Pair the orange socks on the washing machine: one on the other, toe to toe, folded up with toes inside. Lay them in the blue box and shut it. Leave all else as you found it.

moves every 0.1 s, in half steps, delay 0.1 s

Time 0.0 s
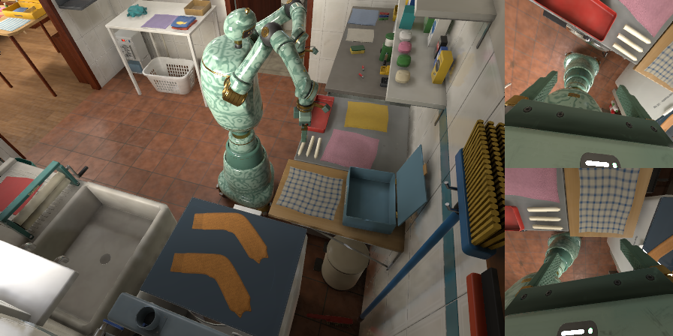C550 R539722484500600501491501400110e510643544 L541723583500600500490500400110e542665655

hold
R498500501
R497500499500502500500
R494502496501504502500 L498498501
R489504494502506504500 L498498501
R484506492500508506500
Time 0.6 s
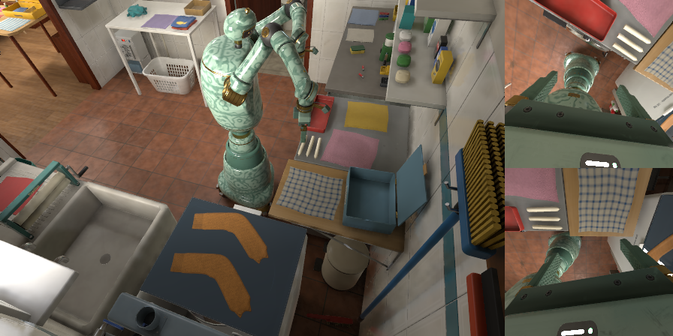C550 R538723483499600501488501401110e511643544 L541723583499600500490500400110e542665655

R481508490501512508500
R476510488501514508500e520516496
R471512486500516511500
R467512483501520513500
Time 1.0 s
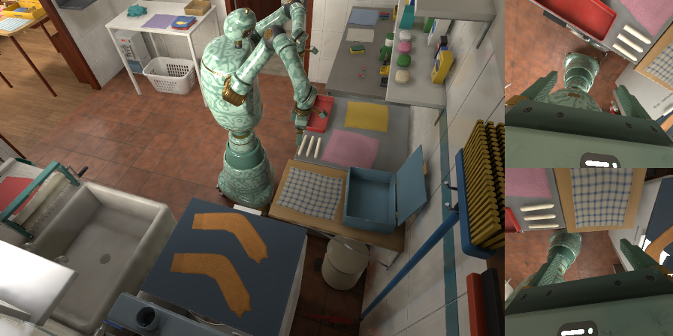C550 R534725481494600502480501402110e513645543 L541723583499600500490500400110e542665655

R463512483502522514500
R460512482500524515500e529526492
R456512481498528516500e534532495
R451510481497530519500e533534491
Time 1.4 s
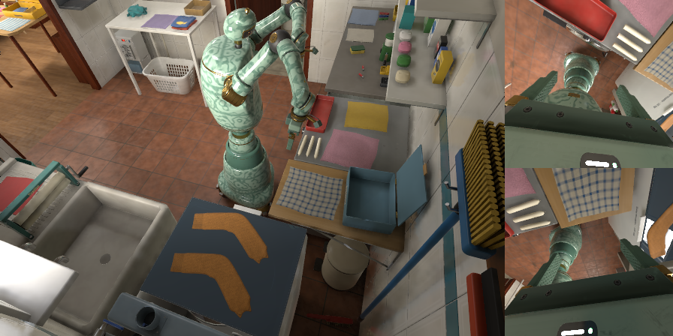C550 R525728477482598505461497408110e520651541 L541723583500600500490499400110e542665655

R448508483498532520500e533536486
R445506481496534521500e533540486
R445502481494536522500e535544486
R444498484493538525500e535550486
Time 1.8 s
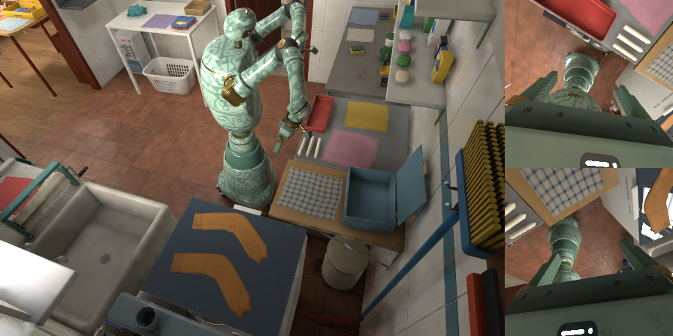C550 R515730473471595508442489419110e525657538 L541723583500600500490500400110e542665655

R442494485489542526500e535554486
R441492487485542528500e535560486
R443486489483544526500e533562486
R445480492481546527500e530564483
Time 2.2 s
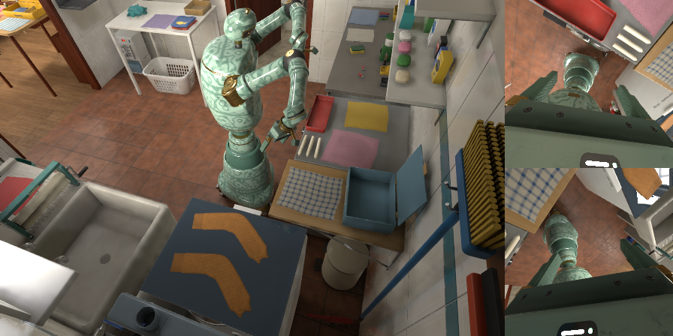C550 R502728470455588512423468446110e534671534 L541723583500600500490499400110e542665655

R448476495477546529500e528570484
R453472496473546528500e526576485
R461470499468546528500e523580486
R467466503465546530500e519584488
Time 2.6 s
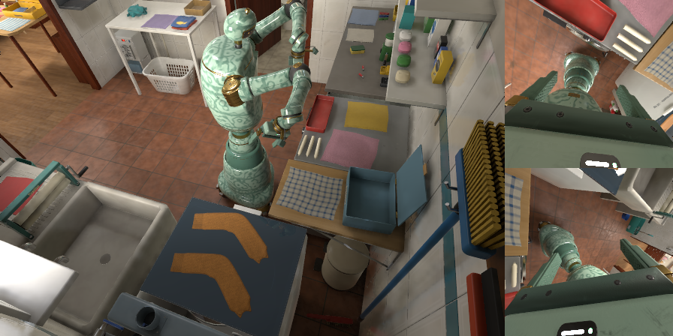C550 R493723469443581513418447478110e539683532 L541723583500600500490499400110e542665655

R473462502460544529500e514590488
R482460503456540529500e508592484
R490456502450534527500e502594484
R498450501448524526500e497590486
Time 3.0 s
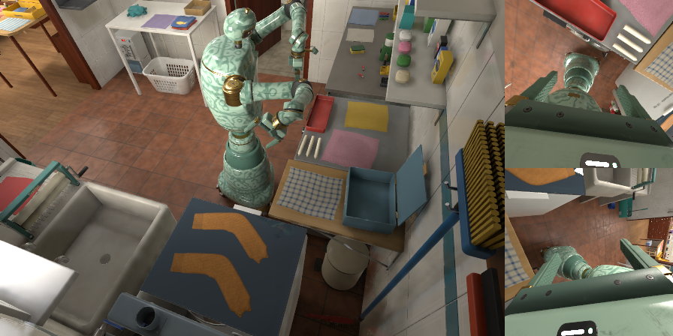C550 R488714469429570508434430527110e542706528 L541723583500600500490500400110e542665655

R506444498448512521500e491582484
R513440495452500520500e489574483
R519432494456488520500e487564484
R527424498462476522500e484556483
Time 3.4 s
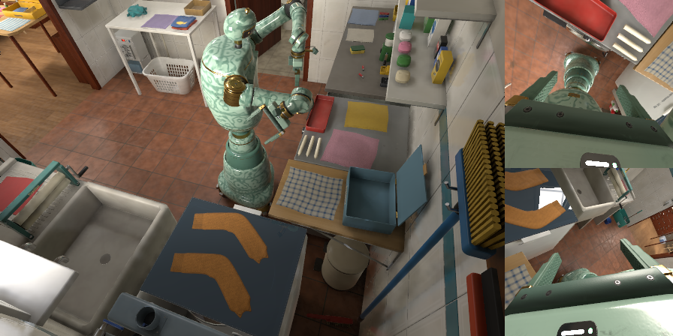C550 R490703468421560489444435552110e540719525 L541723583499600500490500400110e542665655

R536418503465468525500e484550483
R545414510467464531500e482548483
R555414519468462537500e481546484
R567416531471460544500e477548481
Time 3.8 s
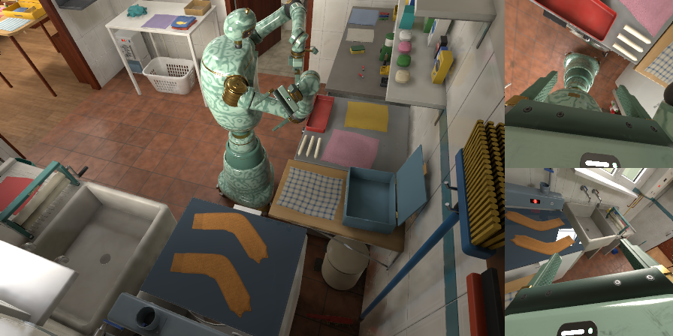C550 R500683470418532452444438555110e536732521 L541723583500600500490500400110e542665655

R574422543475462556500e472550475
R582428553485466575500e465552462
R581438555498482596500e456552445
R572452550510504608500e449544432
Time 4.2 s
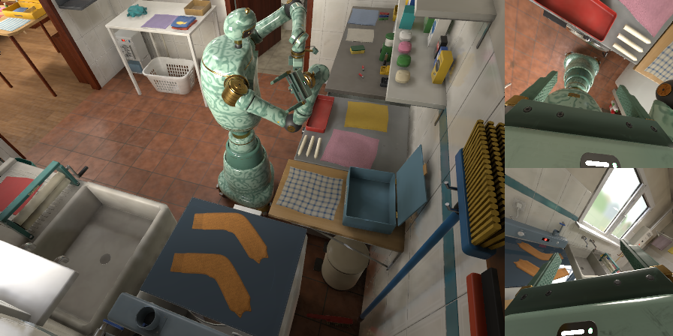C550 R515669479427491432461424551110e531740517 L541723583500600500490499400110e542665655

R560466540517526610500e446532427
R550476533520544606500e446522425
R545484531519558600500e444514426
R543492530516568593500e442506427
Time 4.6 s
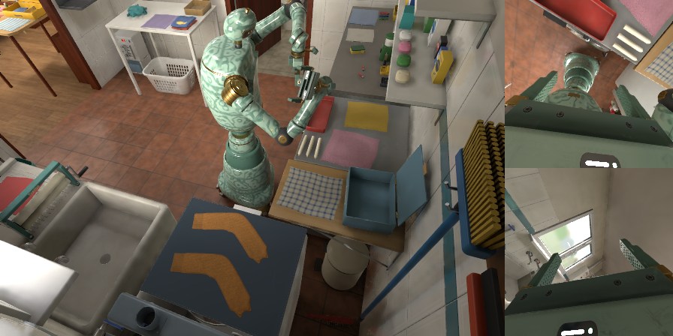C550 R529663487441445441538416539110e520748503 L541723583499600500490499400110e542665655

R540502529511580586500e435500425
R532512530501590577500e427492422
R520522539490602565500e415480414
R497534551472604544500e405464409
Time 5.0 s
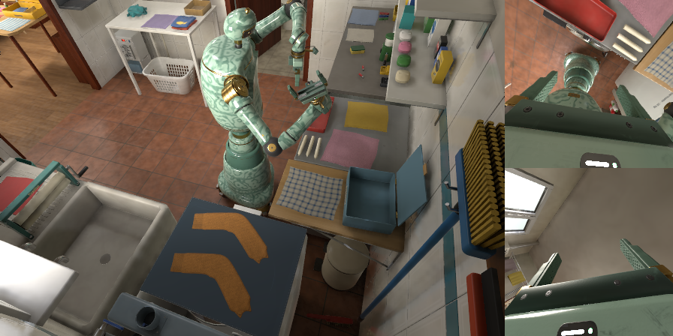C550 R537665495459412475591462483110e501747482 L541723583499600499490499400110e542665655

R467546561453592517500e400448413
R436556576432568493500e398432421
R418570585416540480500e405414431
R412584586406516480500e413404445
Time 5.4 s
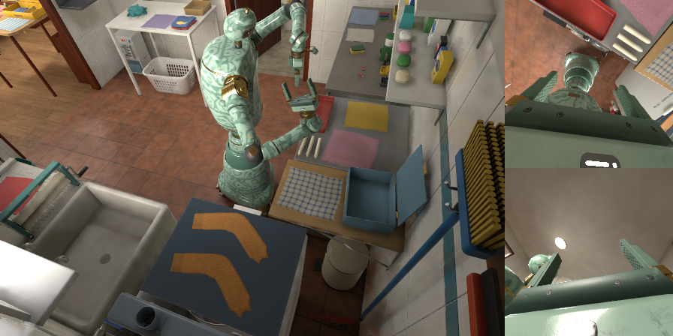C550 R526677511463415537574449457110e479733465 L541723583499600500490499400110e542665655

R421594577403502490500e422394458
R461580568416508506500e439392471
R528528547456526524500e466422486
R585478524495538536500e487466495
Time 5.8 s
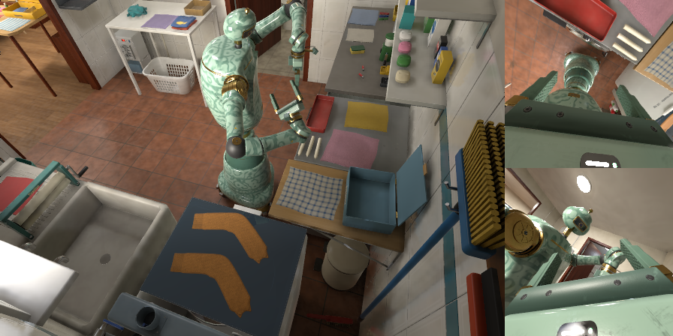C550 R520691525473445579576437482110e466713459 L541723583500600500490500400110e542665655

R614456503521540546500e506496500
R625456488527538551500e513504501
R627466478530534557500
R628482474531528565500
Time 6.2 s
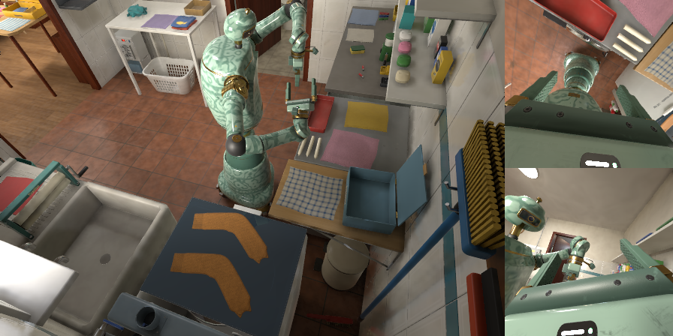C550 R542684524511432572583467456110e468713459 L541723583499600500490500400110e542665655

R624502475531520570500e516506502
R618522478530514574500e516504502
R611542485529508577500e520500502
R599560494528502579500
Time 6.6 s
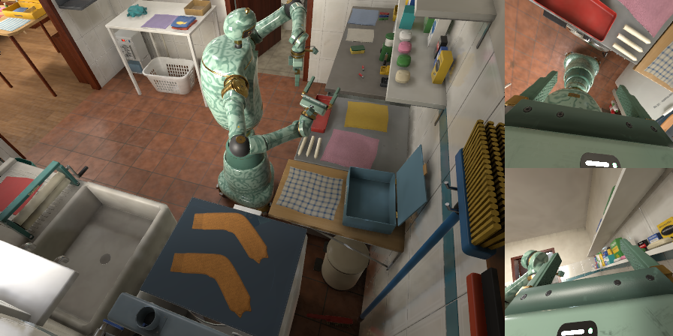C550 R571688519559439552578527444110e473715460 L541723583500600500490500400110e542665655

R584572509526496580500
R568586524525490583500e520500502
R549594540521484582500e526498505
R530596557517478579500e531500507
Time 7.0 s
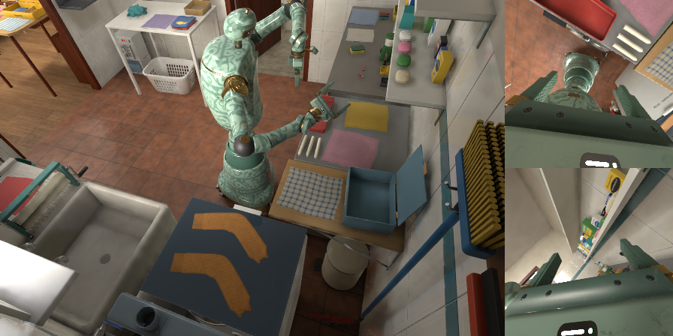C550 R585704522581468549555570455110e476715460 L541723583500600500490500400110e542665655

R513594568511474575500
R499584572503472566500
R488576570496470558500
R479568565488470550500
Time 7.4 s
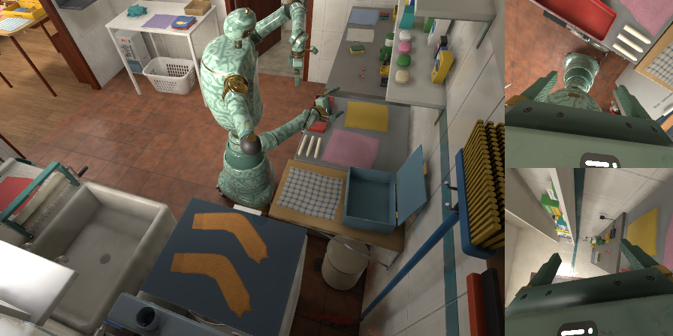C550 R587723536577507564519592466110e483716462 L541723583500600500490500400110e542665655

R476562557483472544500
R475558549479472539500
R475552540475474534500e544508519
R476548531472476531500e542508519
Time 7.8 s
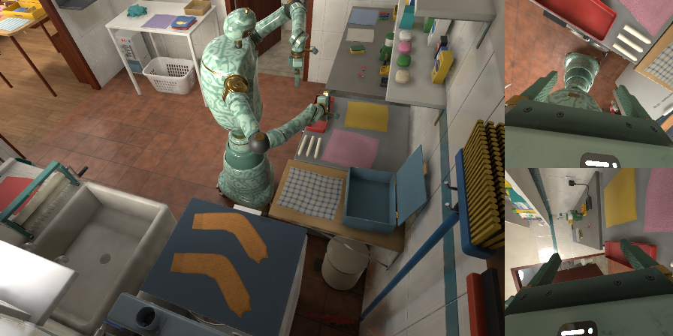C550 R582737548555537575498590456110e491717464 L541723583500600500490500400110e542665655

R474544521472478527500e541506520
R474540515471478525500e541504522
R477538507470480523500e539504521
R479532502470482521500e537502522
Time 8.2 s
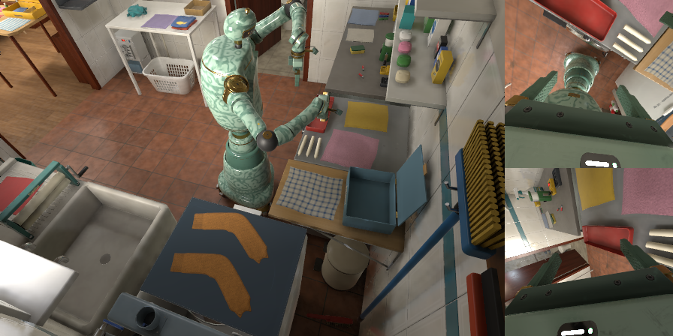C550 R577746552533561572491578438110e500719469 L541723583500600500490500400110e542665655

R480530498471484518500e535502522
R483524494470486517500e533502523
R485520489470486517500e533502523
R488516486471486514500e531500522
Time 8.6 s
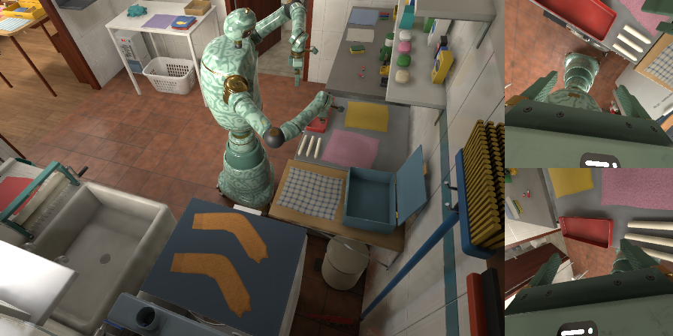C550 R573752551516579559490561421110e507719473 L541723583500600500490500400110e542665655

R489514485472488511500e528500521
R491510484473490509500e526500522
R495506483474490506500e524500521
R499502481474490506500e524498521
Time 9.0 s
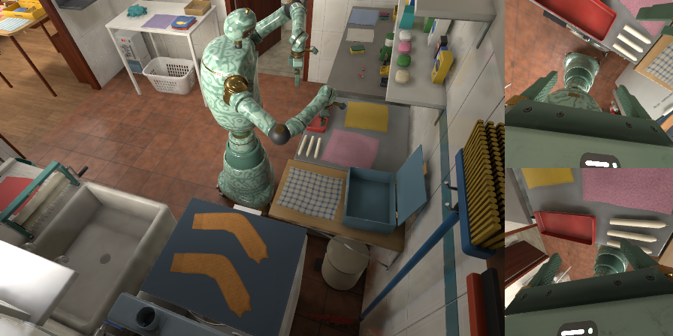C550 R572755548505590543493543410110e513719478 L541723583500600500490500400110e542665655

R499502481476490505500e524498521
R501500482477492503500e521498520
R501498482479492502500e518498518
R502496484479492502500e518496518
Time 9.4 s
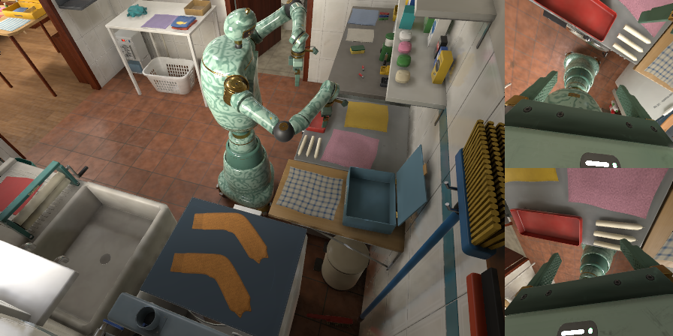C550 R572755544500596527498527404110e518719482 L541723583500600500490500400110e542665655

R505496485481494501500e516498517
R507494486483494500500e515498515
R507494486485494500500e512498513
R505494487487494499500e511498511
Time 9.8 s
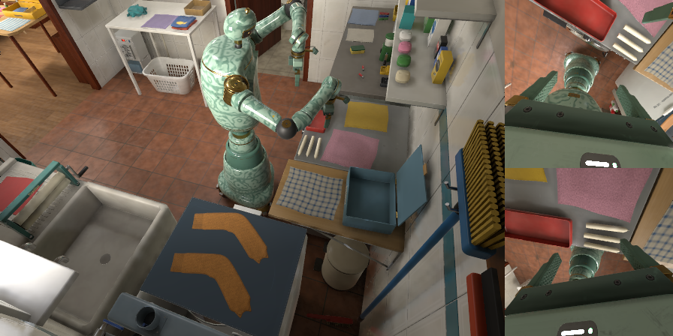C550 R574754540498599512504512401110e522719486 L541723583499600500490500400110e542665655

R506494489488496498500e508498510
R505494491488496498500e509500511
R506494493488496498500e508498510
R504496494491498499500e507498508
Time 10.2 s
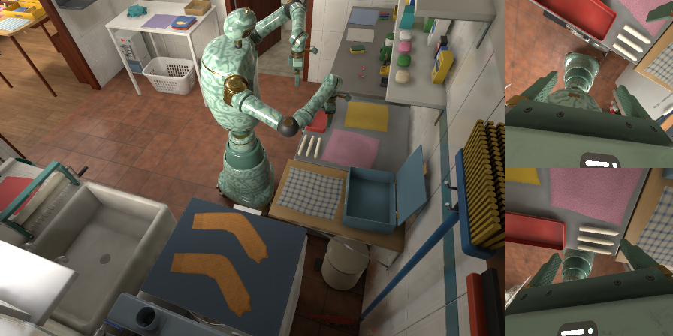C550 R575753538499600504507504400110e524718488 L541723583500600500490500400110e542665655

R502496495494498500500
R503496497496498500500
hold
R500498500
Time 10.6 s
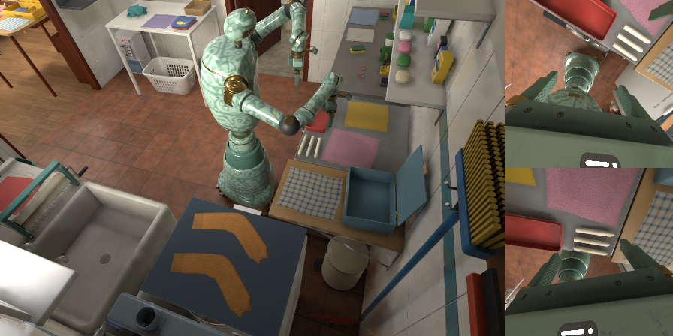C550 R576753537500600500508500400110e525717489 L541723583500600500490500400110e542665655

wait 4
R498498501
hold
hold
hold
B500500497
B500499490
B500498481
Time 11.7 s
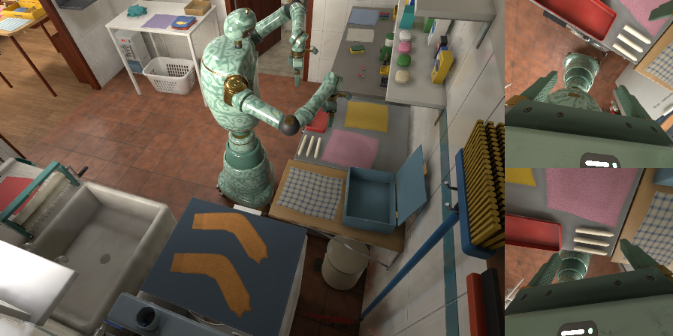C550 R575753536500600500507500400110e523717488 L541723582499600499490499401110e543665654

B500496471
B500495462
B500495454
B500494447
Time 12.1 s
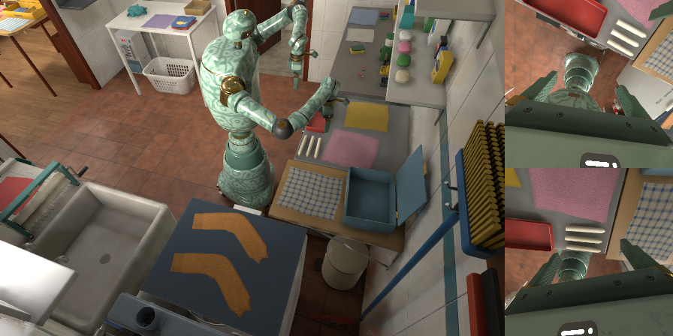C550 R570753526500600500500500400110e515717482 L539723575499600500482499402110e547665646

R498498501 B500493440
B500492433
B500492429
B499492424
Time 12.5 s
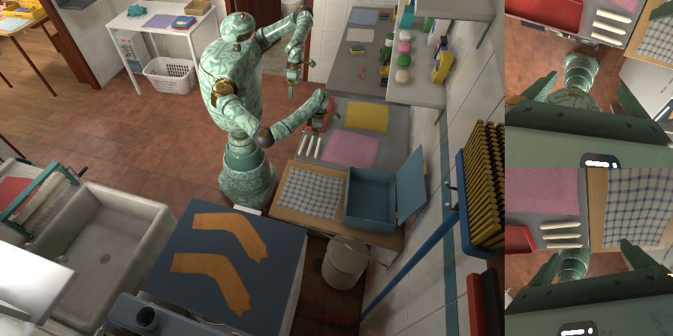C550 R553753501500600500479500402110e486717468 L532723555499600500463500407110e555665621

B499491420
B500491419
B500490418
B499490417
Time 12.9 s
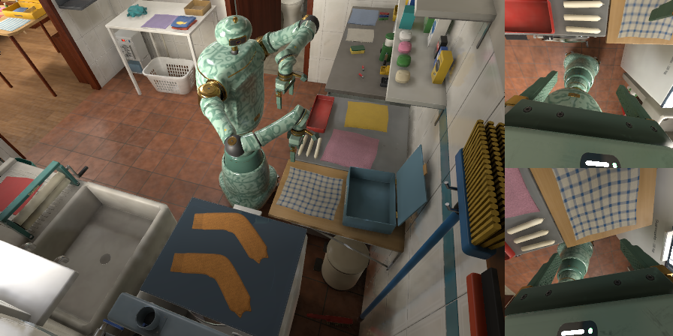C550 R530752480500600501460500408110e462717462 L521723537499600500444500417110e556665600

B499491417
B500491420
B500491423
B500492427
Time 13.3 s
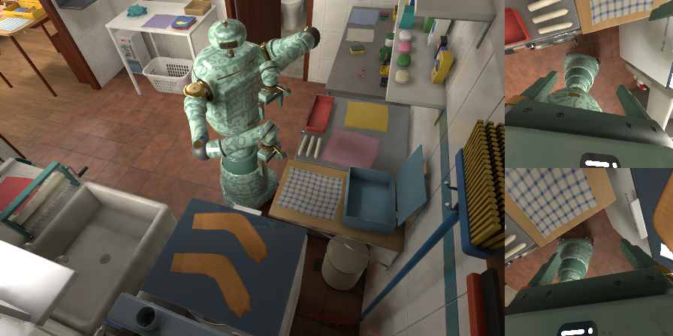C550 R498752462500600501439500421110e428717460 L503723519499600500426500433110e553665571

B500492432
B500493438
B499494445
R501498502498500501500 B499495453
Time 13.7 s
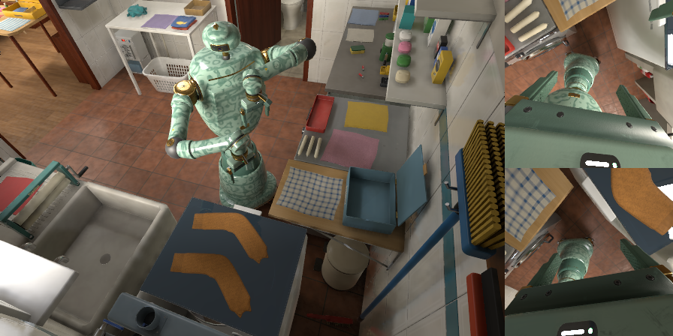C550 R468753452500600501424501435110e400717466 L485723507499600500414500450110e545665549

B500495460
B501496469
B500497478
B500499488
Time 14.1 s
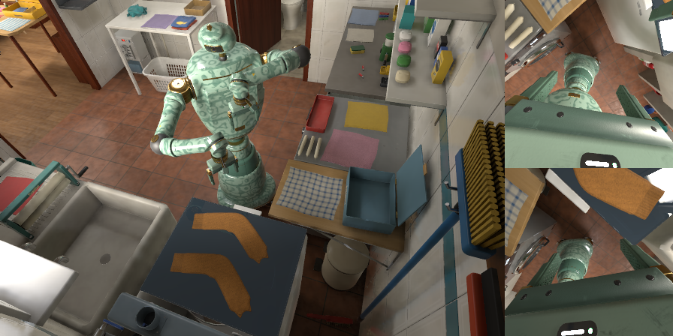C550 R450752450500600500416500445110e383717472 L474723503500600500408500461110e538665536

B500500496
B501500498
B503501496
B506501493
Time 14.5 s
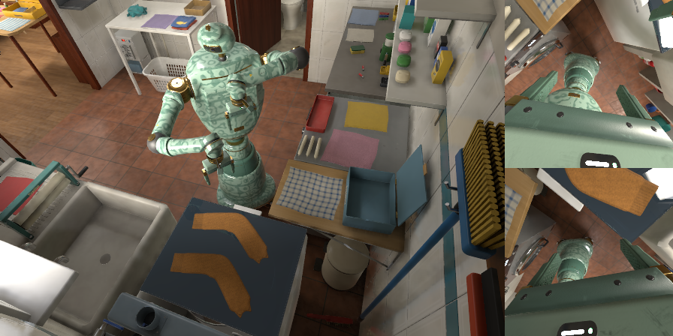C550 R447752450500600500415500447110e381717473 L472723502499600500407499463110e536665534

B508502490
B509502488
B511503485
B513503483
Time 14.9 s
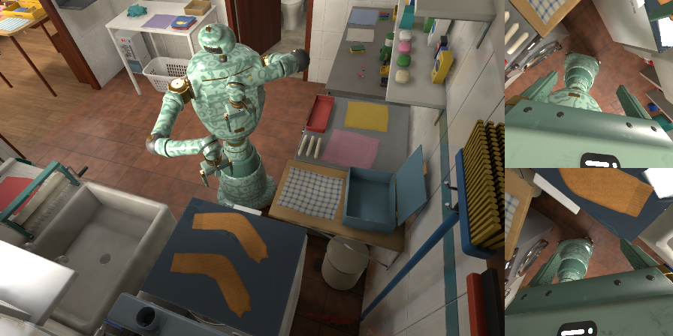C550 R445753447500600500414500449110e379717472 L471723498499600500406500465110e537665529

B515503480
B517503478
B518504476
B520504475
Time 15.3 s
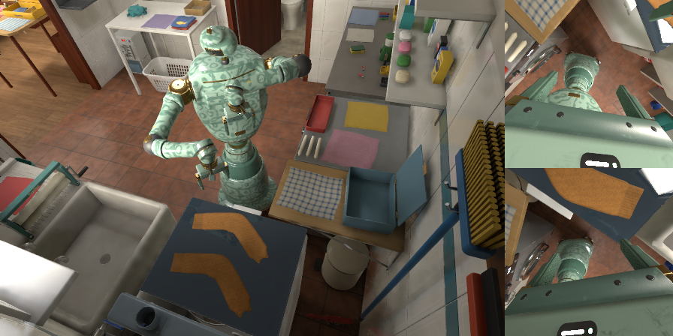C550 R441752442500600500411500454110e377717471 L470723492499600500404500471110e537665518

B521504473
B522505471
B523505469
B525505468
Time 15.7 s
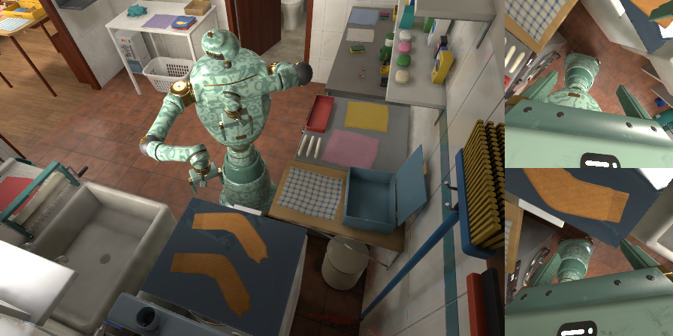C550 R433753435500600500407500463110e371717469 L467723481499600500402500480110e536665499

B526505467
B526505466
B526505465
B527505465
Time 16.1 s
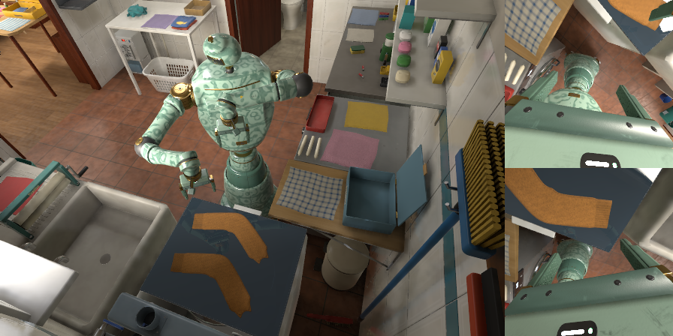C550 R425753428500600500404500471110e367717468 L463723471499600500401500488110e534665486

B527506464
B528506464
B528506463
B528505464
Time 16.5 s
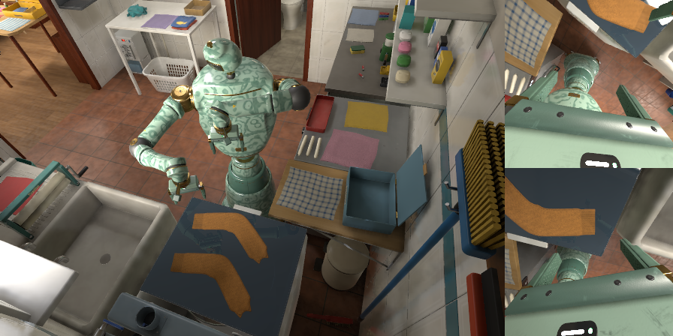C550 R415752421500600500402500482110e362717467 L457723460500600500400500499110e529665467

B527505465
B526505465
B526505465
B526505466
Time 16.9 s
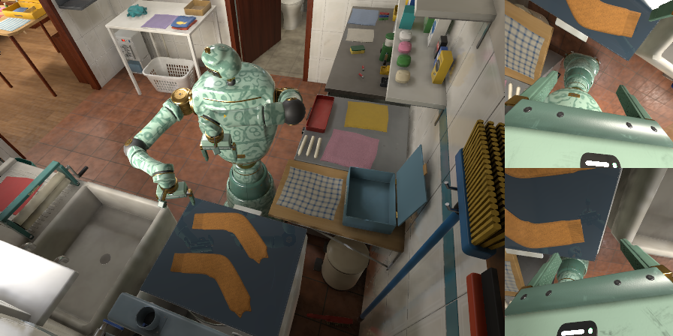C550 R403752415500600500400500494110e355717466 L449723449500600501401500511110e520665444

B525505468
B524505469
B523505470
B521505472
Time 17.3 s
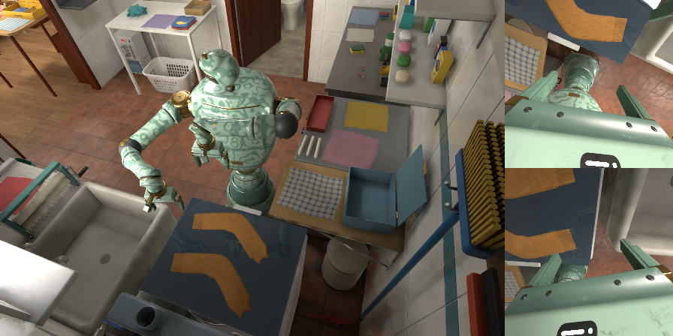C550 R394753411500600500400500502110e351717467 L443723441500600501402500519110e515665432

B520504474
B518504476
B517504477
B515503479
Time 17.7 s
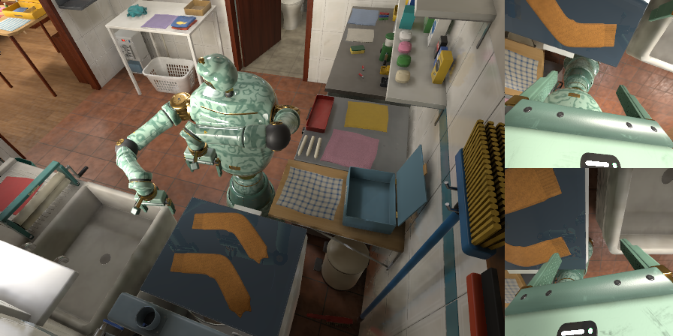C550 R384753408500600500401500511110e346717467 L436723433500600501404500528110e506665418

B514503482
B512502485
B510502487
B508502489
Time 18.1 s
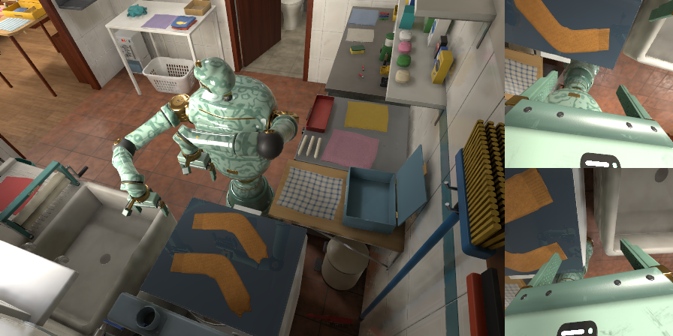C550 R379753407500600500401500515110e344717468 L431723430500600501405500532110e501665412

B506502492
B504501495
hold
hold
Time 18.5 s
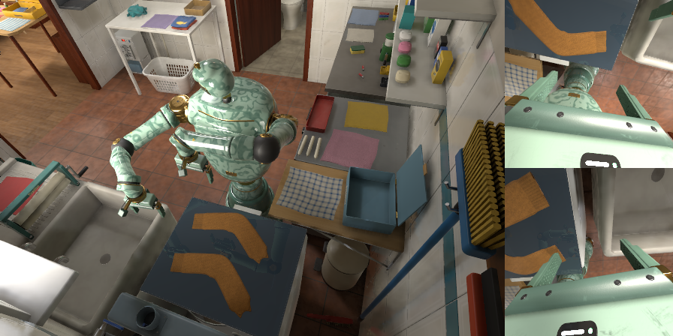C550 R376752406500600500402500518110e342717468 L429723428500600501406500535110e499665408

hold
hold
hold
R506504489500502500460 L512508471500506500460
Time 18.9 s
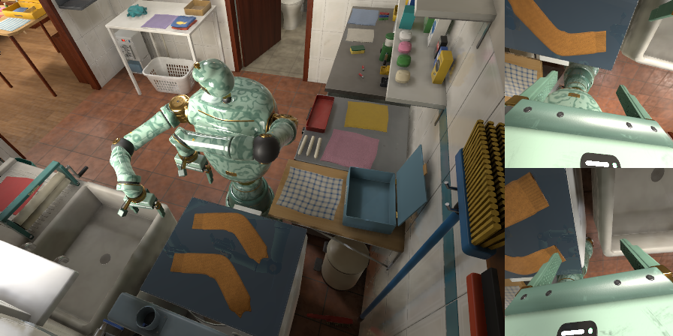C550 R376752406500600500402500518110e342717468 L429723428500600501406500535110e499665408

R512506478500504500460 L527514439500512500460
R518510469500504500463 L538522413500516500460
R519512466500506500500 L541524405500518500500
R519512466 L541526404497520499500
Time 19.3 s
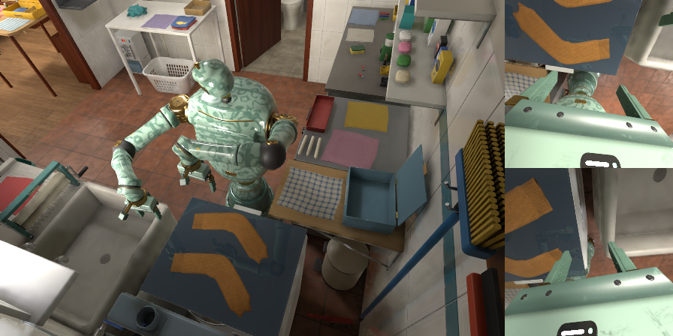C550 R378754402500600500402500520055e345718464 L434726417499600501409499542110e505670404

R518510465498504501500 L538528402496520502463
R518508465496502500500 L539534404495518504500
R518508465494500500500 L539538404495518504500
R519506466494496500500e514506492 L538542407494518507500e543564483
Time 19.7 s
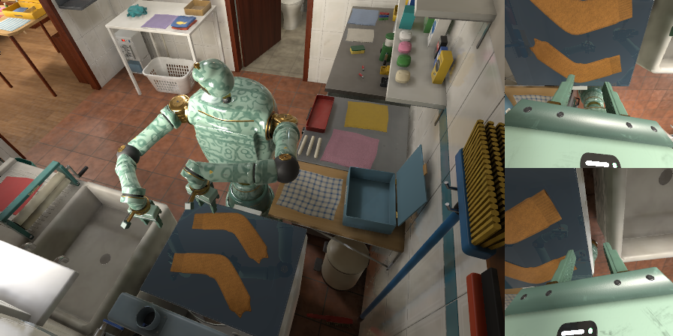C550 R382757393500600499403501523052e353720457 L443734393497600499417498556052e517684397

R517506467493496499500e528516480 L534544408493518509500e541568485
R516504465493496499500e531522481 L534546408491518510500
R519504466491494499500 L534548408490518513500
R517506467491492499500 L533552411490518513500
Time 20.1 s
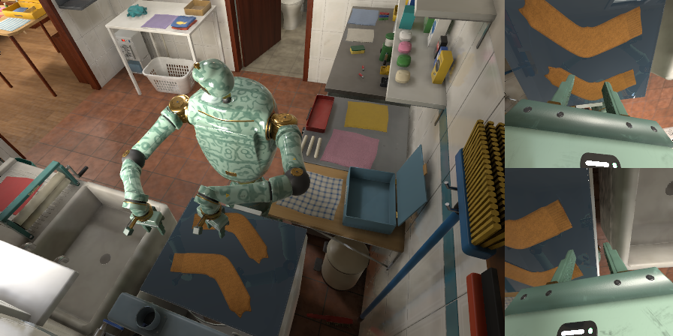C550 R386758386501600494402502520052e358723453 L450743373490599495426496567052e525698395

R517506467491492499500 L532550409491518515500
R517512467492492501500 L531552412491516515500
R517516467492494501500 L531554412490516513500
R517524467491494499500 L530558414490516513500
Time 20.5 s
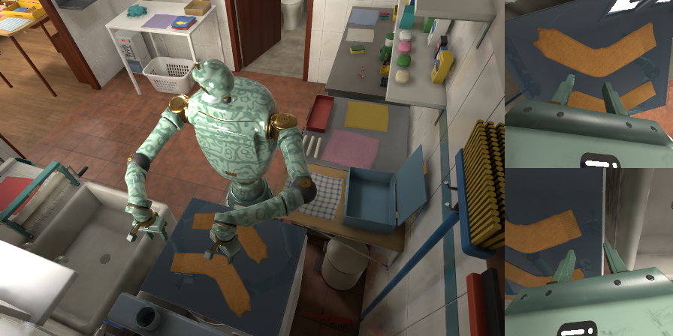C550 R389760379502599489401503515052e363725451 L456753356481598492434493575052e529707395

R515534468491494499500 L528560415490516513500
R516548470493492499500 L527562418489514511500
R517556472494494500500 L526564420489512511500
R514560475494494500500 L522562428489512509500
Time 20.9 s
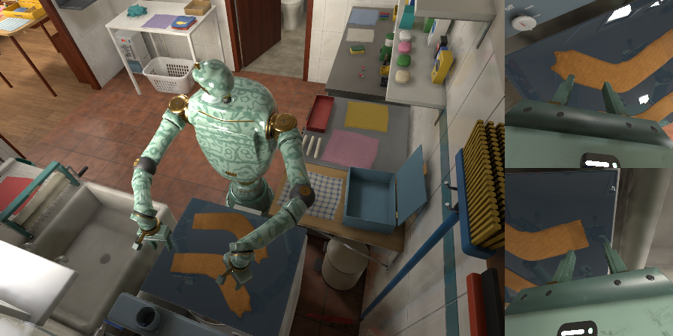C550 R392767372503599484401505510052e369729449 L463766337472595489444493582052e528717395

R511556478494496500500 L520556438490510508500
R508548484494496500500 L516544448492508507500
R505536487 L510532461493506505500
R506520493496498500500 L504516479
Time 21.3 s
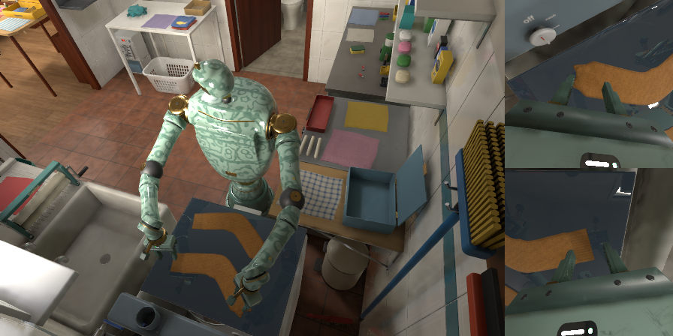C550 R395780367504598480400505506052e375734448 L468780322465593486451494587052e515723396

hold
hold
hold
hold
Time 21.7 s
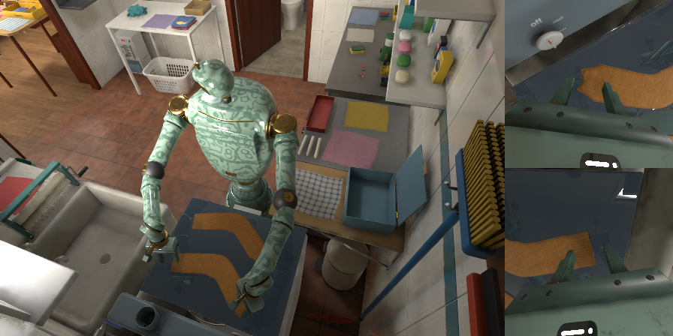C550 R396782366504598479400505505052e375735448 L469781320464592485452495588052e513723396

hold
L498498501
hold
hold
hold
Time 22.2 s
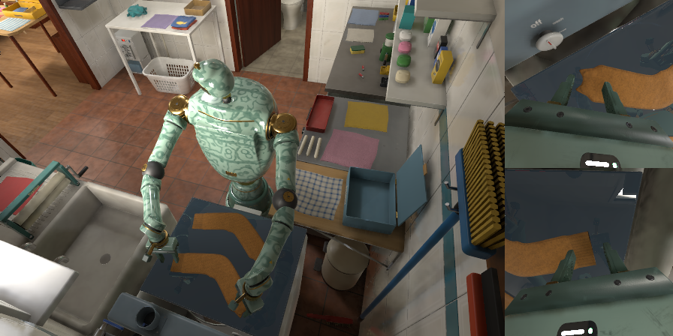C550 R396782366504598479400505505052e375735448 L468781320464592485452495588052e513723396

R503506501 L499504503
R507518501502502499500 L496516506
R511526500 L494526507499502503500
R511528500501500502500 L496528506
R509524501 L497524503
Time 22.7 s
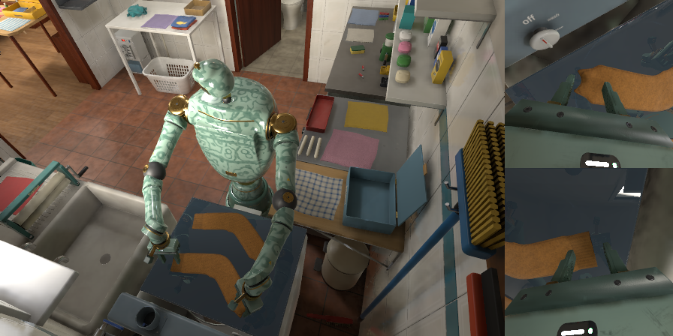C550 R397786366504598479400505506052e377736447 L467785321463592485453495588052e513725397

R504518500 L498518501
R501512502 L498514501
R500508500 L498508501
R500504500
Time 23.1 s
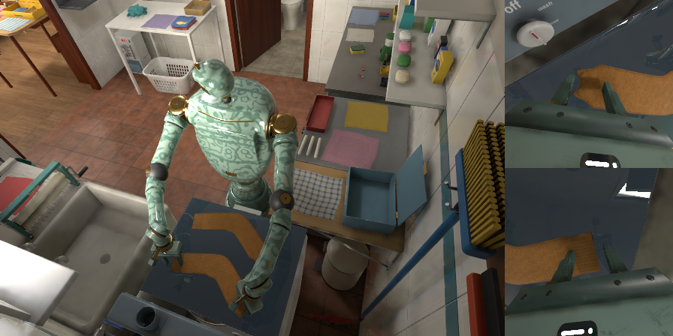C550 R398790366503598480400505506052e378737448 L467789321463592485453495588052e510726397

L501500502
hold
hold
hold
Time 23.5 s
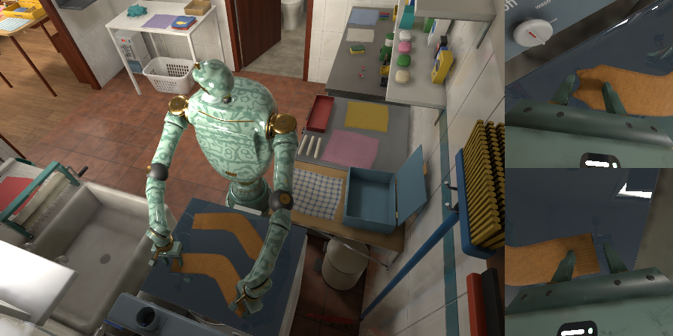C550 R398790366503598479400505506052e378737448 L467789321463592485453495588052e510726397

L500500500
R500502500 L498502501
R500504500 L496502502
R502504499 L498502501
R503504501 L500502500
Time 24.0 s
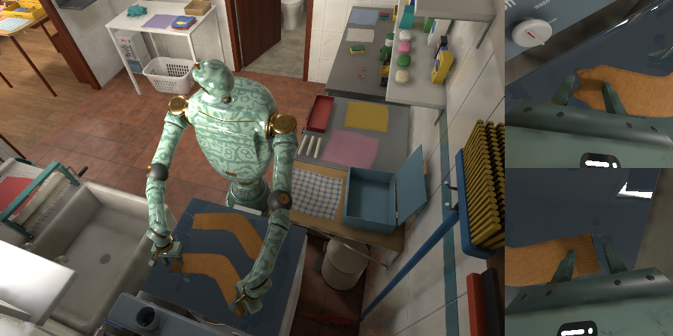C550 R398791365503598479400505506052e379737447 L466790321463592485453495588052e509726397

hold
hold
hold
L500502500
hold
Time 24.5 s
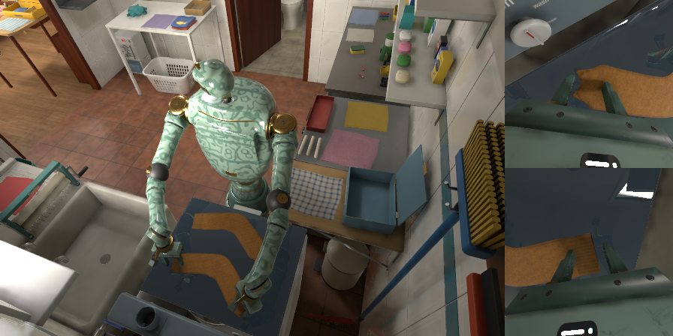C550 R398791365504598479400505506052e379737447 L466790321463592485453495588052e507726397

L498504501
hold
hold
R513506499500502500460 L491506510500500500460
R525506498500502500460 L485506521500500500460
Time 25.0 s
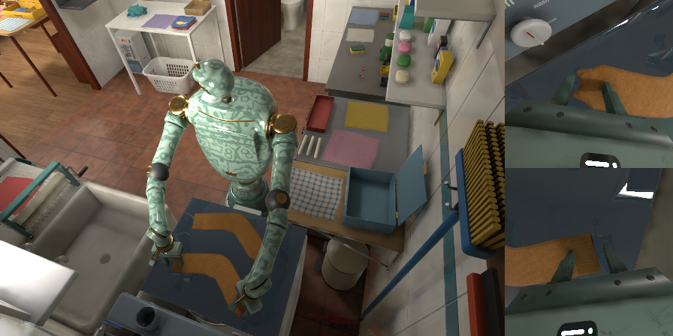C550 R398791365504598479400505506052e379738447 L466790321463592485452495588052e507726397

R528508499502500499460 L490508523502500499490
R519508499 L495508515502500499494
L497508508500500500490
R506508500 L499508503500500500493
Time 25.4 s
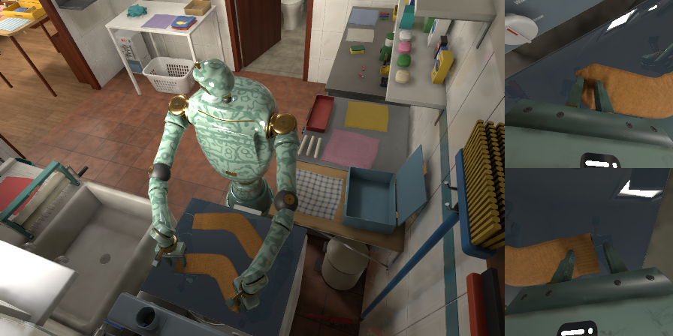C550 R402791365503598480400505507052e381737446 L464790325463592485452495588013e515729397

R502508499501500502465
R498508501 L501508502502502499495
hold
R498510501500500500500 L502510499499500498500
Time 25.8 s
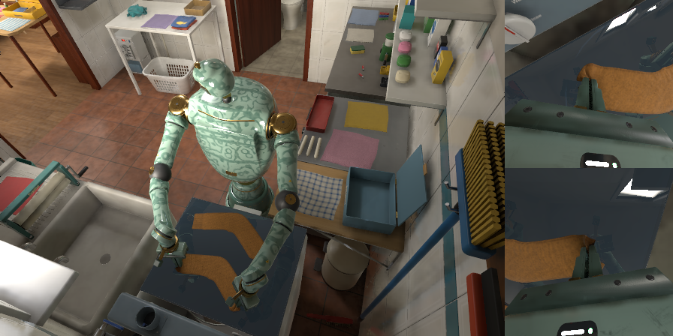C550 R403791365504598479400505507003e382737446 L464790325462591485453495588003e515729398

hold
hold
hold
R498484505 L503484503
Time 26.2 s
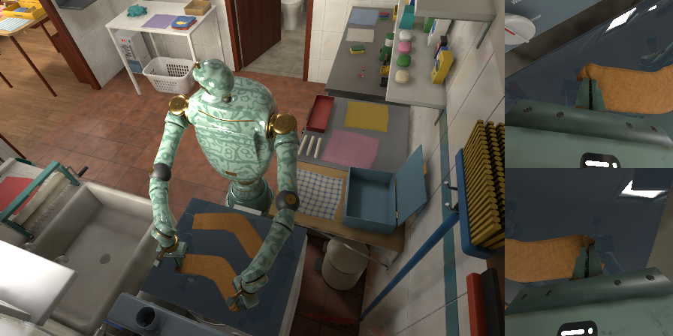C550 R403791365504598479400506506003e382737446 L464790325463592485453495588003e516729398

R500454511 L507456508501500497500
R506422519501500502500 L514424518500500496500
R509406533503500503500 L520406533501498493500
R518406549509500505500 L522408549503498486500
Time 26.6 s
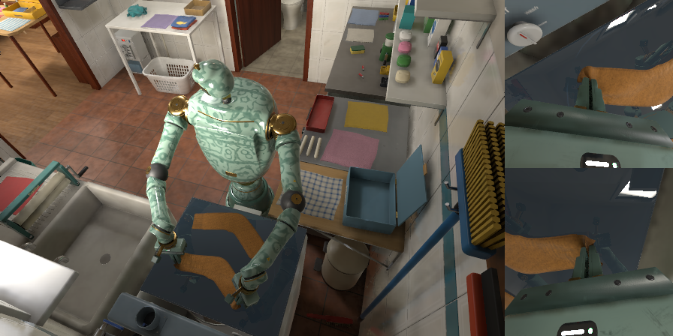C550 R404779368503598479400504506003e376735447 L466779328465593485452496588003e526724397

R522416560513500505500e473462498 L525418561502496480500e556450499
R525426567514500507500e472454496 L528426569503496475500
R527432571514500507500 L530432572504496472500
R524440564513500505500 L525442566503496475500
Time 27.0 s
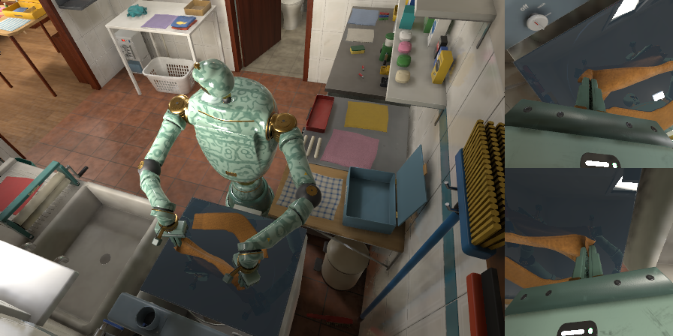C550 R408764379499599485400500506003e372729447 L471764339478596485450502587003e535716397

R521452552513502505500 L519452553502498480500
R512472530 L513472531504498488500
R505490511
L501498502502500499500
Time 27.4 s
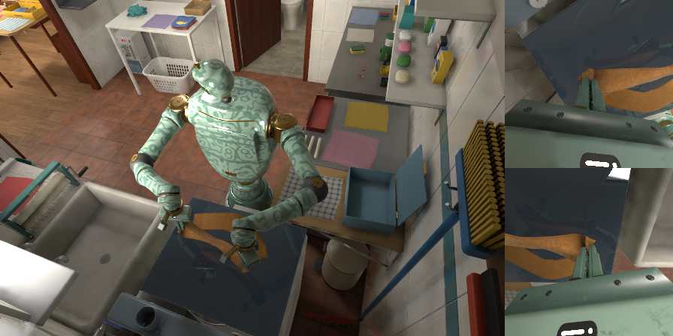C550 R412754390495600493400495507003e368719446 L475754350492599486449508586003e539709397

hold
hold
R513498531502498499500 L512500534504500498500
R528500564 L525502567506500498500
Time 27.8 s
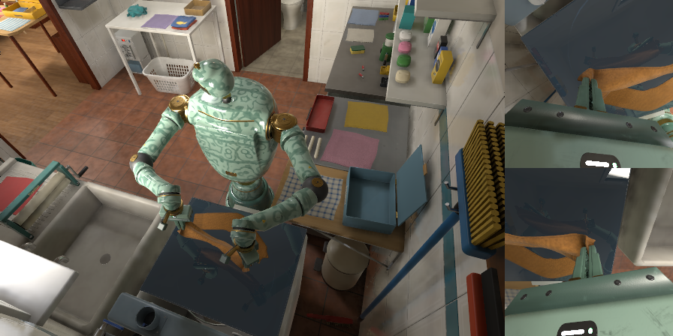C550 R412754390495600493400496507003e368719446 L475754350492599486449508586003e539709397

R537500586503500497500e472496516 L536500589507500495500
R541502596505500496500e476496514 L540500598509500494500
R540504598506498498500e479492511 L540504603511500495500
R542504597506498498500e485486506 L541504604511498495500
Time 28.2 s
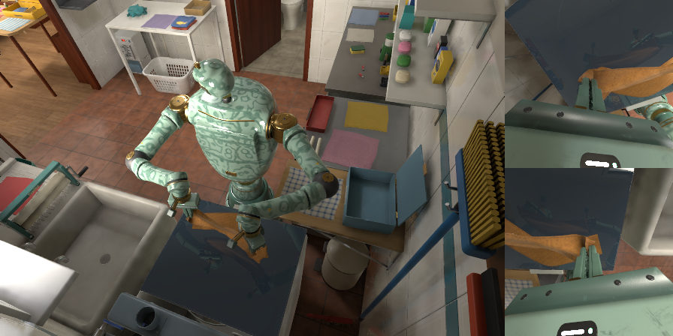C550 R420755409497600495400497506003e361717450 L483755369496600491449505586003e553707402

R542504597507500497500e491490504 L542504604511498495500
R542506597507500497500 L542508602509500496500
R538516588505498496500 L535516591509500496500
R530528572 L528528575509500496500
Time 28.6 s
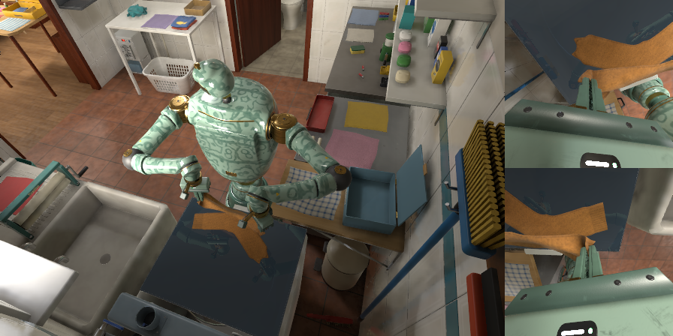C550 R427756427499600498400499505003e360716450 L491756388498600496449502586003e561706407

R508546529504500498500e501542508 L511546532
R488560487e498562516 L491558489
R474558457e494562522 L474558457
R466550443e496552521 L466550443
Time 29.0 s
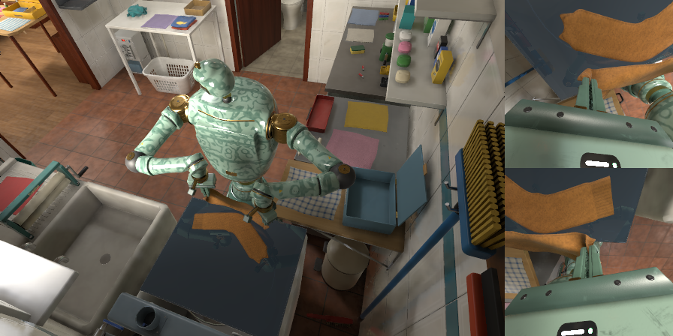C550 R430765434500600500400500505003e360723452 L493765395500600500449500586003e564709409

R465548445e498548522 L468548444
R468552455e502548521 L474550452
R474556459499498503500e508548519 L476554458
R478558462e511548517 L478556462
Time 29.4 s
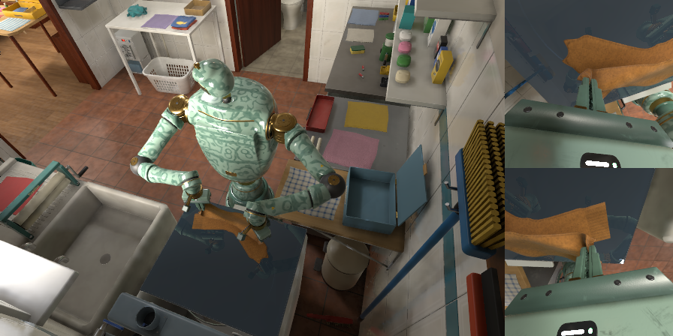C550 R423776422501600501400500505003e360734457 L487776384500600501449499586003e555716404

R480552467e511542517 L480552467497500499500
R483542474 L485544474
R490524487 L491524484
hold
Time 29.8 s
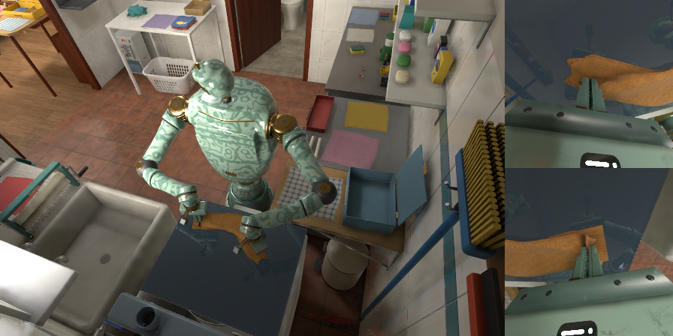C550 R418788415500600501400500504003e363744460 L482788376501600501449500586003e548722402

hold
hold
hold
R500500500
hold
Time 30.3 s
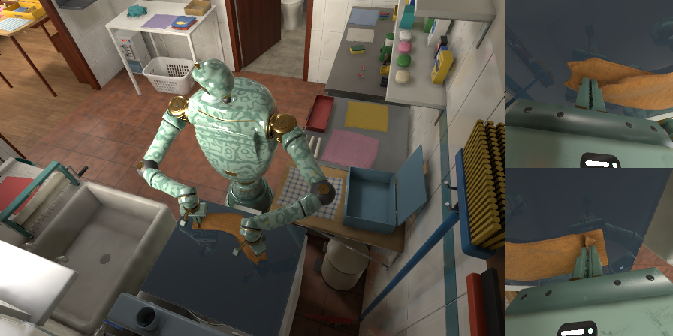C550 R418788414500600500400500504003e363744460 L482788376500600500449500586003e548722402

L500500500
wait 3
R492500501500500500523 L505502496500500500523
R483502500 L510502487
R470502501 L517502474
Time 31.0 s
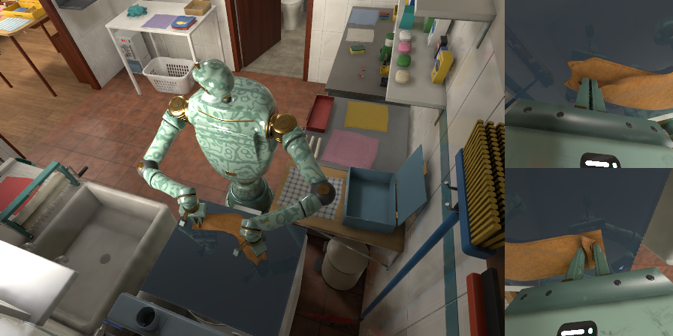C550 R417788414500600500400500504027e362744460 L483788375501600500449500586017e548722402

R465494504499500498500 L520494470501500502500
R489468509501500491500 L513470490507500506500
R516448513500502485500 L502448514512498508500
R519460510499502487500 L499458518509498507500
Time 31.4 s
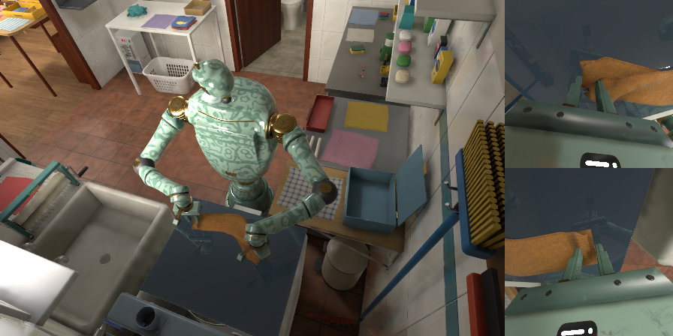C550 R414784415504600500400504504026e358742463 L485784372498600504449496586026e550721403

R508484503 L499484509503500503500
hold
hold
hold
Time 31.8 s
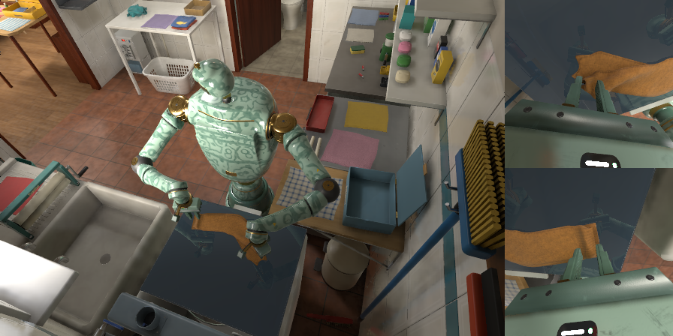C550 R415781416508600500400508505026e356740463 L485781373496600506448492585026e551719403

hold
R499508503500500500534 L503508501500500500540
R496526502 L510524503500500500540
R494538502499500503500 L515536505500500500522
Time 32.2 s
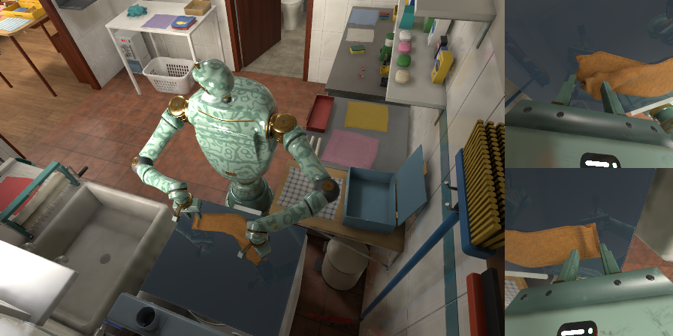C550 R415782416508600500400508505053e357741463 L486782373496600507448492585062e551719403

R497540503 L513540505
R499534503 L510534504
R499526503500498500500 L505526502
R501518502 L501516502
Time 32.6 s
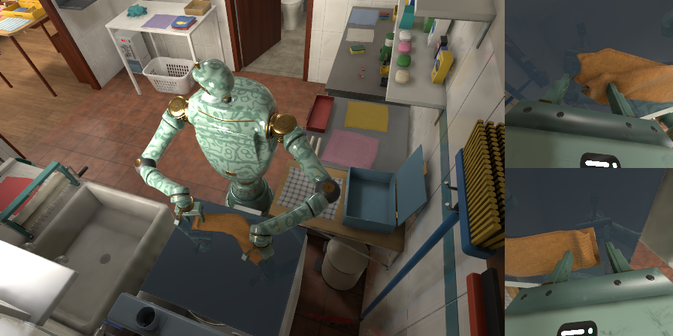C550 R414790416507600500400507505060e358745466 L488790374496600507448492585068e553723404

R500510500 L499510503
R500510500 L501510502502500499500
L501510502
hold
hold
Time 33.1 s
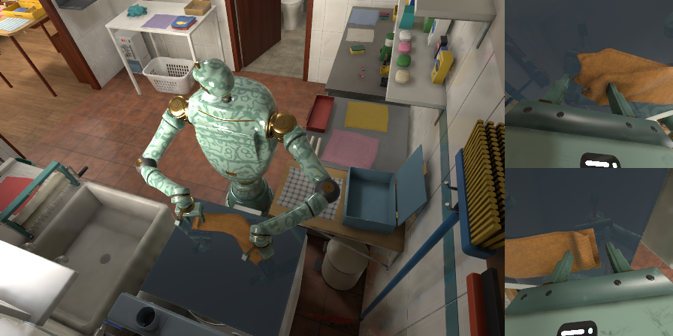C550 R414791416507600499400507504060e358746466 L488791374496600505448493585068e553724404

R517508500500500500460 L490510517503500501460
R534508499500500500460 L481510532503500501460
R536508498501500497460 L482508531504500500460
R517510500502500499479 L490508519503500501490
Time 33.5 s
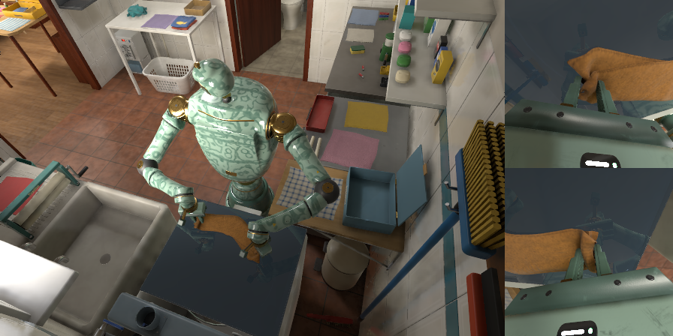C550 R419791416508600499400508504020e360747465 L486791378496600506448493585018e552724404

R509510501 L496508510502500499491
R503510501501500502500 L499508507502500499491
L501508502502500499495
L501508502502500499495
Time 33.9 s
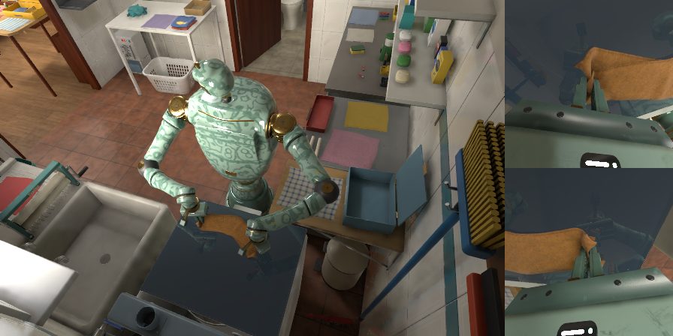C550 R420791416508600499400508504005e361746463 L485791380495600507448492585006e552724404

hold
hold
hold
L496486506497496497490
L490460513491490495500
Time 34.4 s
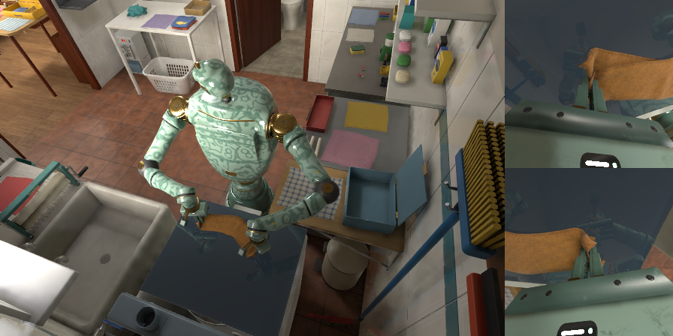C550 R420791416508600499400508504005e361746463 L485790380496600507448492585005e552724404

L479436522491484493500
R499510503 L471426534493482492500
L461432546496480495500
L454444556499478498500
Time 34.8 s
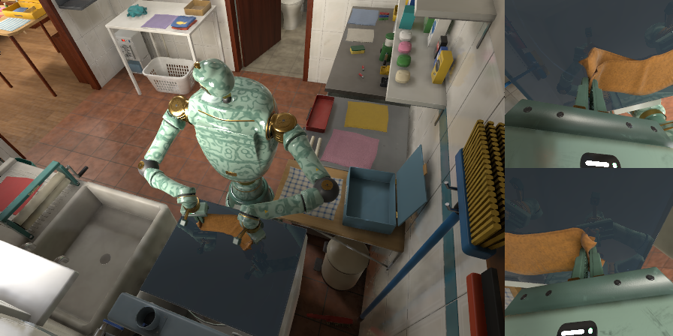C550 R420791416508600499400508504005e361746463 L480777386500600500438500578005e551718402

L446466563500478500500
L441490567500478500500
L435514563500478500500
L437534556500480500500
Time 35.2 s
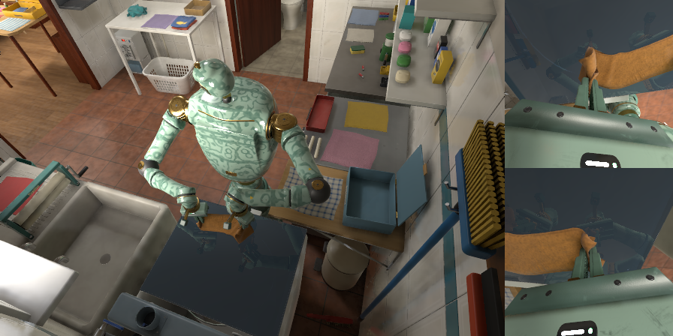C550 R420791416508600499400508504005e361746463 L468772400500600500426501568005e542712398

L444548549501484502500
L455554538501488502500
L469554525
L483546516
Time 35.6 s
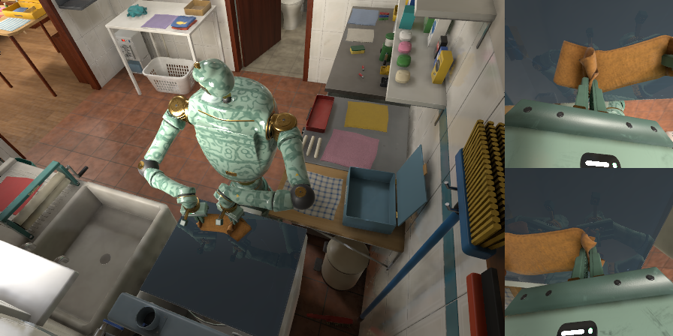C550 R420791416508600499400508504005e361746463 L457784409500600500420500559005e527719396

L492528507500498500500
hold
L500502500
hold
L500500500500500500521
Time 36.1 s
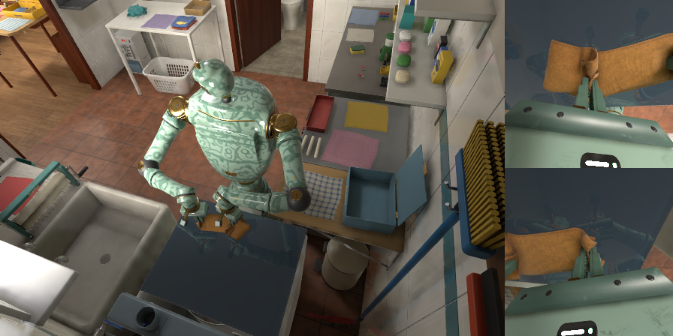C550 R420791416508600499400508504005e361746463 L456787410500600500419500559005e525722396

L496500502
L490502506
L480502515
L470498521
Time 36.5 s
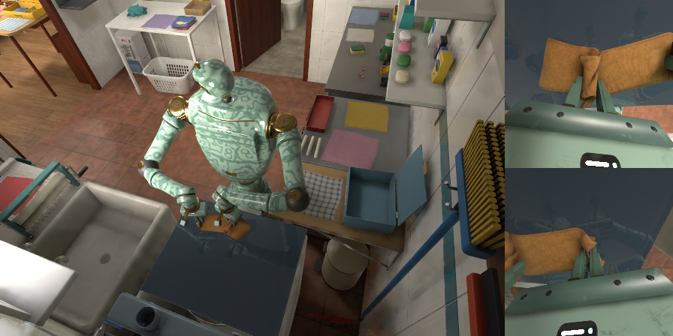C550 R420791416508600499400508504005e361746463 L454788411500600500419500559026e524722396

L481470512
L508436493
R506492500502506504500 L541430468
R514468498501512508500 L566446451e578468505
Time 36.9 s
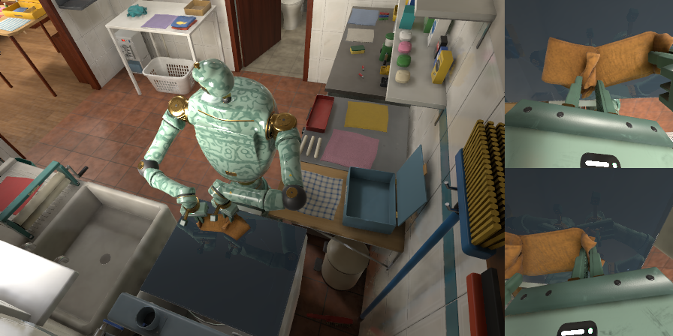C550 R420791416508600499400508505005e361747463 L453779412500600500419500559026e521717395

R529440497502518510500 L581462439e594480513
R540420497502524510500 L588470436e595486522
R554418495500526506500 L588476436
R568426492501526502500 L588478436
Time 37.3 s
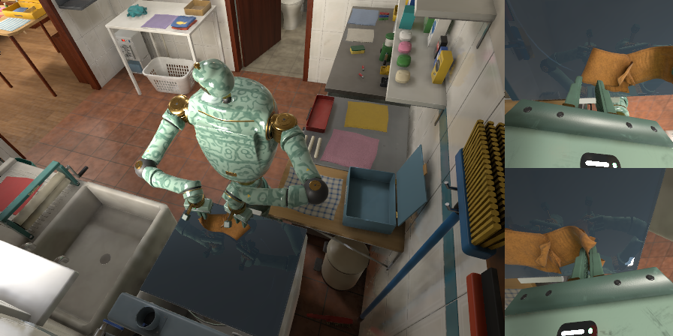C550 R427778415500600500402501519005e364736454 L470771399500600500419500559026e540712397

R581442491500526500500e559444450 L588480436
R589458490500526500500e572458455 L588482436
R592482482500526500500e580476463 L588482436
R589504470499528498500e588496473 L588480436
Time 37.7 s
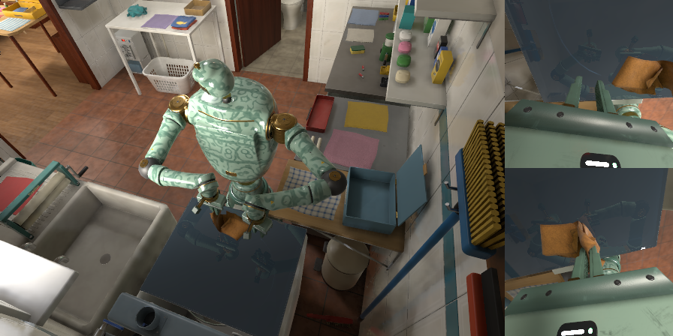C550 R445767413499600501407499537005e377723443 L489767385500600500419500559026e556710404

R584524461497526499500 L583482440
R578538457497524499500 L576484443
R568550459497520499500 L563488453
R555558465497516499500 L551488462
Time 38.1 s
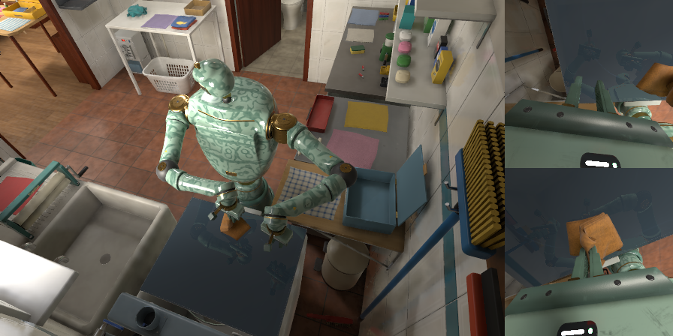C550 R462772405499600501416499554005e396723438 L506763372500600500419500559026e566708411

R537560474 L532492478
R522556485 L512496493
R510538492
hold
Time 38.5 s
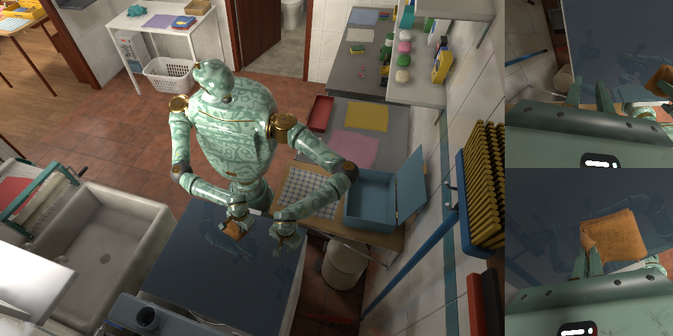C550 R470784400500600501419499558005e409729440 L512762368500600500419500559026e569708413

R500504500500502500500
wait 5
R498500501
hold
hold
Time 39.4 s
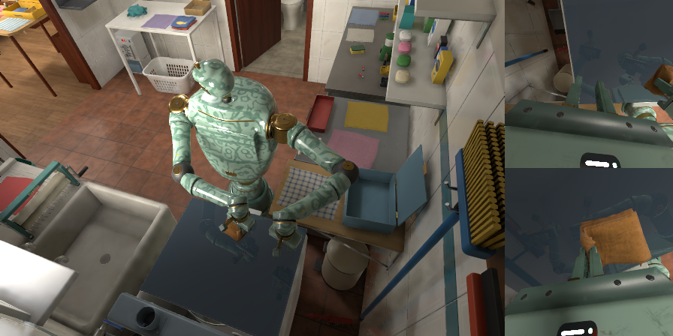C550 R470785400500600500419500558005e410731440 L512762368500600500419500559026e568708413

R500500500
R502500499500500500522 L500500500502500499540
R507502495 L500500500502500499540
R515502489 L500498500500500500540
R528500484e538480497 L501498502500500500540
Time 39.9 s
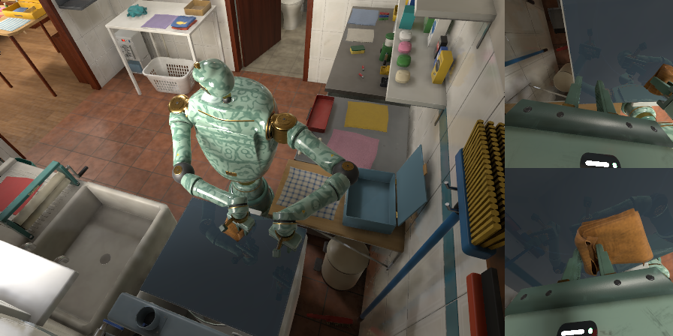C550 R470786399500600501419500558027e411731440 L512762368500600500419500559026e568708412

R524482484e527454491 L501498502500500500540
R504448494e496442484 L501500502500500500521
R480428510
R456428529499500498500
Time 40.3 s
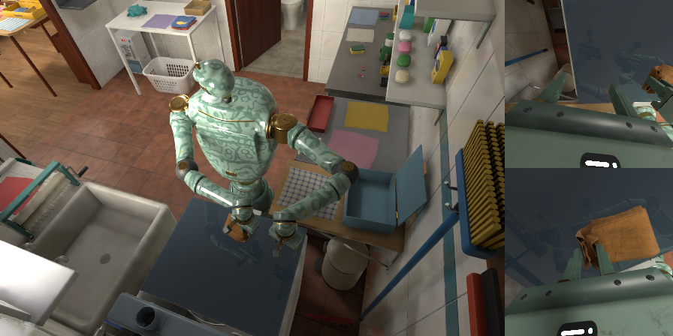C550 R474781397499600501419499558027e415723438 L512762368500600500419500559080e568708412

R439436542 L498498501
R429444548
R428450551
R427454554
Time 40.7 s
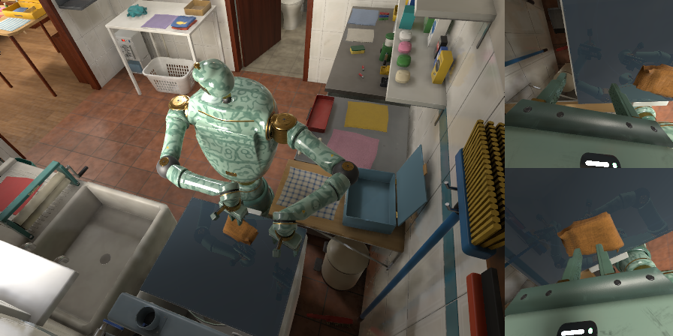C550 R461766406500600499419501558027e392712437 L512762368500600500419500559080e568708412

R423456555 L492502507
R422456553e413468525 L474508521501500502500
R422458553e417470530 L453514534502500506500
R422458553e419468535 L437518547505498507500
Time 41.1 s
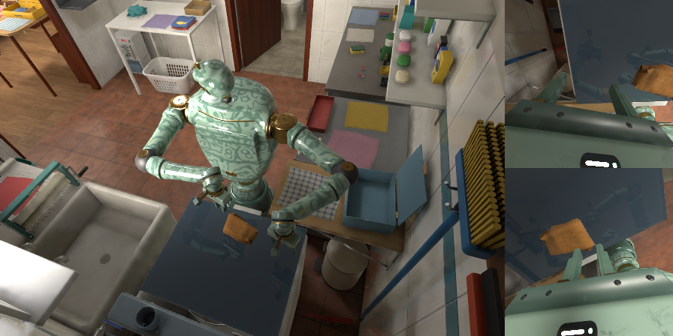C550 R447758415500600499419500558027e378707440 L509763370500600501419500559080e568708412

R426460552e423470538 L428522556505498507500
R433462547502502499500 L422524558505500507500
R441468541 L422524558505500507500
R452472535 L422524558506500509500
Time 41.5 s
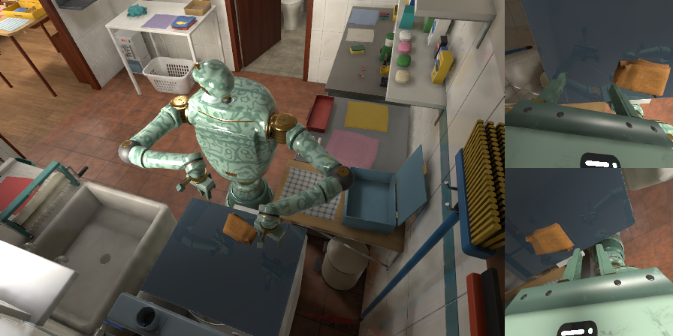C550 R430749427501600500419501559027e359699451 L493768382495600504419493558080e561711407

R467480524 L425524559506500509500
L428522556505500507500
R497498503 L434520551505500507500
L444518542503500507500
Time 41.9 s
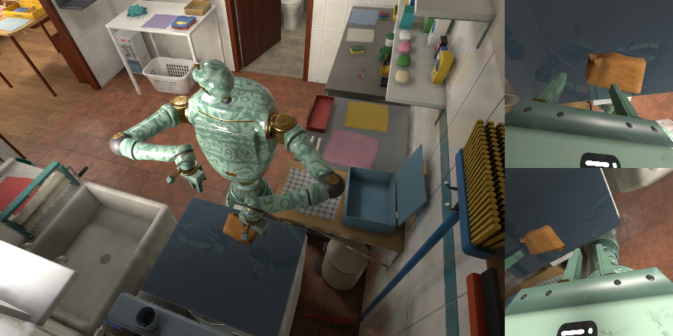C550 R424746431500600500419500559027e355697454 L477774394490599508419487558080e552715402

L461512531502500506500
L481506516
hold
hold
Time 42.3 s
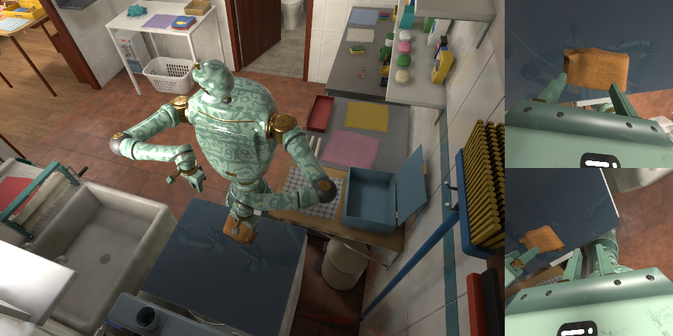C550 R424746431500600500419500559027e355697454 L470776400488599510420484557080e548717401

hold
L502508499499500498517
L503528497497500497500
L505544496497500497500
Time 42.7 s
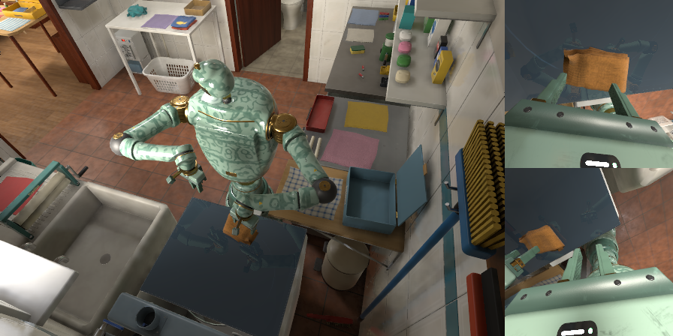C550 R424746431500600500419500559027e355697454 L470777399488599510420485557085e548717401

L505550496497500497500
L503544497
L502534499
R498498501 L501522502
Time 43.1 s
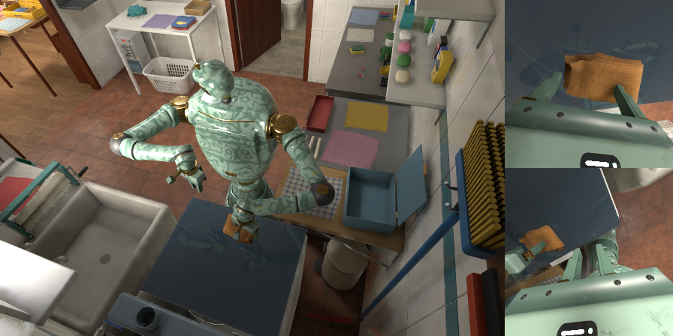C550 R424746431500600500419500559027e355697454 L471787398490599508419487557097e547723402

L501512502
hold
hold
hold
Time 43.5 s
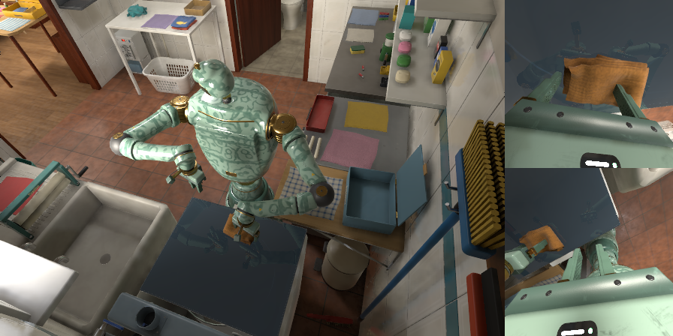C550 R424746431500600500419500559027e355696454 L471790398489599508419487557097e547724402

L480502515499500498460
L462504529499500498460
L465504525497502499460
L480506515498500501490
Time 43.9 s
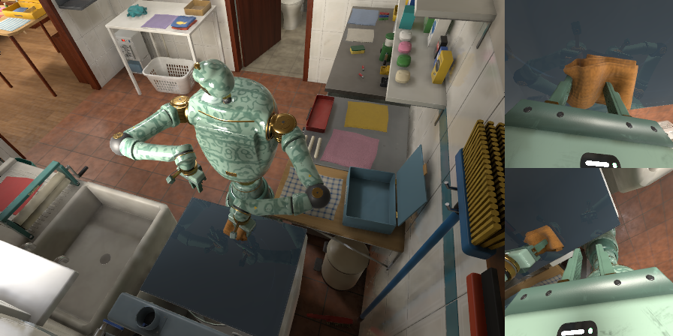C550 R424746431500600500419500559027e355696454 L466790402490599507419487558057e543725400

L490506508500500500490
L499506503499500498490
R500500500 L501506502499500498490
L503508501499500498490
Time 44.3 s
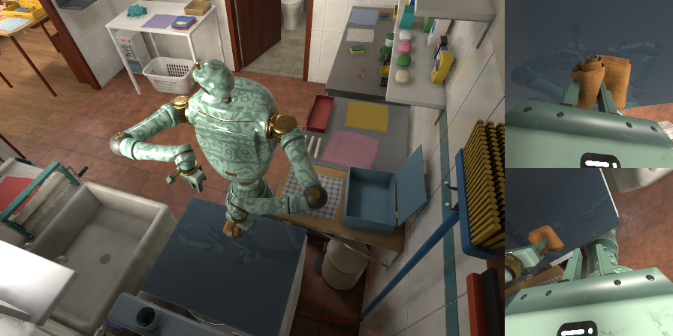C550 R424746431500600500419500559027e355697454 L464789403489599507419487558030e541725400

L504508498499500498490
L502506499499500498490
L504508498499500498490
L504508498499500498491
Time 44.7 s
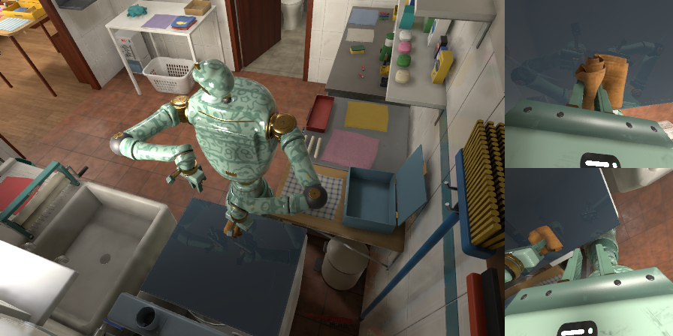C550 R424746431500600500419500559027e355697454 L463789404489599507420487558015e541725400

L504508498499500498493
L504508498499500498493
L504510498499500498494
L502494499498500496494
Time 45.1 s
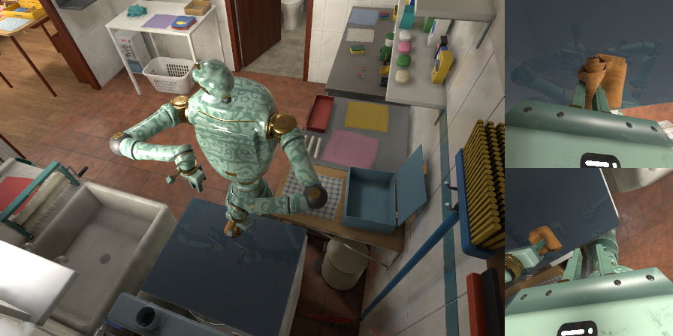C550 R424746431500600500419500559027e355697454 L464789403489599507420487558012e541725400

L501468502497500493494
L502440499496496491500
L508414499496490491500
L523404493496482491500
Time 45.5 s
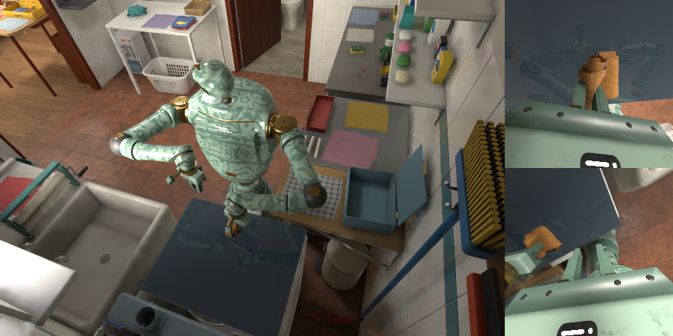C550 R424746431500600500419500559027e355697454 L464780403493600505418491556012e540720398

L541406485496474491500
L556412479497468493500
L564418476497464493500
L571430473499462492500
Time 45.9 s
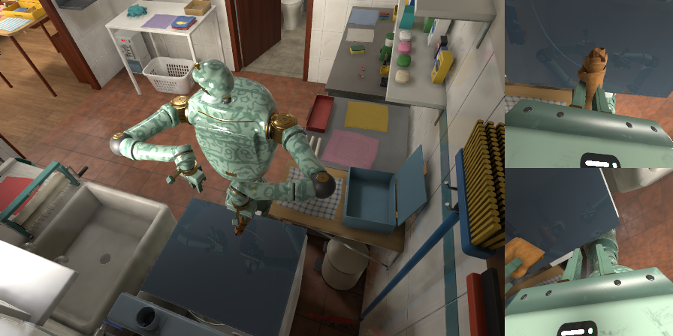C550 R424746431500600500419500559027e355697454 L475759399498600501407497536012e548702400

L580440469500462494500
L587454464498462496500
L594464461498464496500
L596474461500466496500
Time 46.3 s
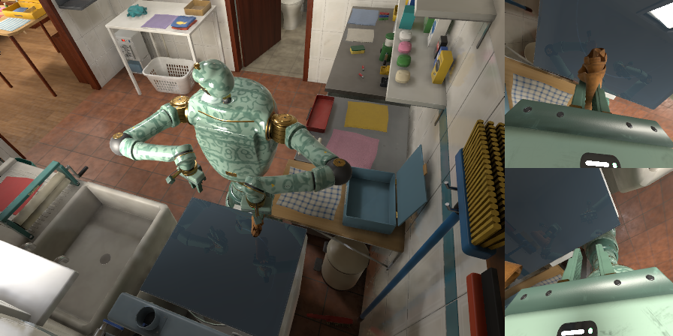C550 R424746431500600500419500559027e355697454 L490750393500600500401500513012e559697406

L594482461501468497500
L596486461499468498500
L598486460499468498500
L595488463499470498500
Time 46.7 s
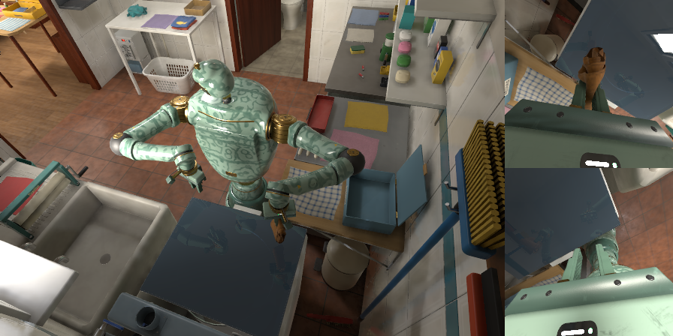C550 R424746431500600500419500559027e355697454 L513745383500600501401500488012e575698419

L589490464499472498500
L578490468499474498500
L565492474499478498500
L544494482499484498500
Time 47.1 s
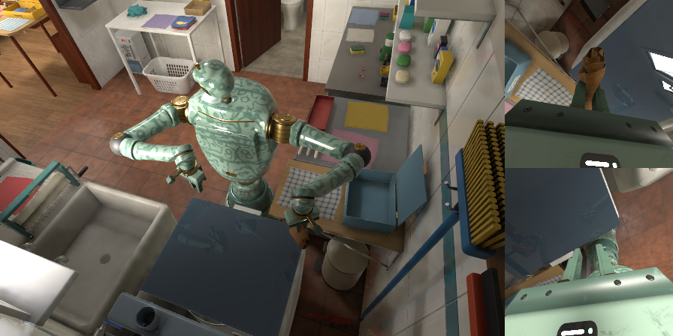C550 R424746431500600500419500559027e355697454 L530743376500600501405500470012e580700425

L520496492
hold
hold
L499500503500498500500
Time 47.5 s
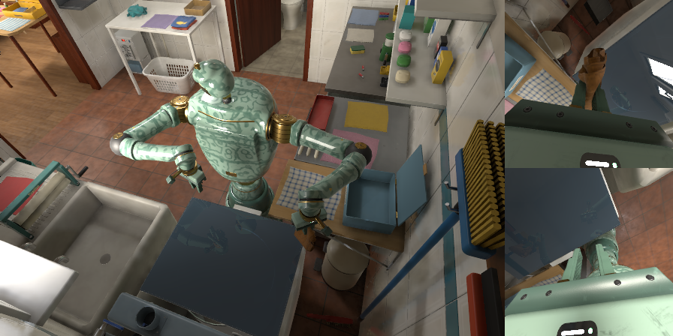C550 R424746431500600500419500559027e355697454 L532743375501600501405501468012e581700426

B500500501
B499498508
B499494521
B498490537
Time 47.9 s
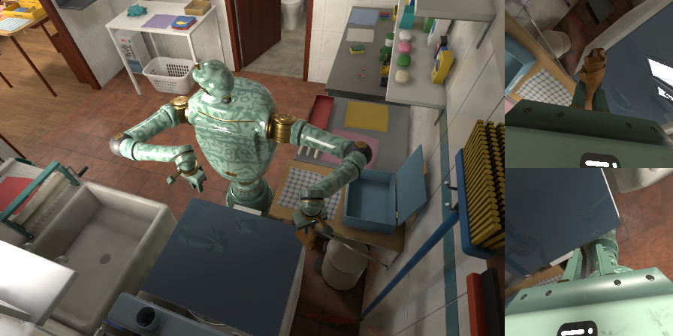C550 R425746430500600500418500557027e355697453 L534743377500600501406501466012e581700427

B497487550
B497484560
B497482567
B496481572
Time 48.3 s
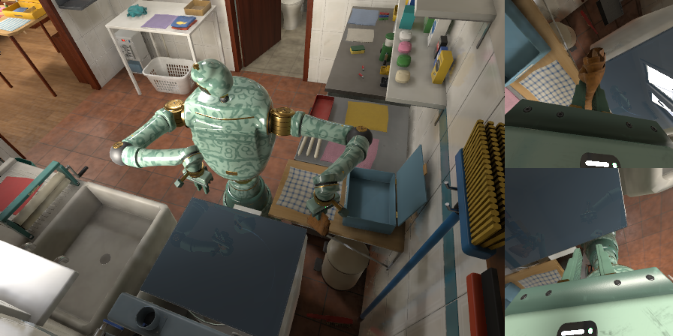C550 R432746428500600500410500544027e359697441 L548743392500600501412501452012e587700447

B496481575
B496481574
B496482569
B497484562
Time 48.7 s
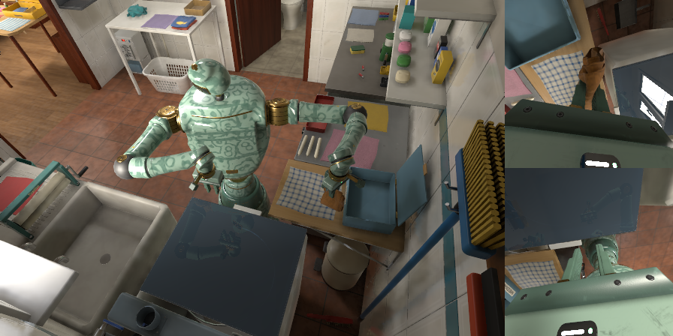C550 R442746427500600500403500523027e368697424 L563743417500600501425501434012e589700479

B498486552
B498489540
B498493526
B499498511
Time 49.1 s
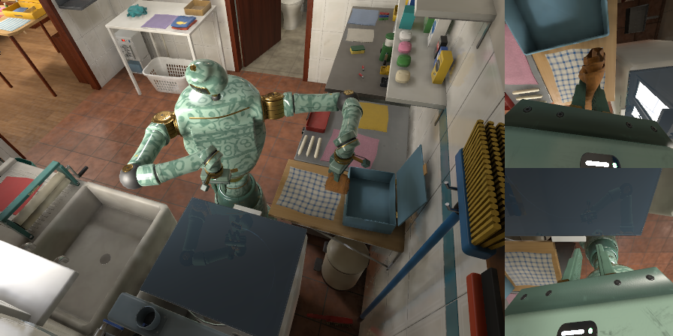C550 R449746427500600500400500509027e377697412 L570743434500600501435501424012e587700502

hold
L502500499
hold
hold
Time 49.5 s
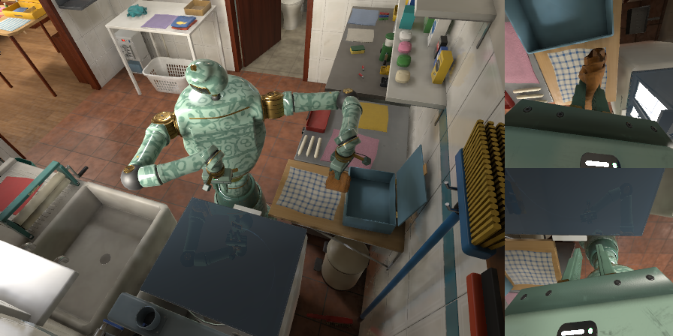C550 R450746427500600500400500508027e379697411 L571743435500600501436501423012e586700504

hold
hold
L527504493500490500500
L555508486500480500500
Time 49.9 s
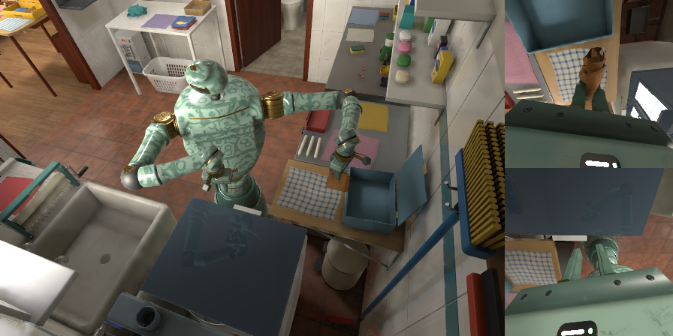C550 R450746427500600500400500508027e379697411 L573743435500600501438501422012e586700504

L576514480499472498500
L589516474499468498500
L594518472497466499500
L594524472497466497500
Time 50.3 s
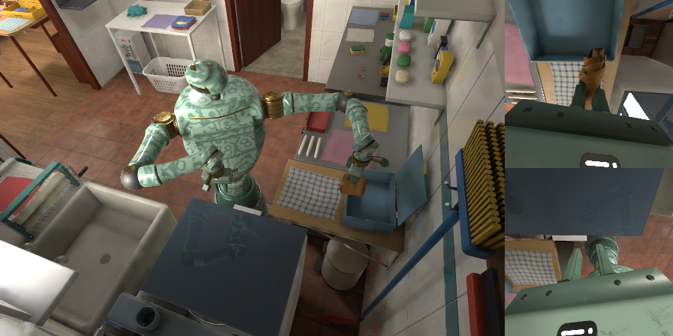C550 R450746427500600500400500508027e379697411 L588746430499600501453501412012e586700502

L587540475498470496500
L573558479498476496500
L553576483498484496500
L534590488
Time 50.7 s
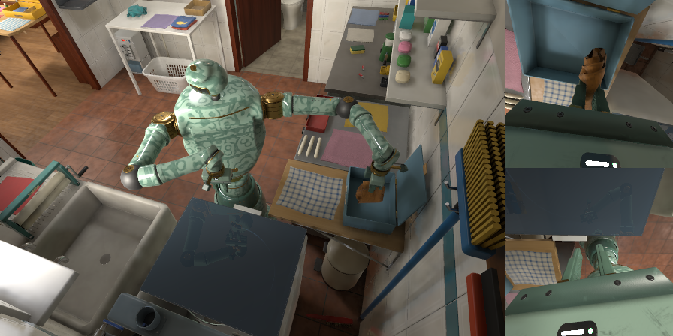C550 R450746427500600500400500508027e379697411 L605756425499600501471500404012e585702494

L519592494
L511588495
L507582501
L506576510e498518494
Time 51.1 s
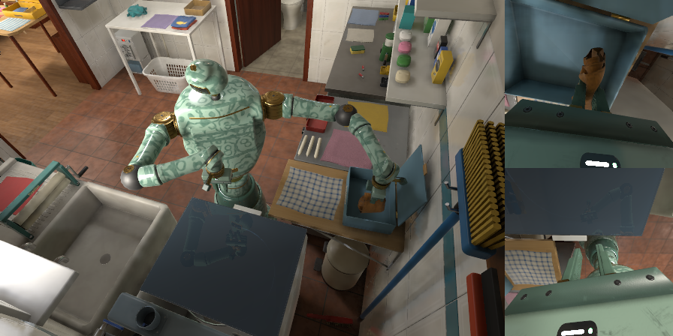C550 R450746427500600500400500508027e379697411 L609776423500600500473500404012e584708490

L509562529
L512548545
L514540555
L514536555
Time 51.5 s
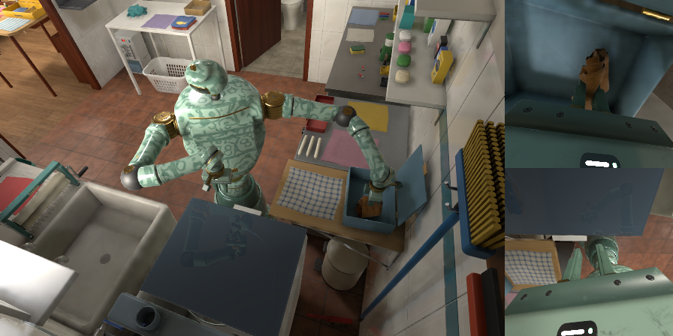C550 R450746427500600500400500508027e379697411 L612789430500600500473500404012e584712492

L512536551
L512536549
L512532545
L510528539
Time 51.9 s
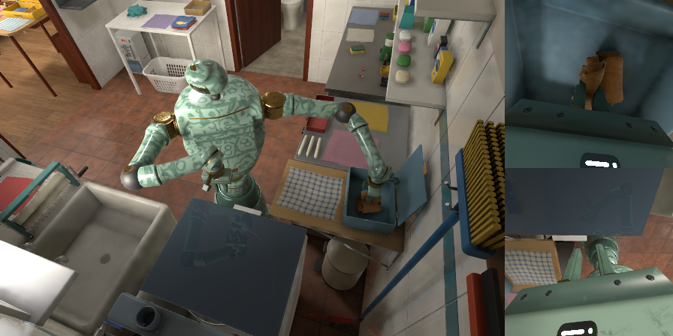C550 R450746427500600500400500508027e379697411 L615797442500600500473500404012e586714501

L505516522
hold
hold
hold
L502502510501500502524
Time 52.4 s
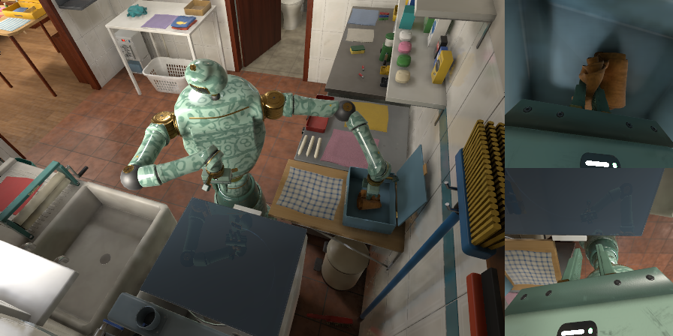C550 R450746427500600500400500508027e379697411 L616799444500600499473500404012e586714503

L504502520
L507498534
L510488541
L508460531
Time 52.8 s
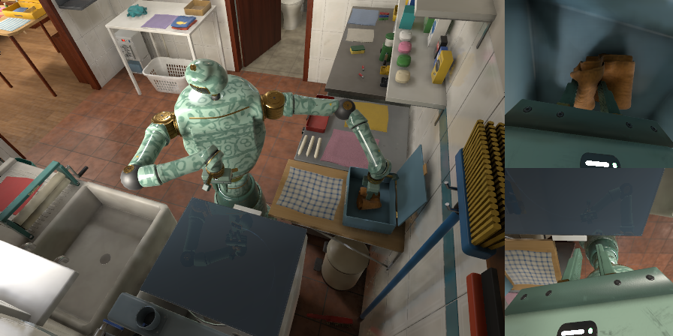C550 R450746427500600500400500508027e379697411 L617799448500600499473499404036e586713506

L502430510501500497500
L493414494500500494500
L488410487498498490500
L486412482497498486500
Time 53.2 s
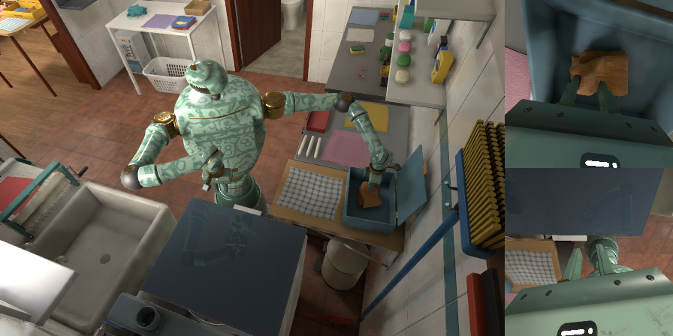C550 R450746427500600500400500508027e379697411 L617784451503600499473500404036e587708515

L484418481496500484500
L484428481498500486500
L487440484499500487500
L492466490499500492500
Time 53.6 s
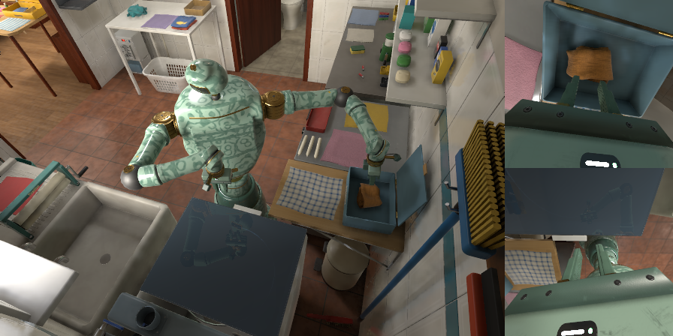C550 R450746427500600500400500508027e379697411 L614769448513599497473500404036e587707518

L497488497
L500498500
hold
L502494499500500500540
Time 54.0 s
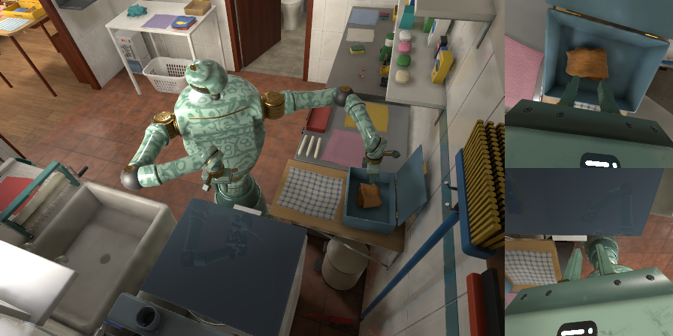C550 R450746427500600500400500508027e379697411 L613765447517599496474501404036e587706518

L510468492498500494540
L519438484495500487536
L525414477494500481500
L529404475494500481500
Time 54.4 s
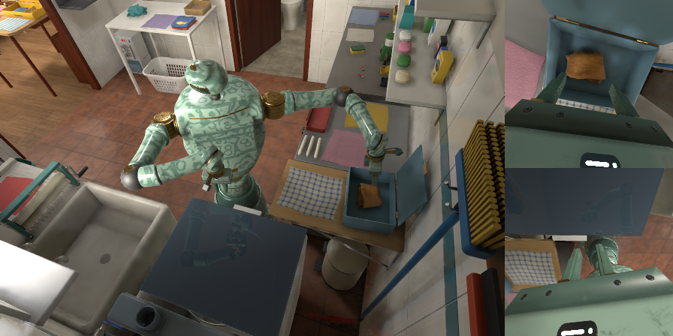C550 R450746427500600500400500508027e379697411 L616758445521598494474500404080e587706518

L534400473494500479500
L538402471495500478500
L549406471495500478500
Re502500499 L557414470494500479500e500480457
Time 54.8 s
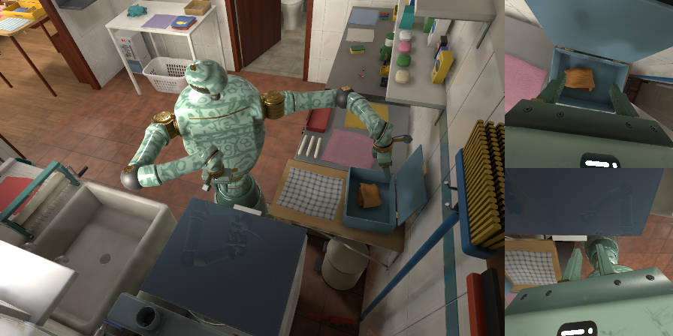C550 R450746427500600500400500508027e379697411 L624735438537592490473500404080e587703510

L568432470495500483500
L576446469496500484500
L569462474497500486500
L556472479497500488500
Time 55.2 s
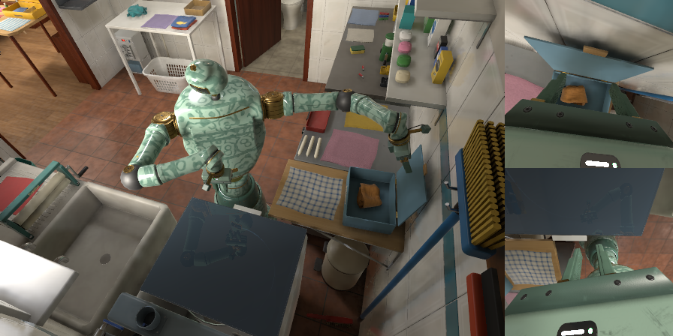C550 R450746427500600500400500508027e379697411 L639722432547587487474500404080e586699500

L532484489
L512494497
L503498501
hold
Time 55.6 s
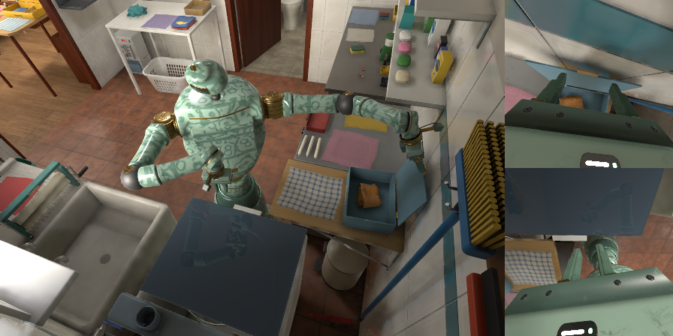C550 R450746427500600500400500508027e379697411 L644719430550585486474500404080e585698496

L502502499
L512518497
L521534494
L526540494
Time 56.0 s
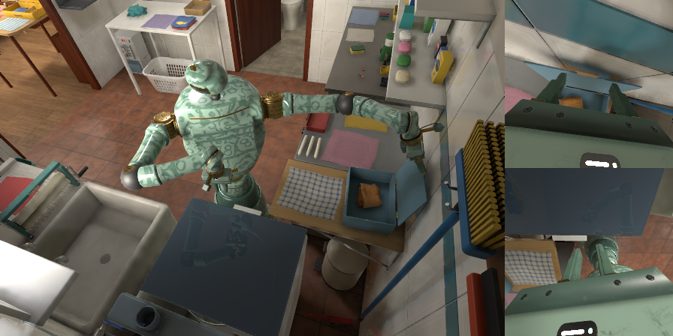C550 R450746427500600500400500508027e379697411 L646721429551585486474500404080e585699495

L523536493499500498500
L517530495
L514522497499498498500
L509512501
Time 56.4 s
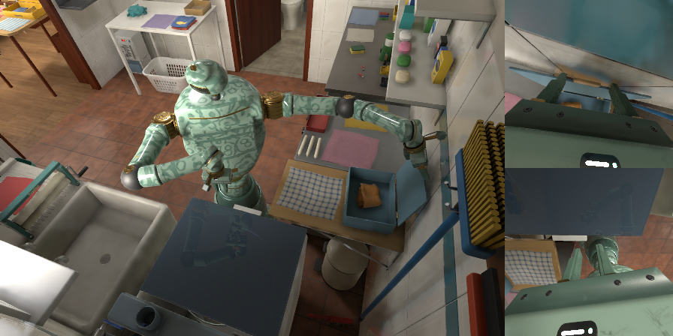C550 R450746427500600500400500508027e379697411 L650728428551585486474500403080e585701494

hold
hold
L501502502500500500465
hold
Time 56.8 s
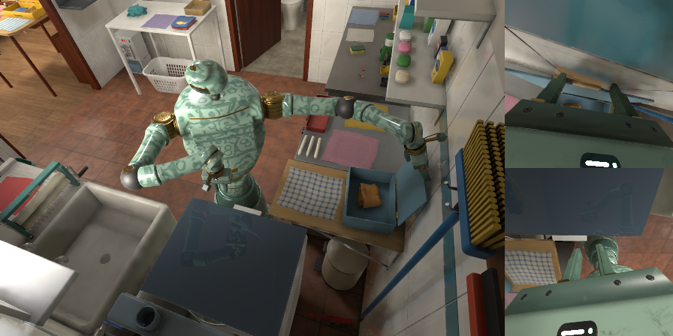C550 R450746427500600500400500508027e379697411 L651730427552584486475499403075e585701493

hold
hold
L489500500
L476498504502500499495
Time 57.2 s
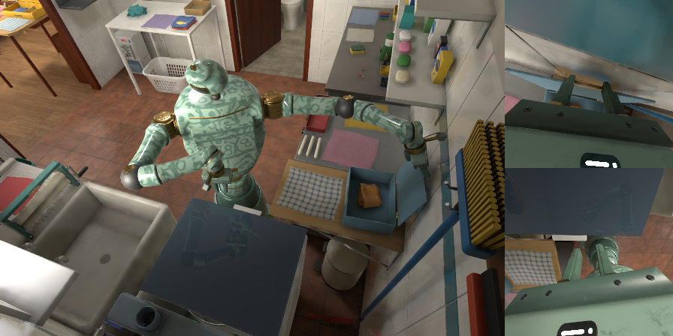C550 R450746427500600500400500508027e379697411 L652730428552584486475499403050e585701494

L457496507501502497500
L438496512500502496500
L423502517500502496500
L410508522500502496500
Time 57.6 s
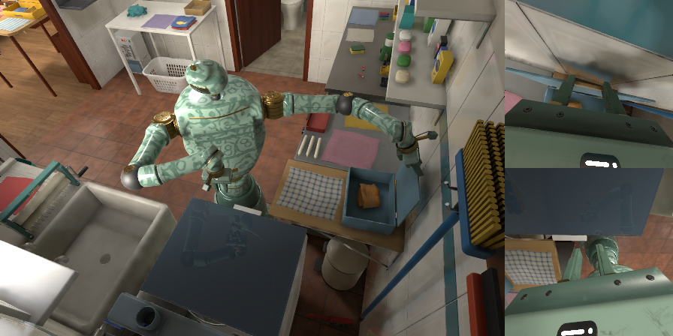C550 R450746427500600500400500508027e379697411 L644729430555582485475499403050e586703502

L401520523500502496500
L400530524502502495500
L403540522502502495500
L407550521502502495500
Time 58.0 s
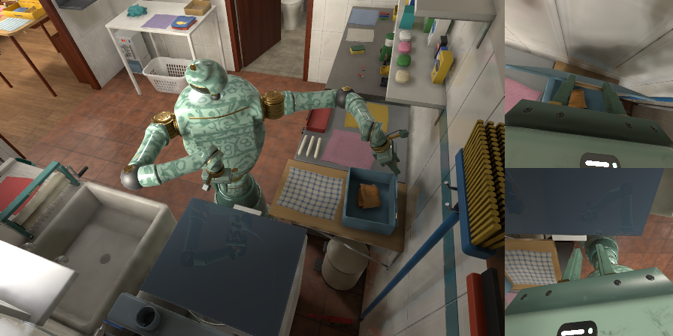C550 R450746427500600500400500508027e379697411 L621732436561578483475499403050e587705516

L411560521500502496500
L417570519501502493500
L425576518501500493500
L431584517501500493500
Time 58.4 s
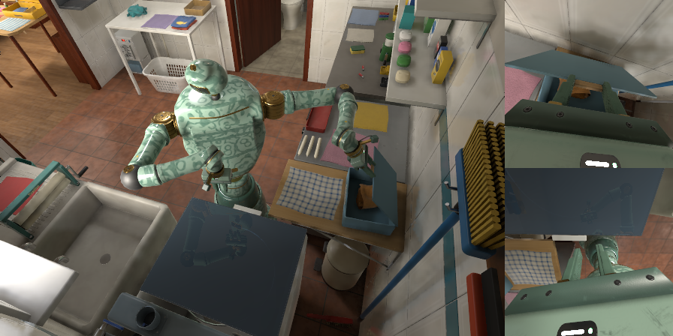C550 R450746427500600500400500508027e379697411 L603745440565574482474499403050e586706519

L440588516500500494500
L448592515502500495500
L458588513501500497500
L470582510501500497500
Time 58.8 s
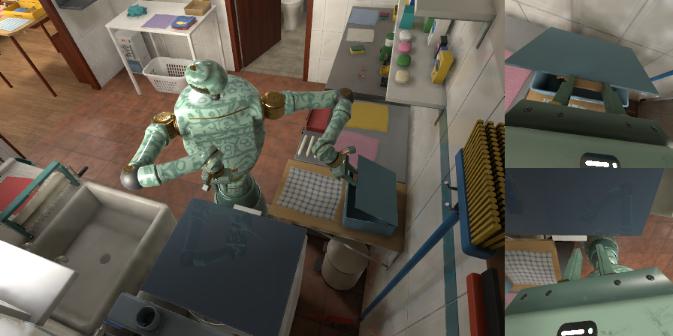C550 R450746427500600500400500508027e379697411 L591763443569570481474499403050e587710515

L480570508501500497500e500516468
L485558506501500497500e501508471
L491542504e500506478
L493532503503500501500e499512487
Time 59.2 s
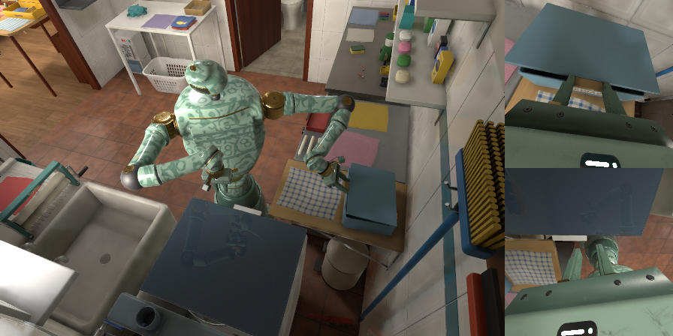C550 R450746427500600500400500508027e379697411 L587777444572567480474499403050e587713508

L496520502e499508492
L496514502
L498508501
L499508503
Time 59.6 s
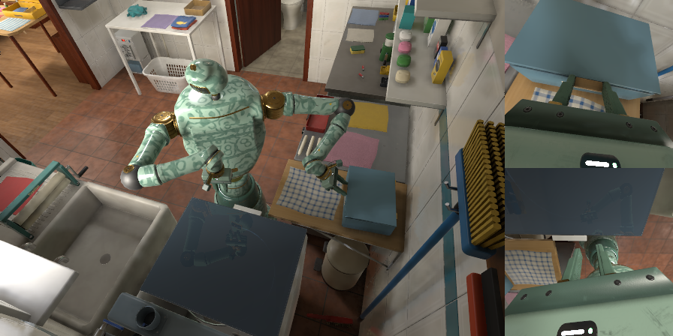C550 R450746427500600500400500508027e379697411 L587781444572566480474499403050e586714507

L499506503
L499506503
L498506501
L498508501
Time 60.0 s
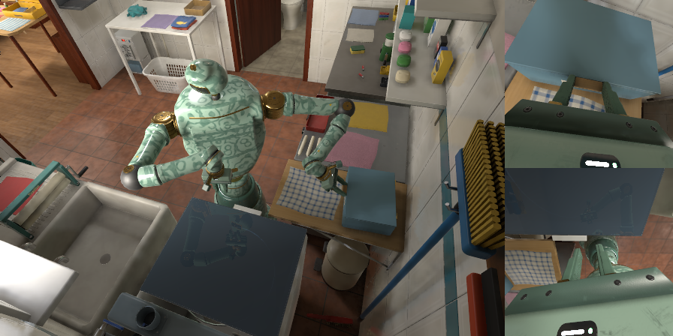C550 R450746427500600500400500508027e379697411 L587783444572567480474499403050e586714507

L498510501
L499512503
L499514503503500501500
hold
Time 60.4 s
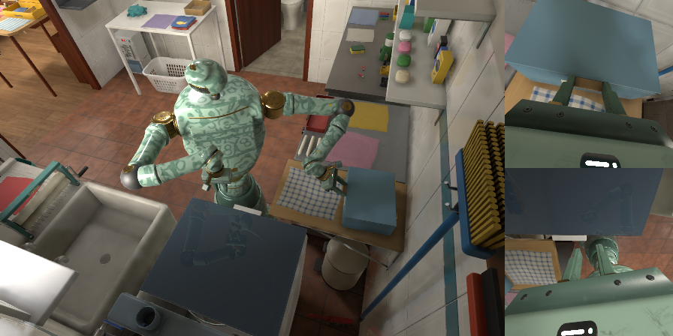C550 R450746427500600500400500508027e379697411 L587783444572566480474499403050e586714506

hold
hold
L499512503502500504526
L496512502
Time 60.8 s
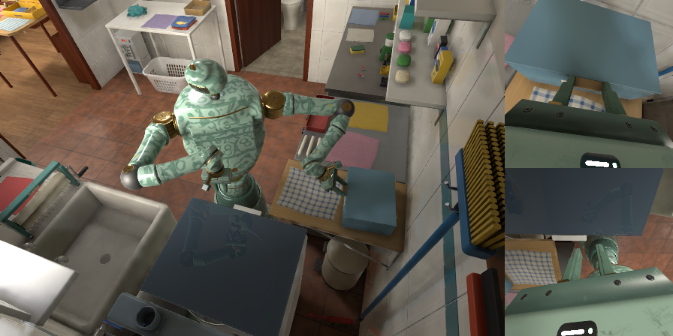C550 R449746427500600500400500508027e379697411 L587783444573565480474499403050e586715506

L497500499
L493492503
L479482506501500502500
L467472509502500504500
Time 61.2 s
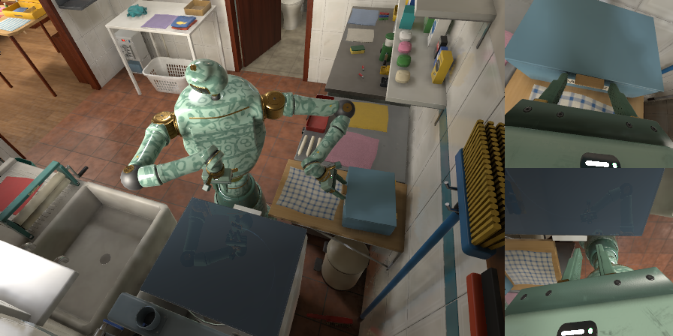C550 R450746427500600500400500508027e379697411 L586784445572567481474500403076e586715506

L463452509504500509500
L467434509505500513500
L477430507505500517500
L486434503505498517500
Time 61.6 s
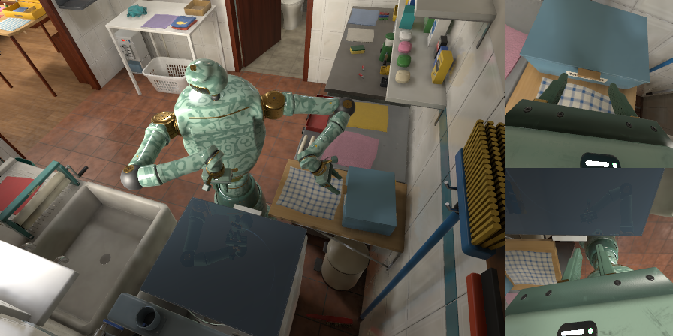C550 R450746427500600500400500508027e379697411 L579774447568571482474500403076e587712508

L494442500504498516500
L496456502503500512500
L498474501502500506500
hold
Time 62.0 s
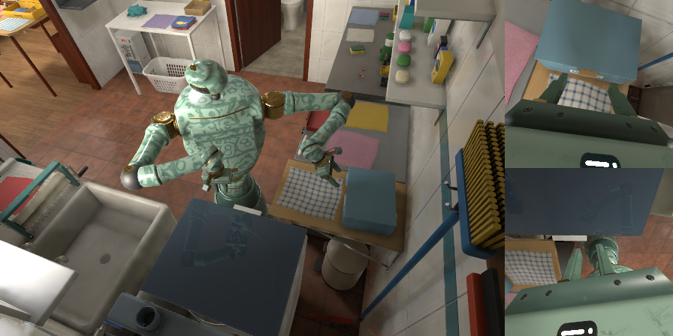C550 R450746427500600500400500508027e379697411 L576761447558580484474500403076e587708513

hold
hold
hold
hold
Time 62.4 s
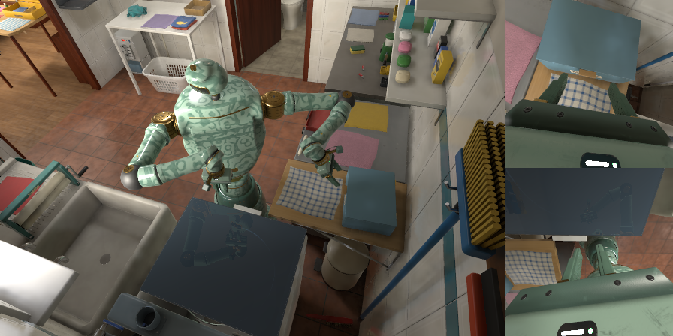C550 R450746427500600500400500508027e379697411 L576761447559580485474501403076e587708513

hold
hold
hold
hold
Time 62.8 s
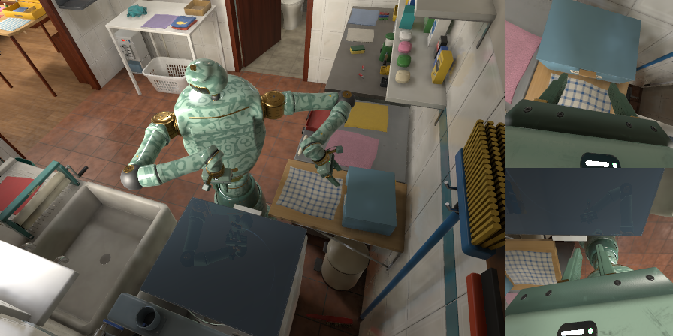C550 R450746427500600500400500508027e379697411 L576761447559580485474501403076e587708513

hold
hold
hold
hold
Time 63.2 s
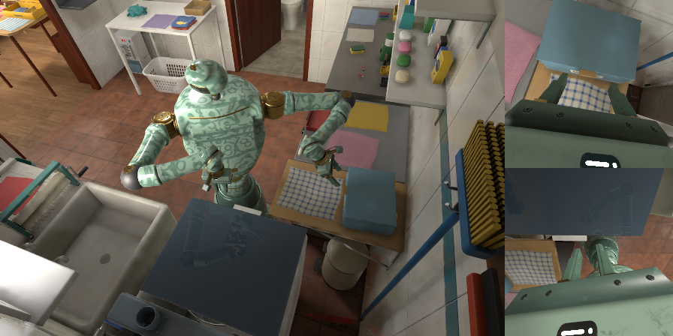C550 R450746427500600500400500508027e379697411 L576761447559580485474501403076e587708513

done
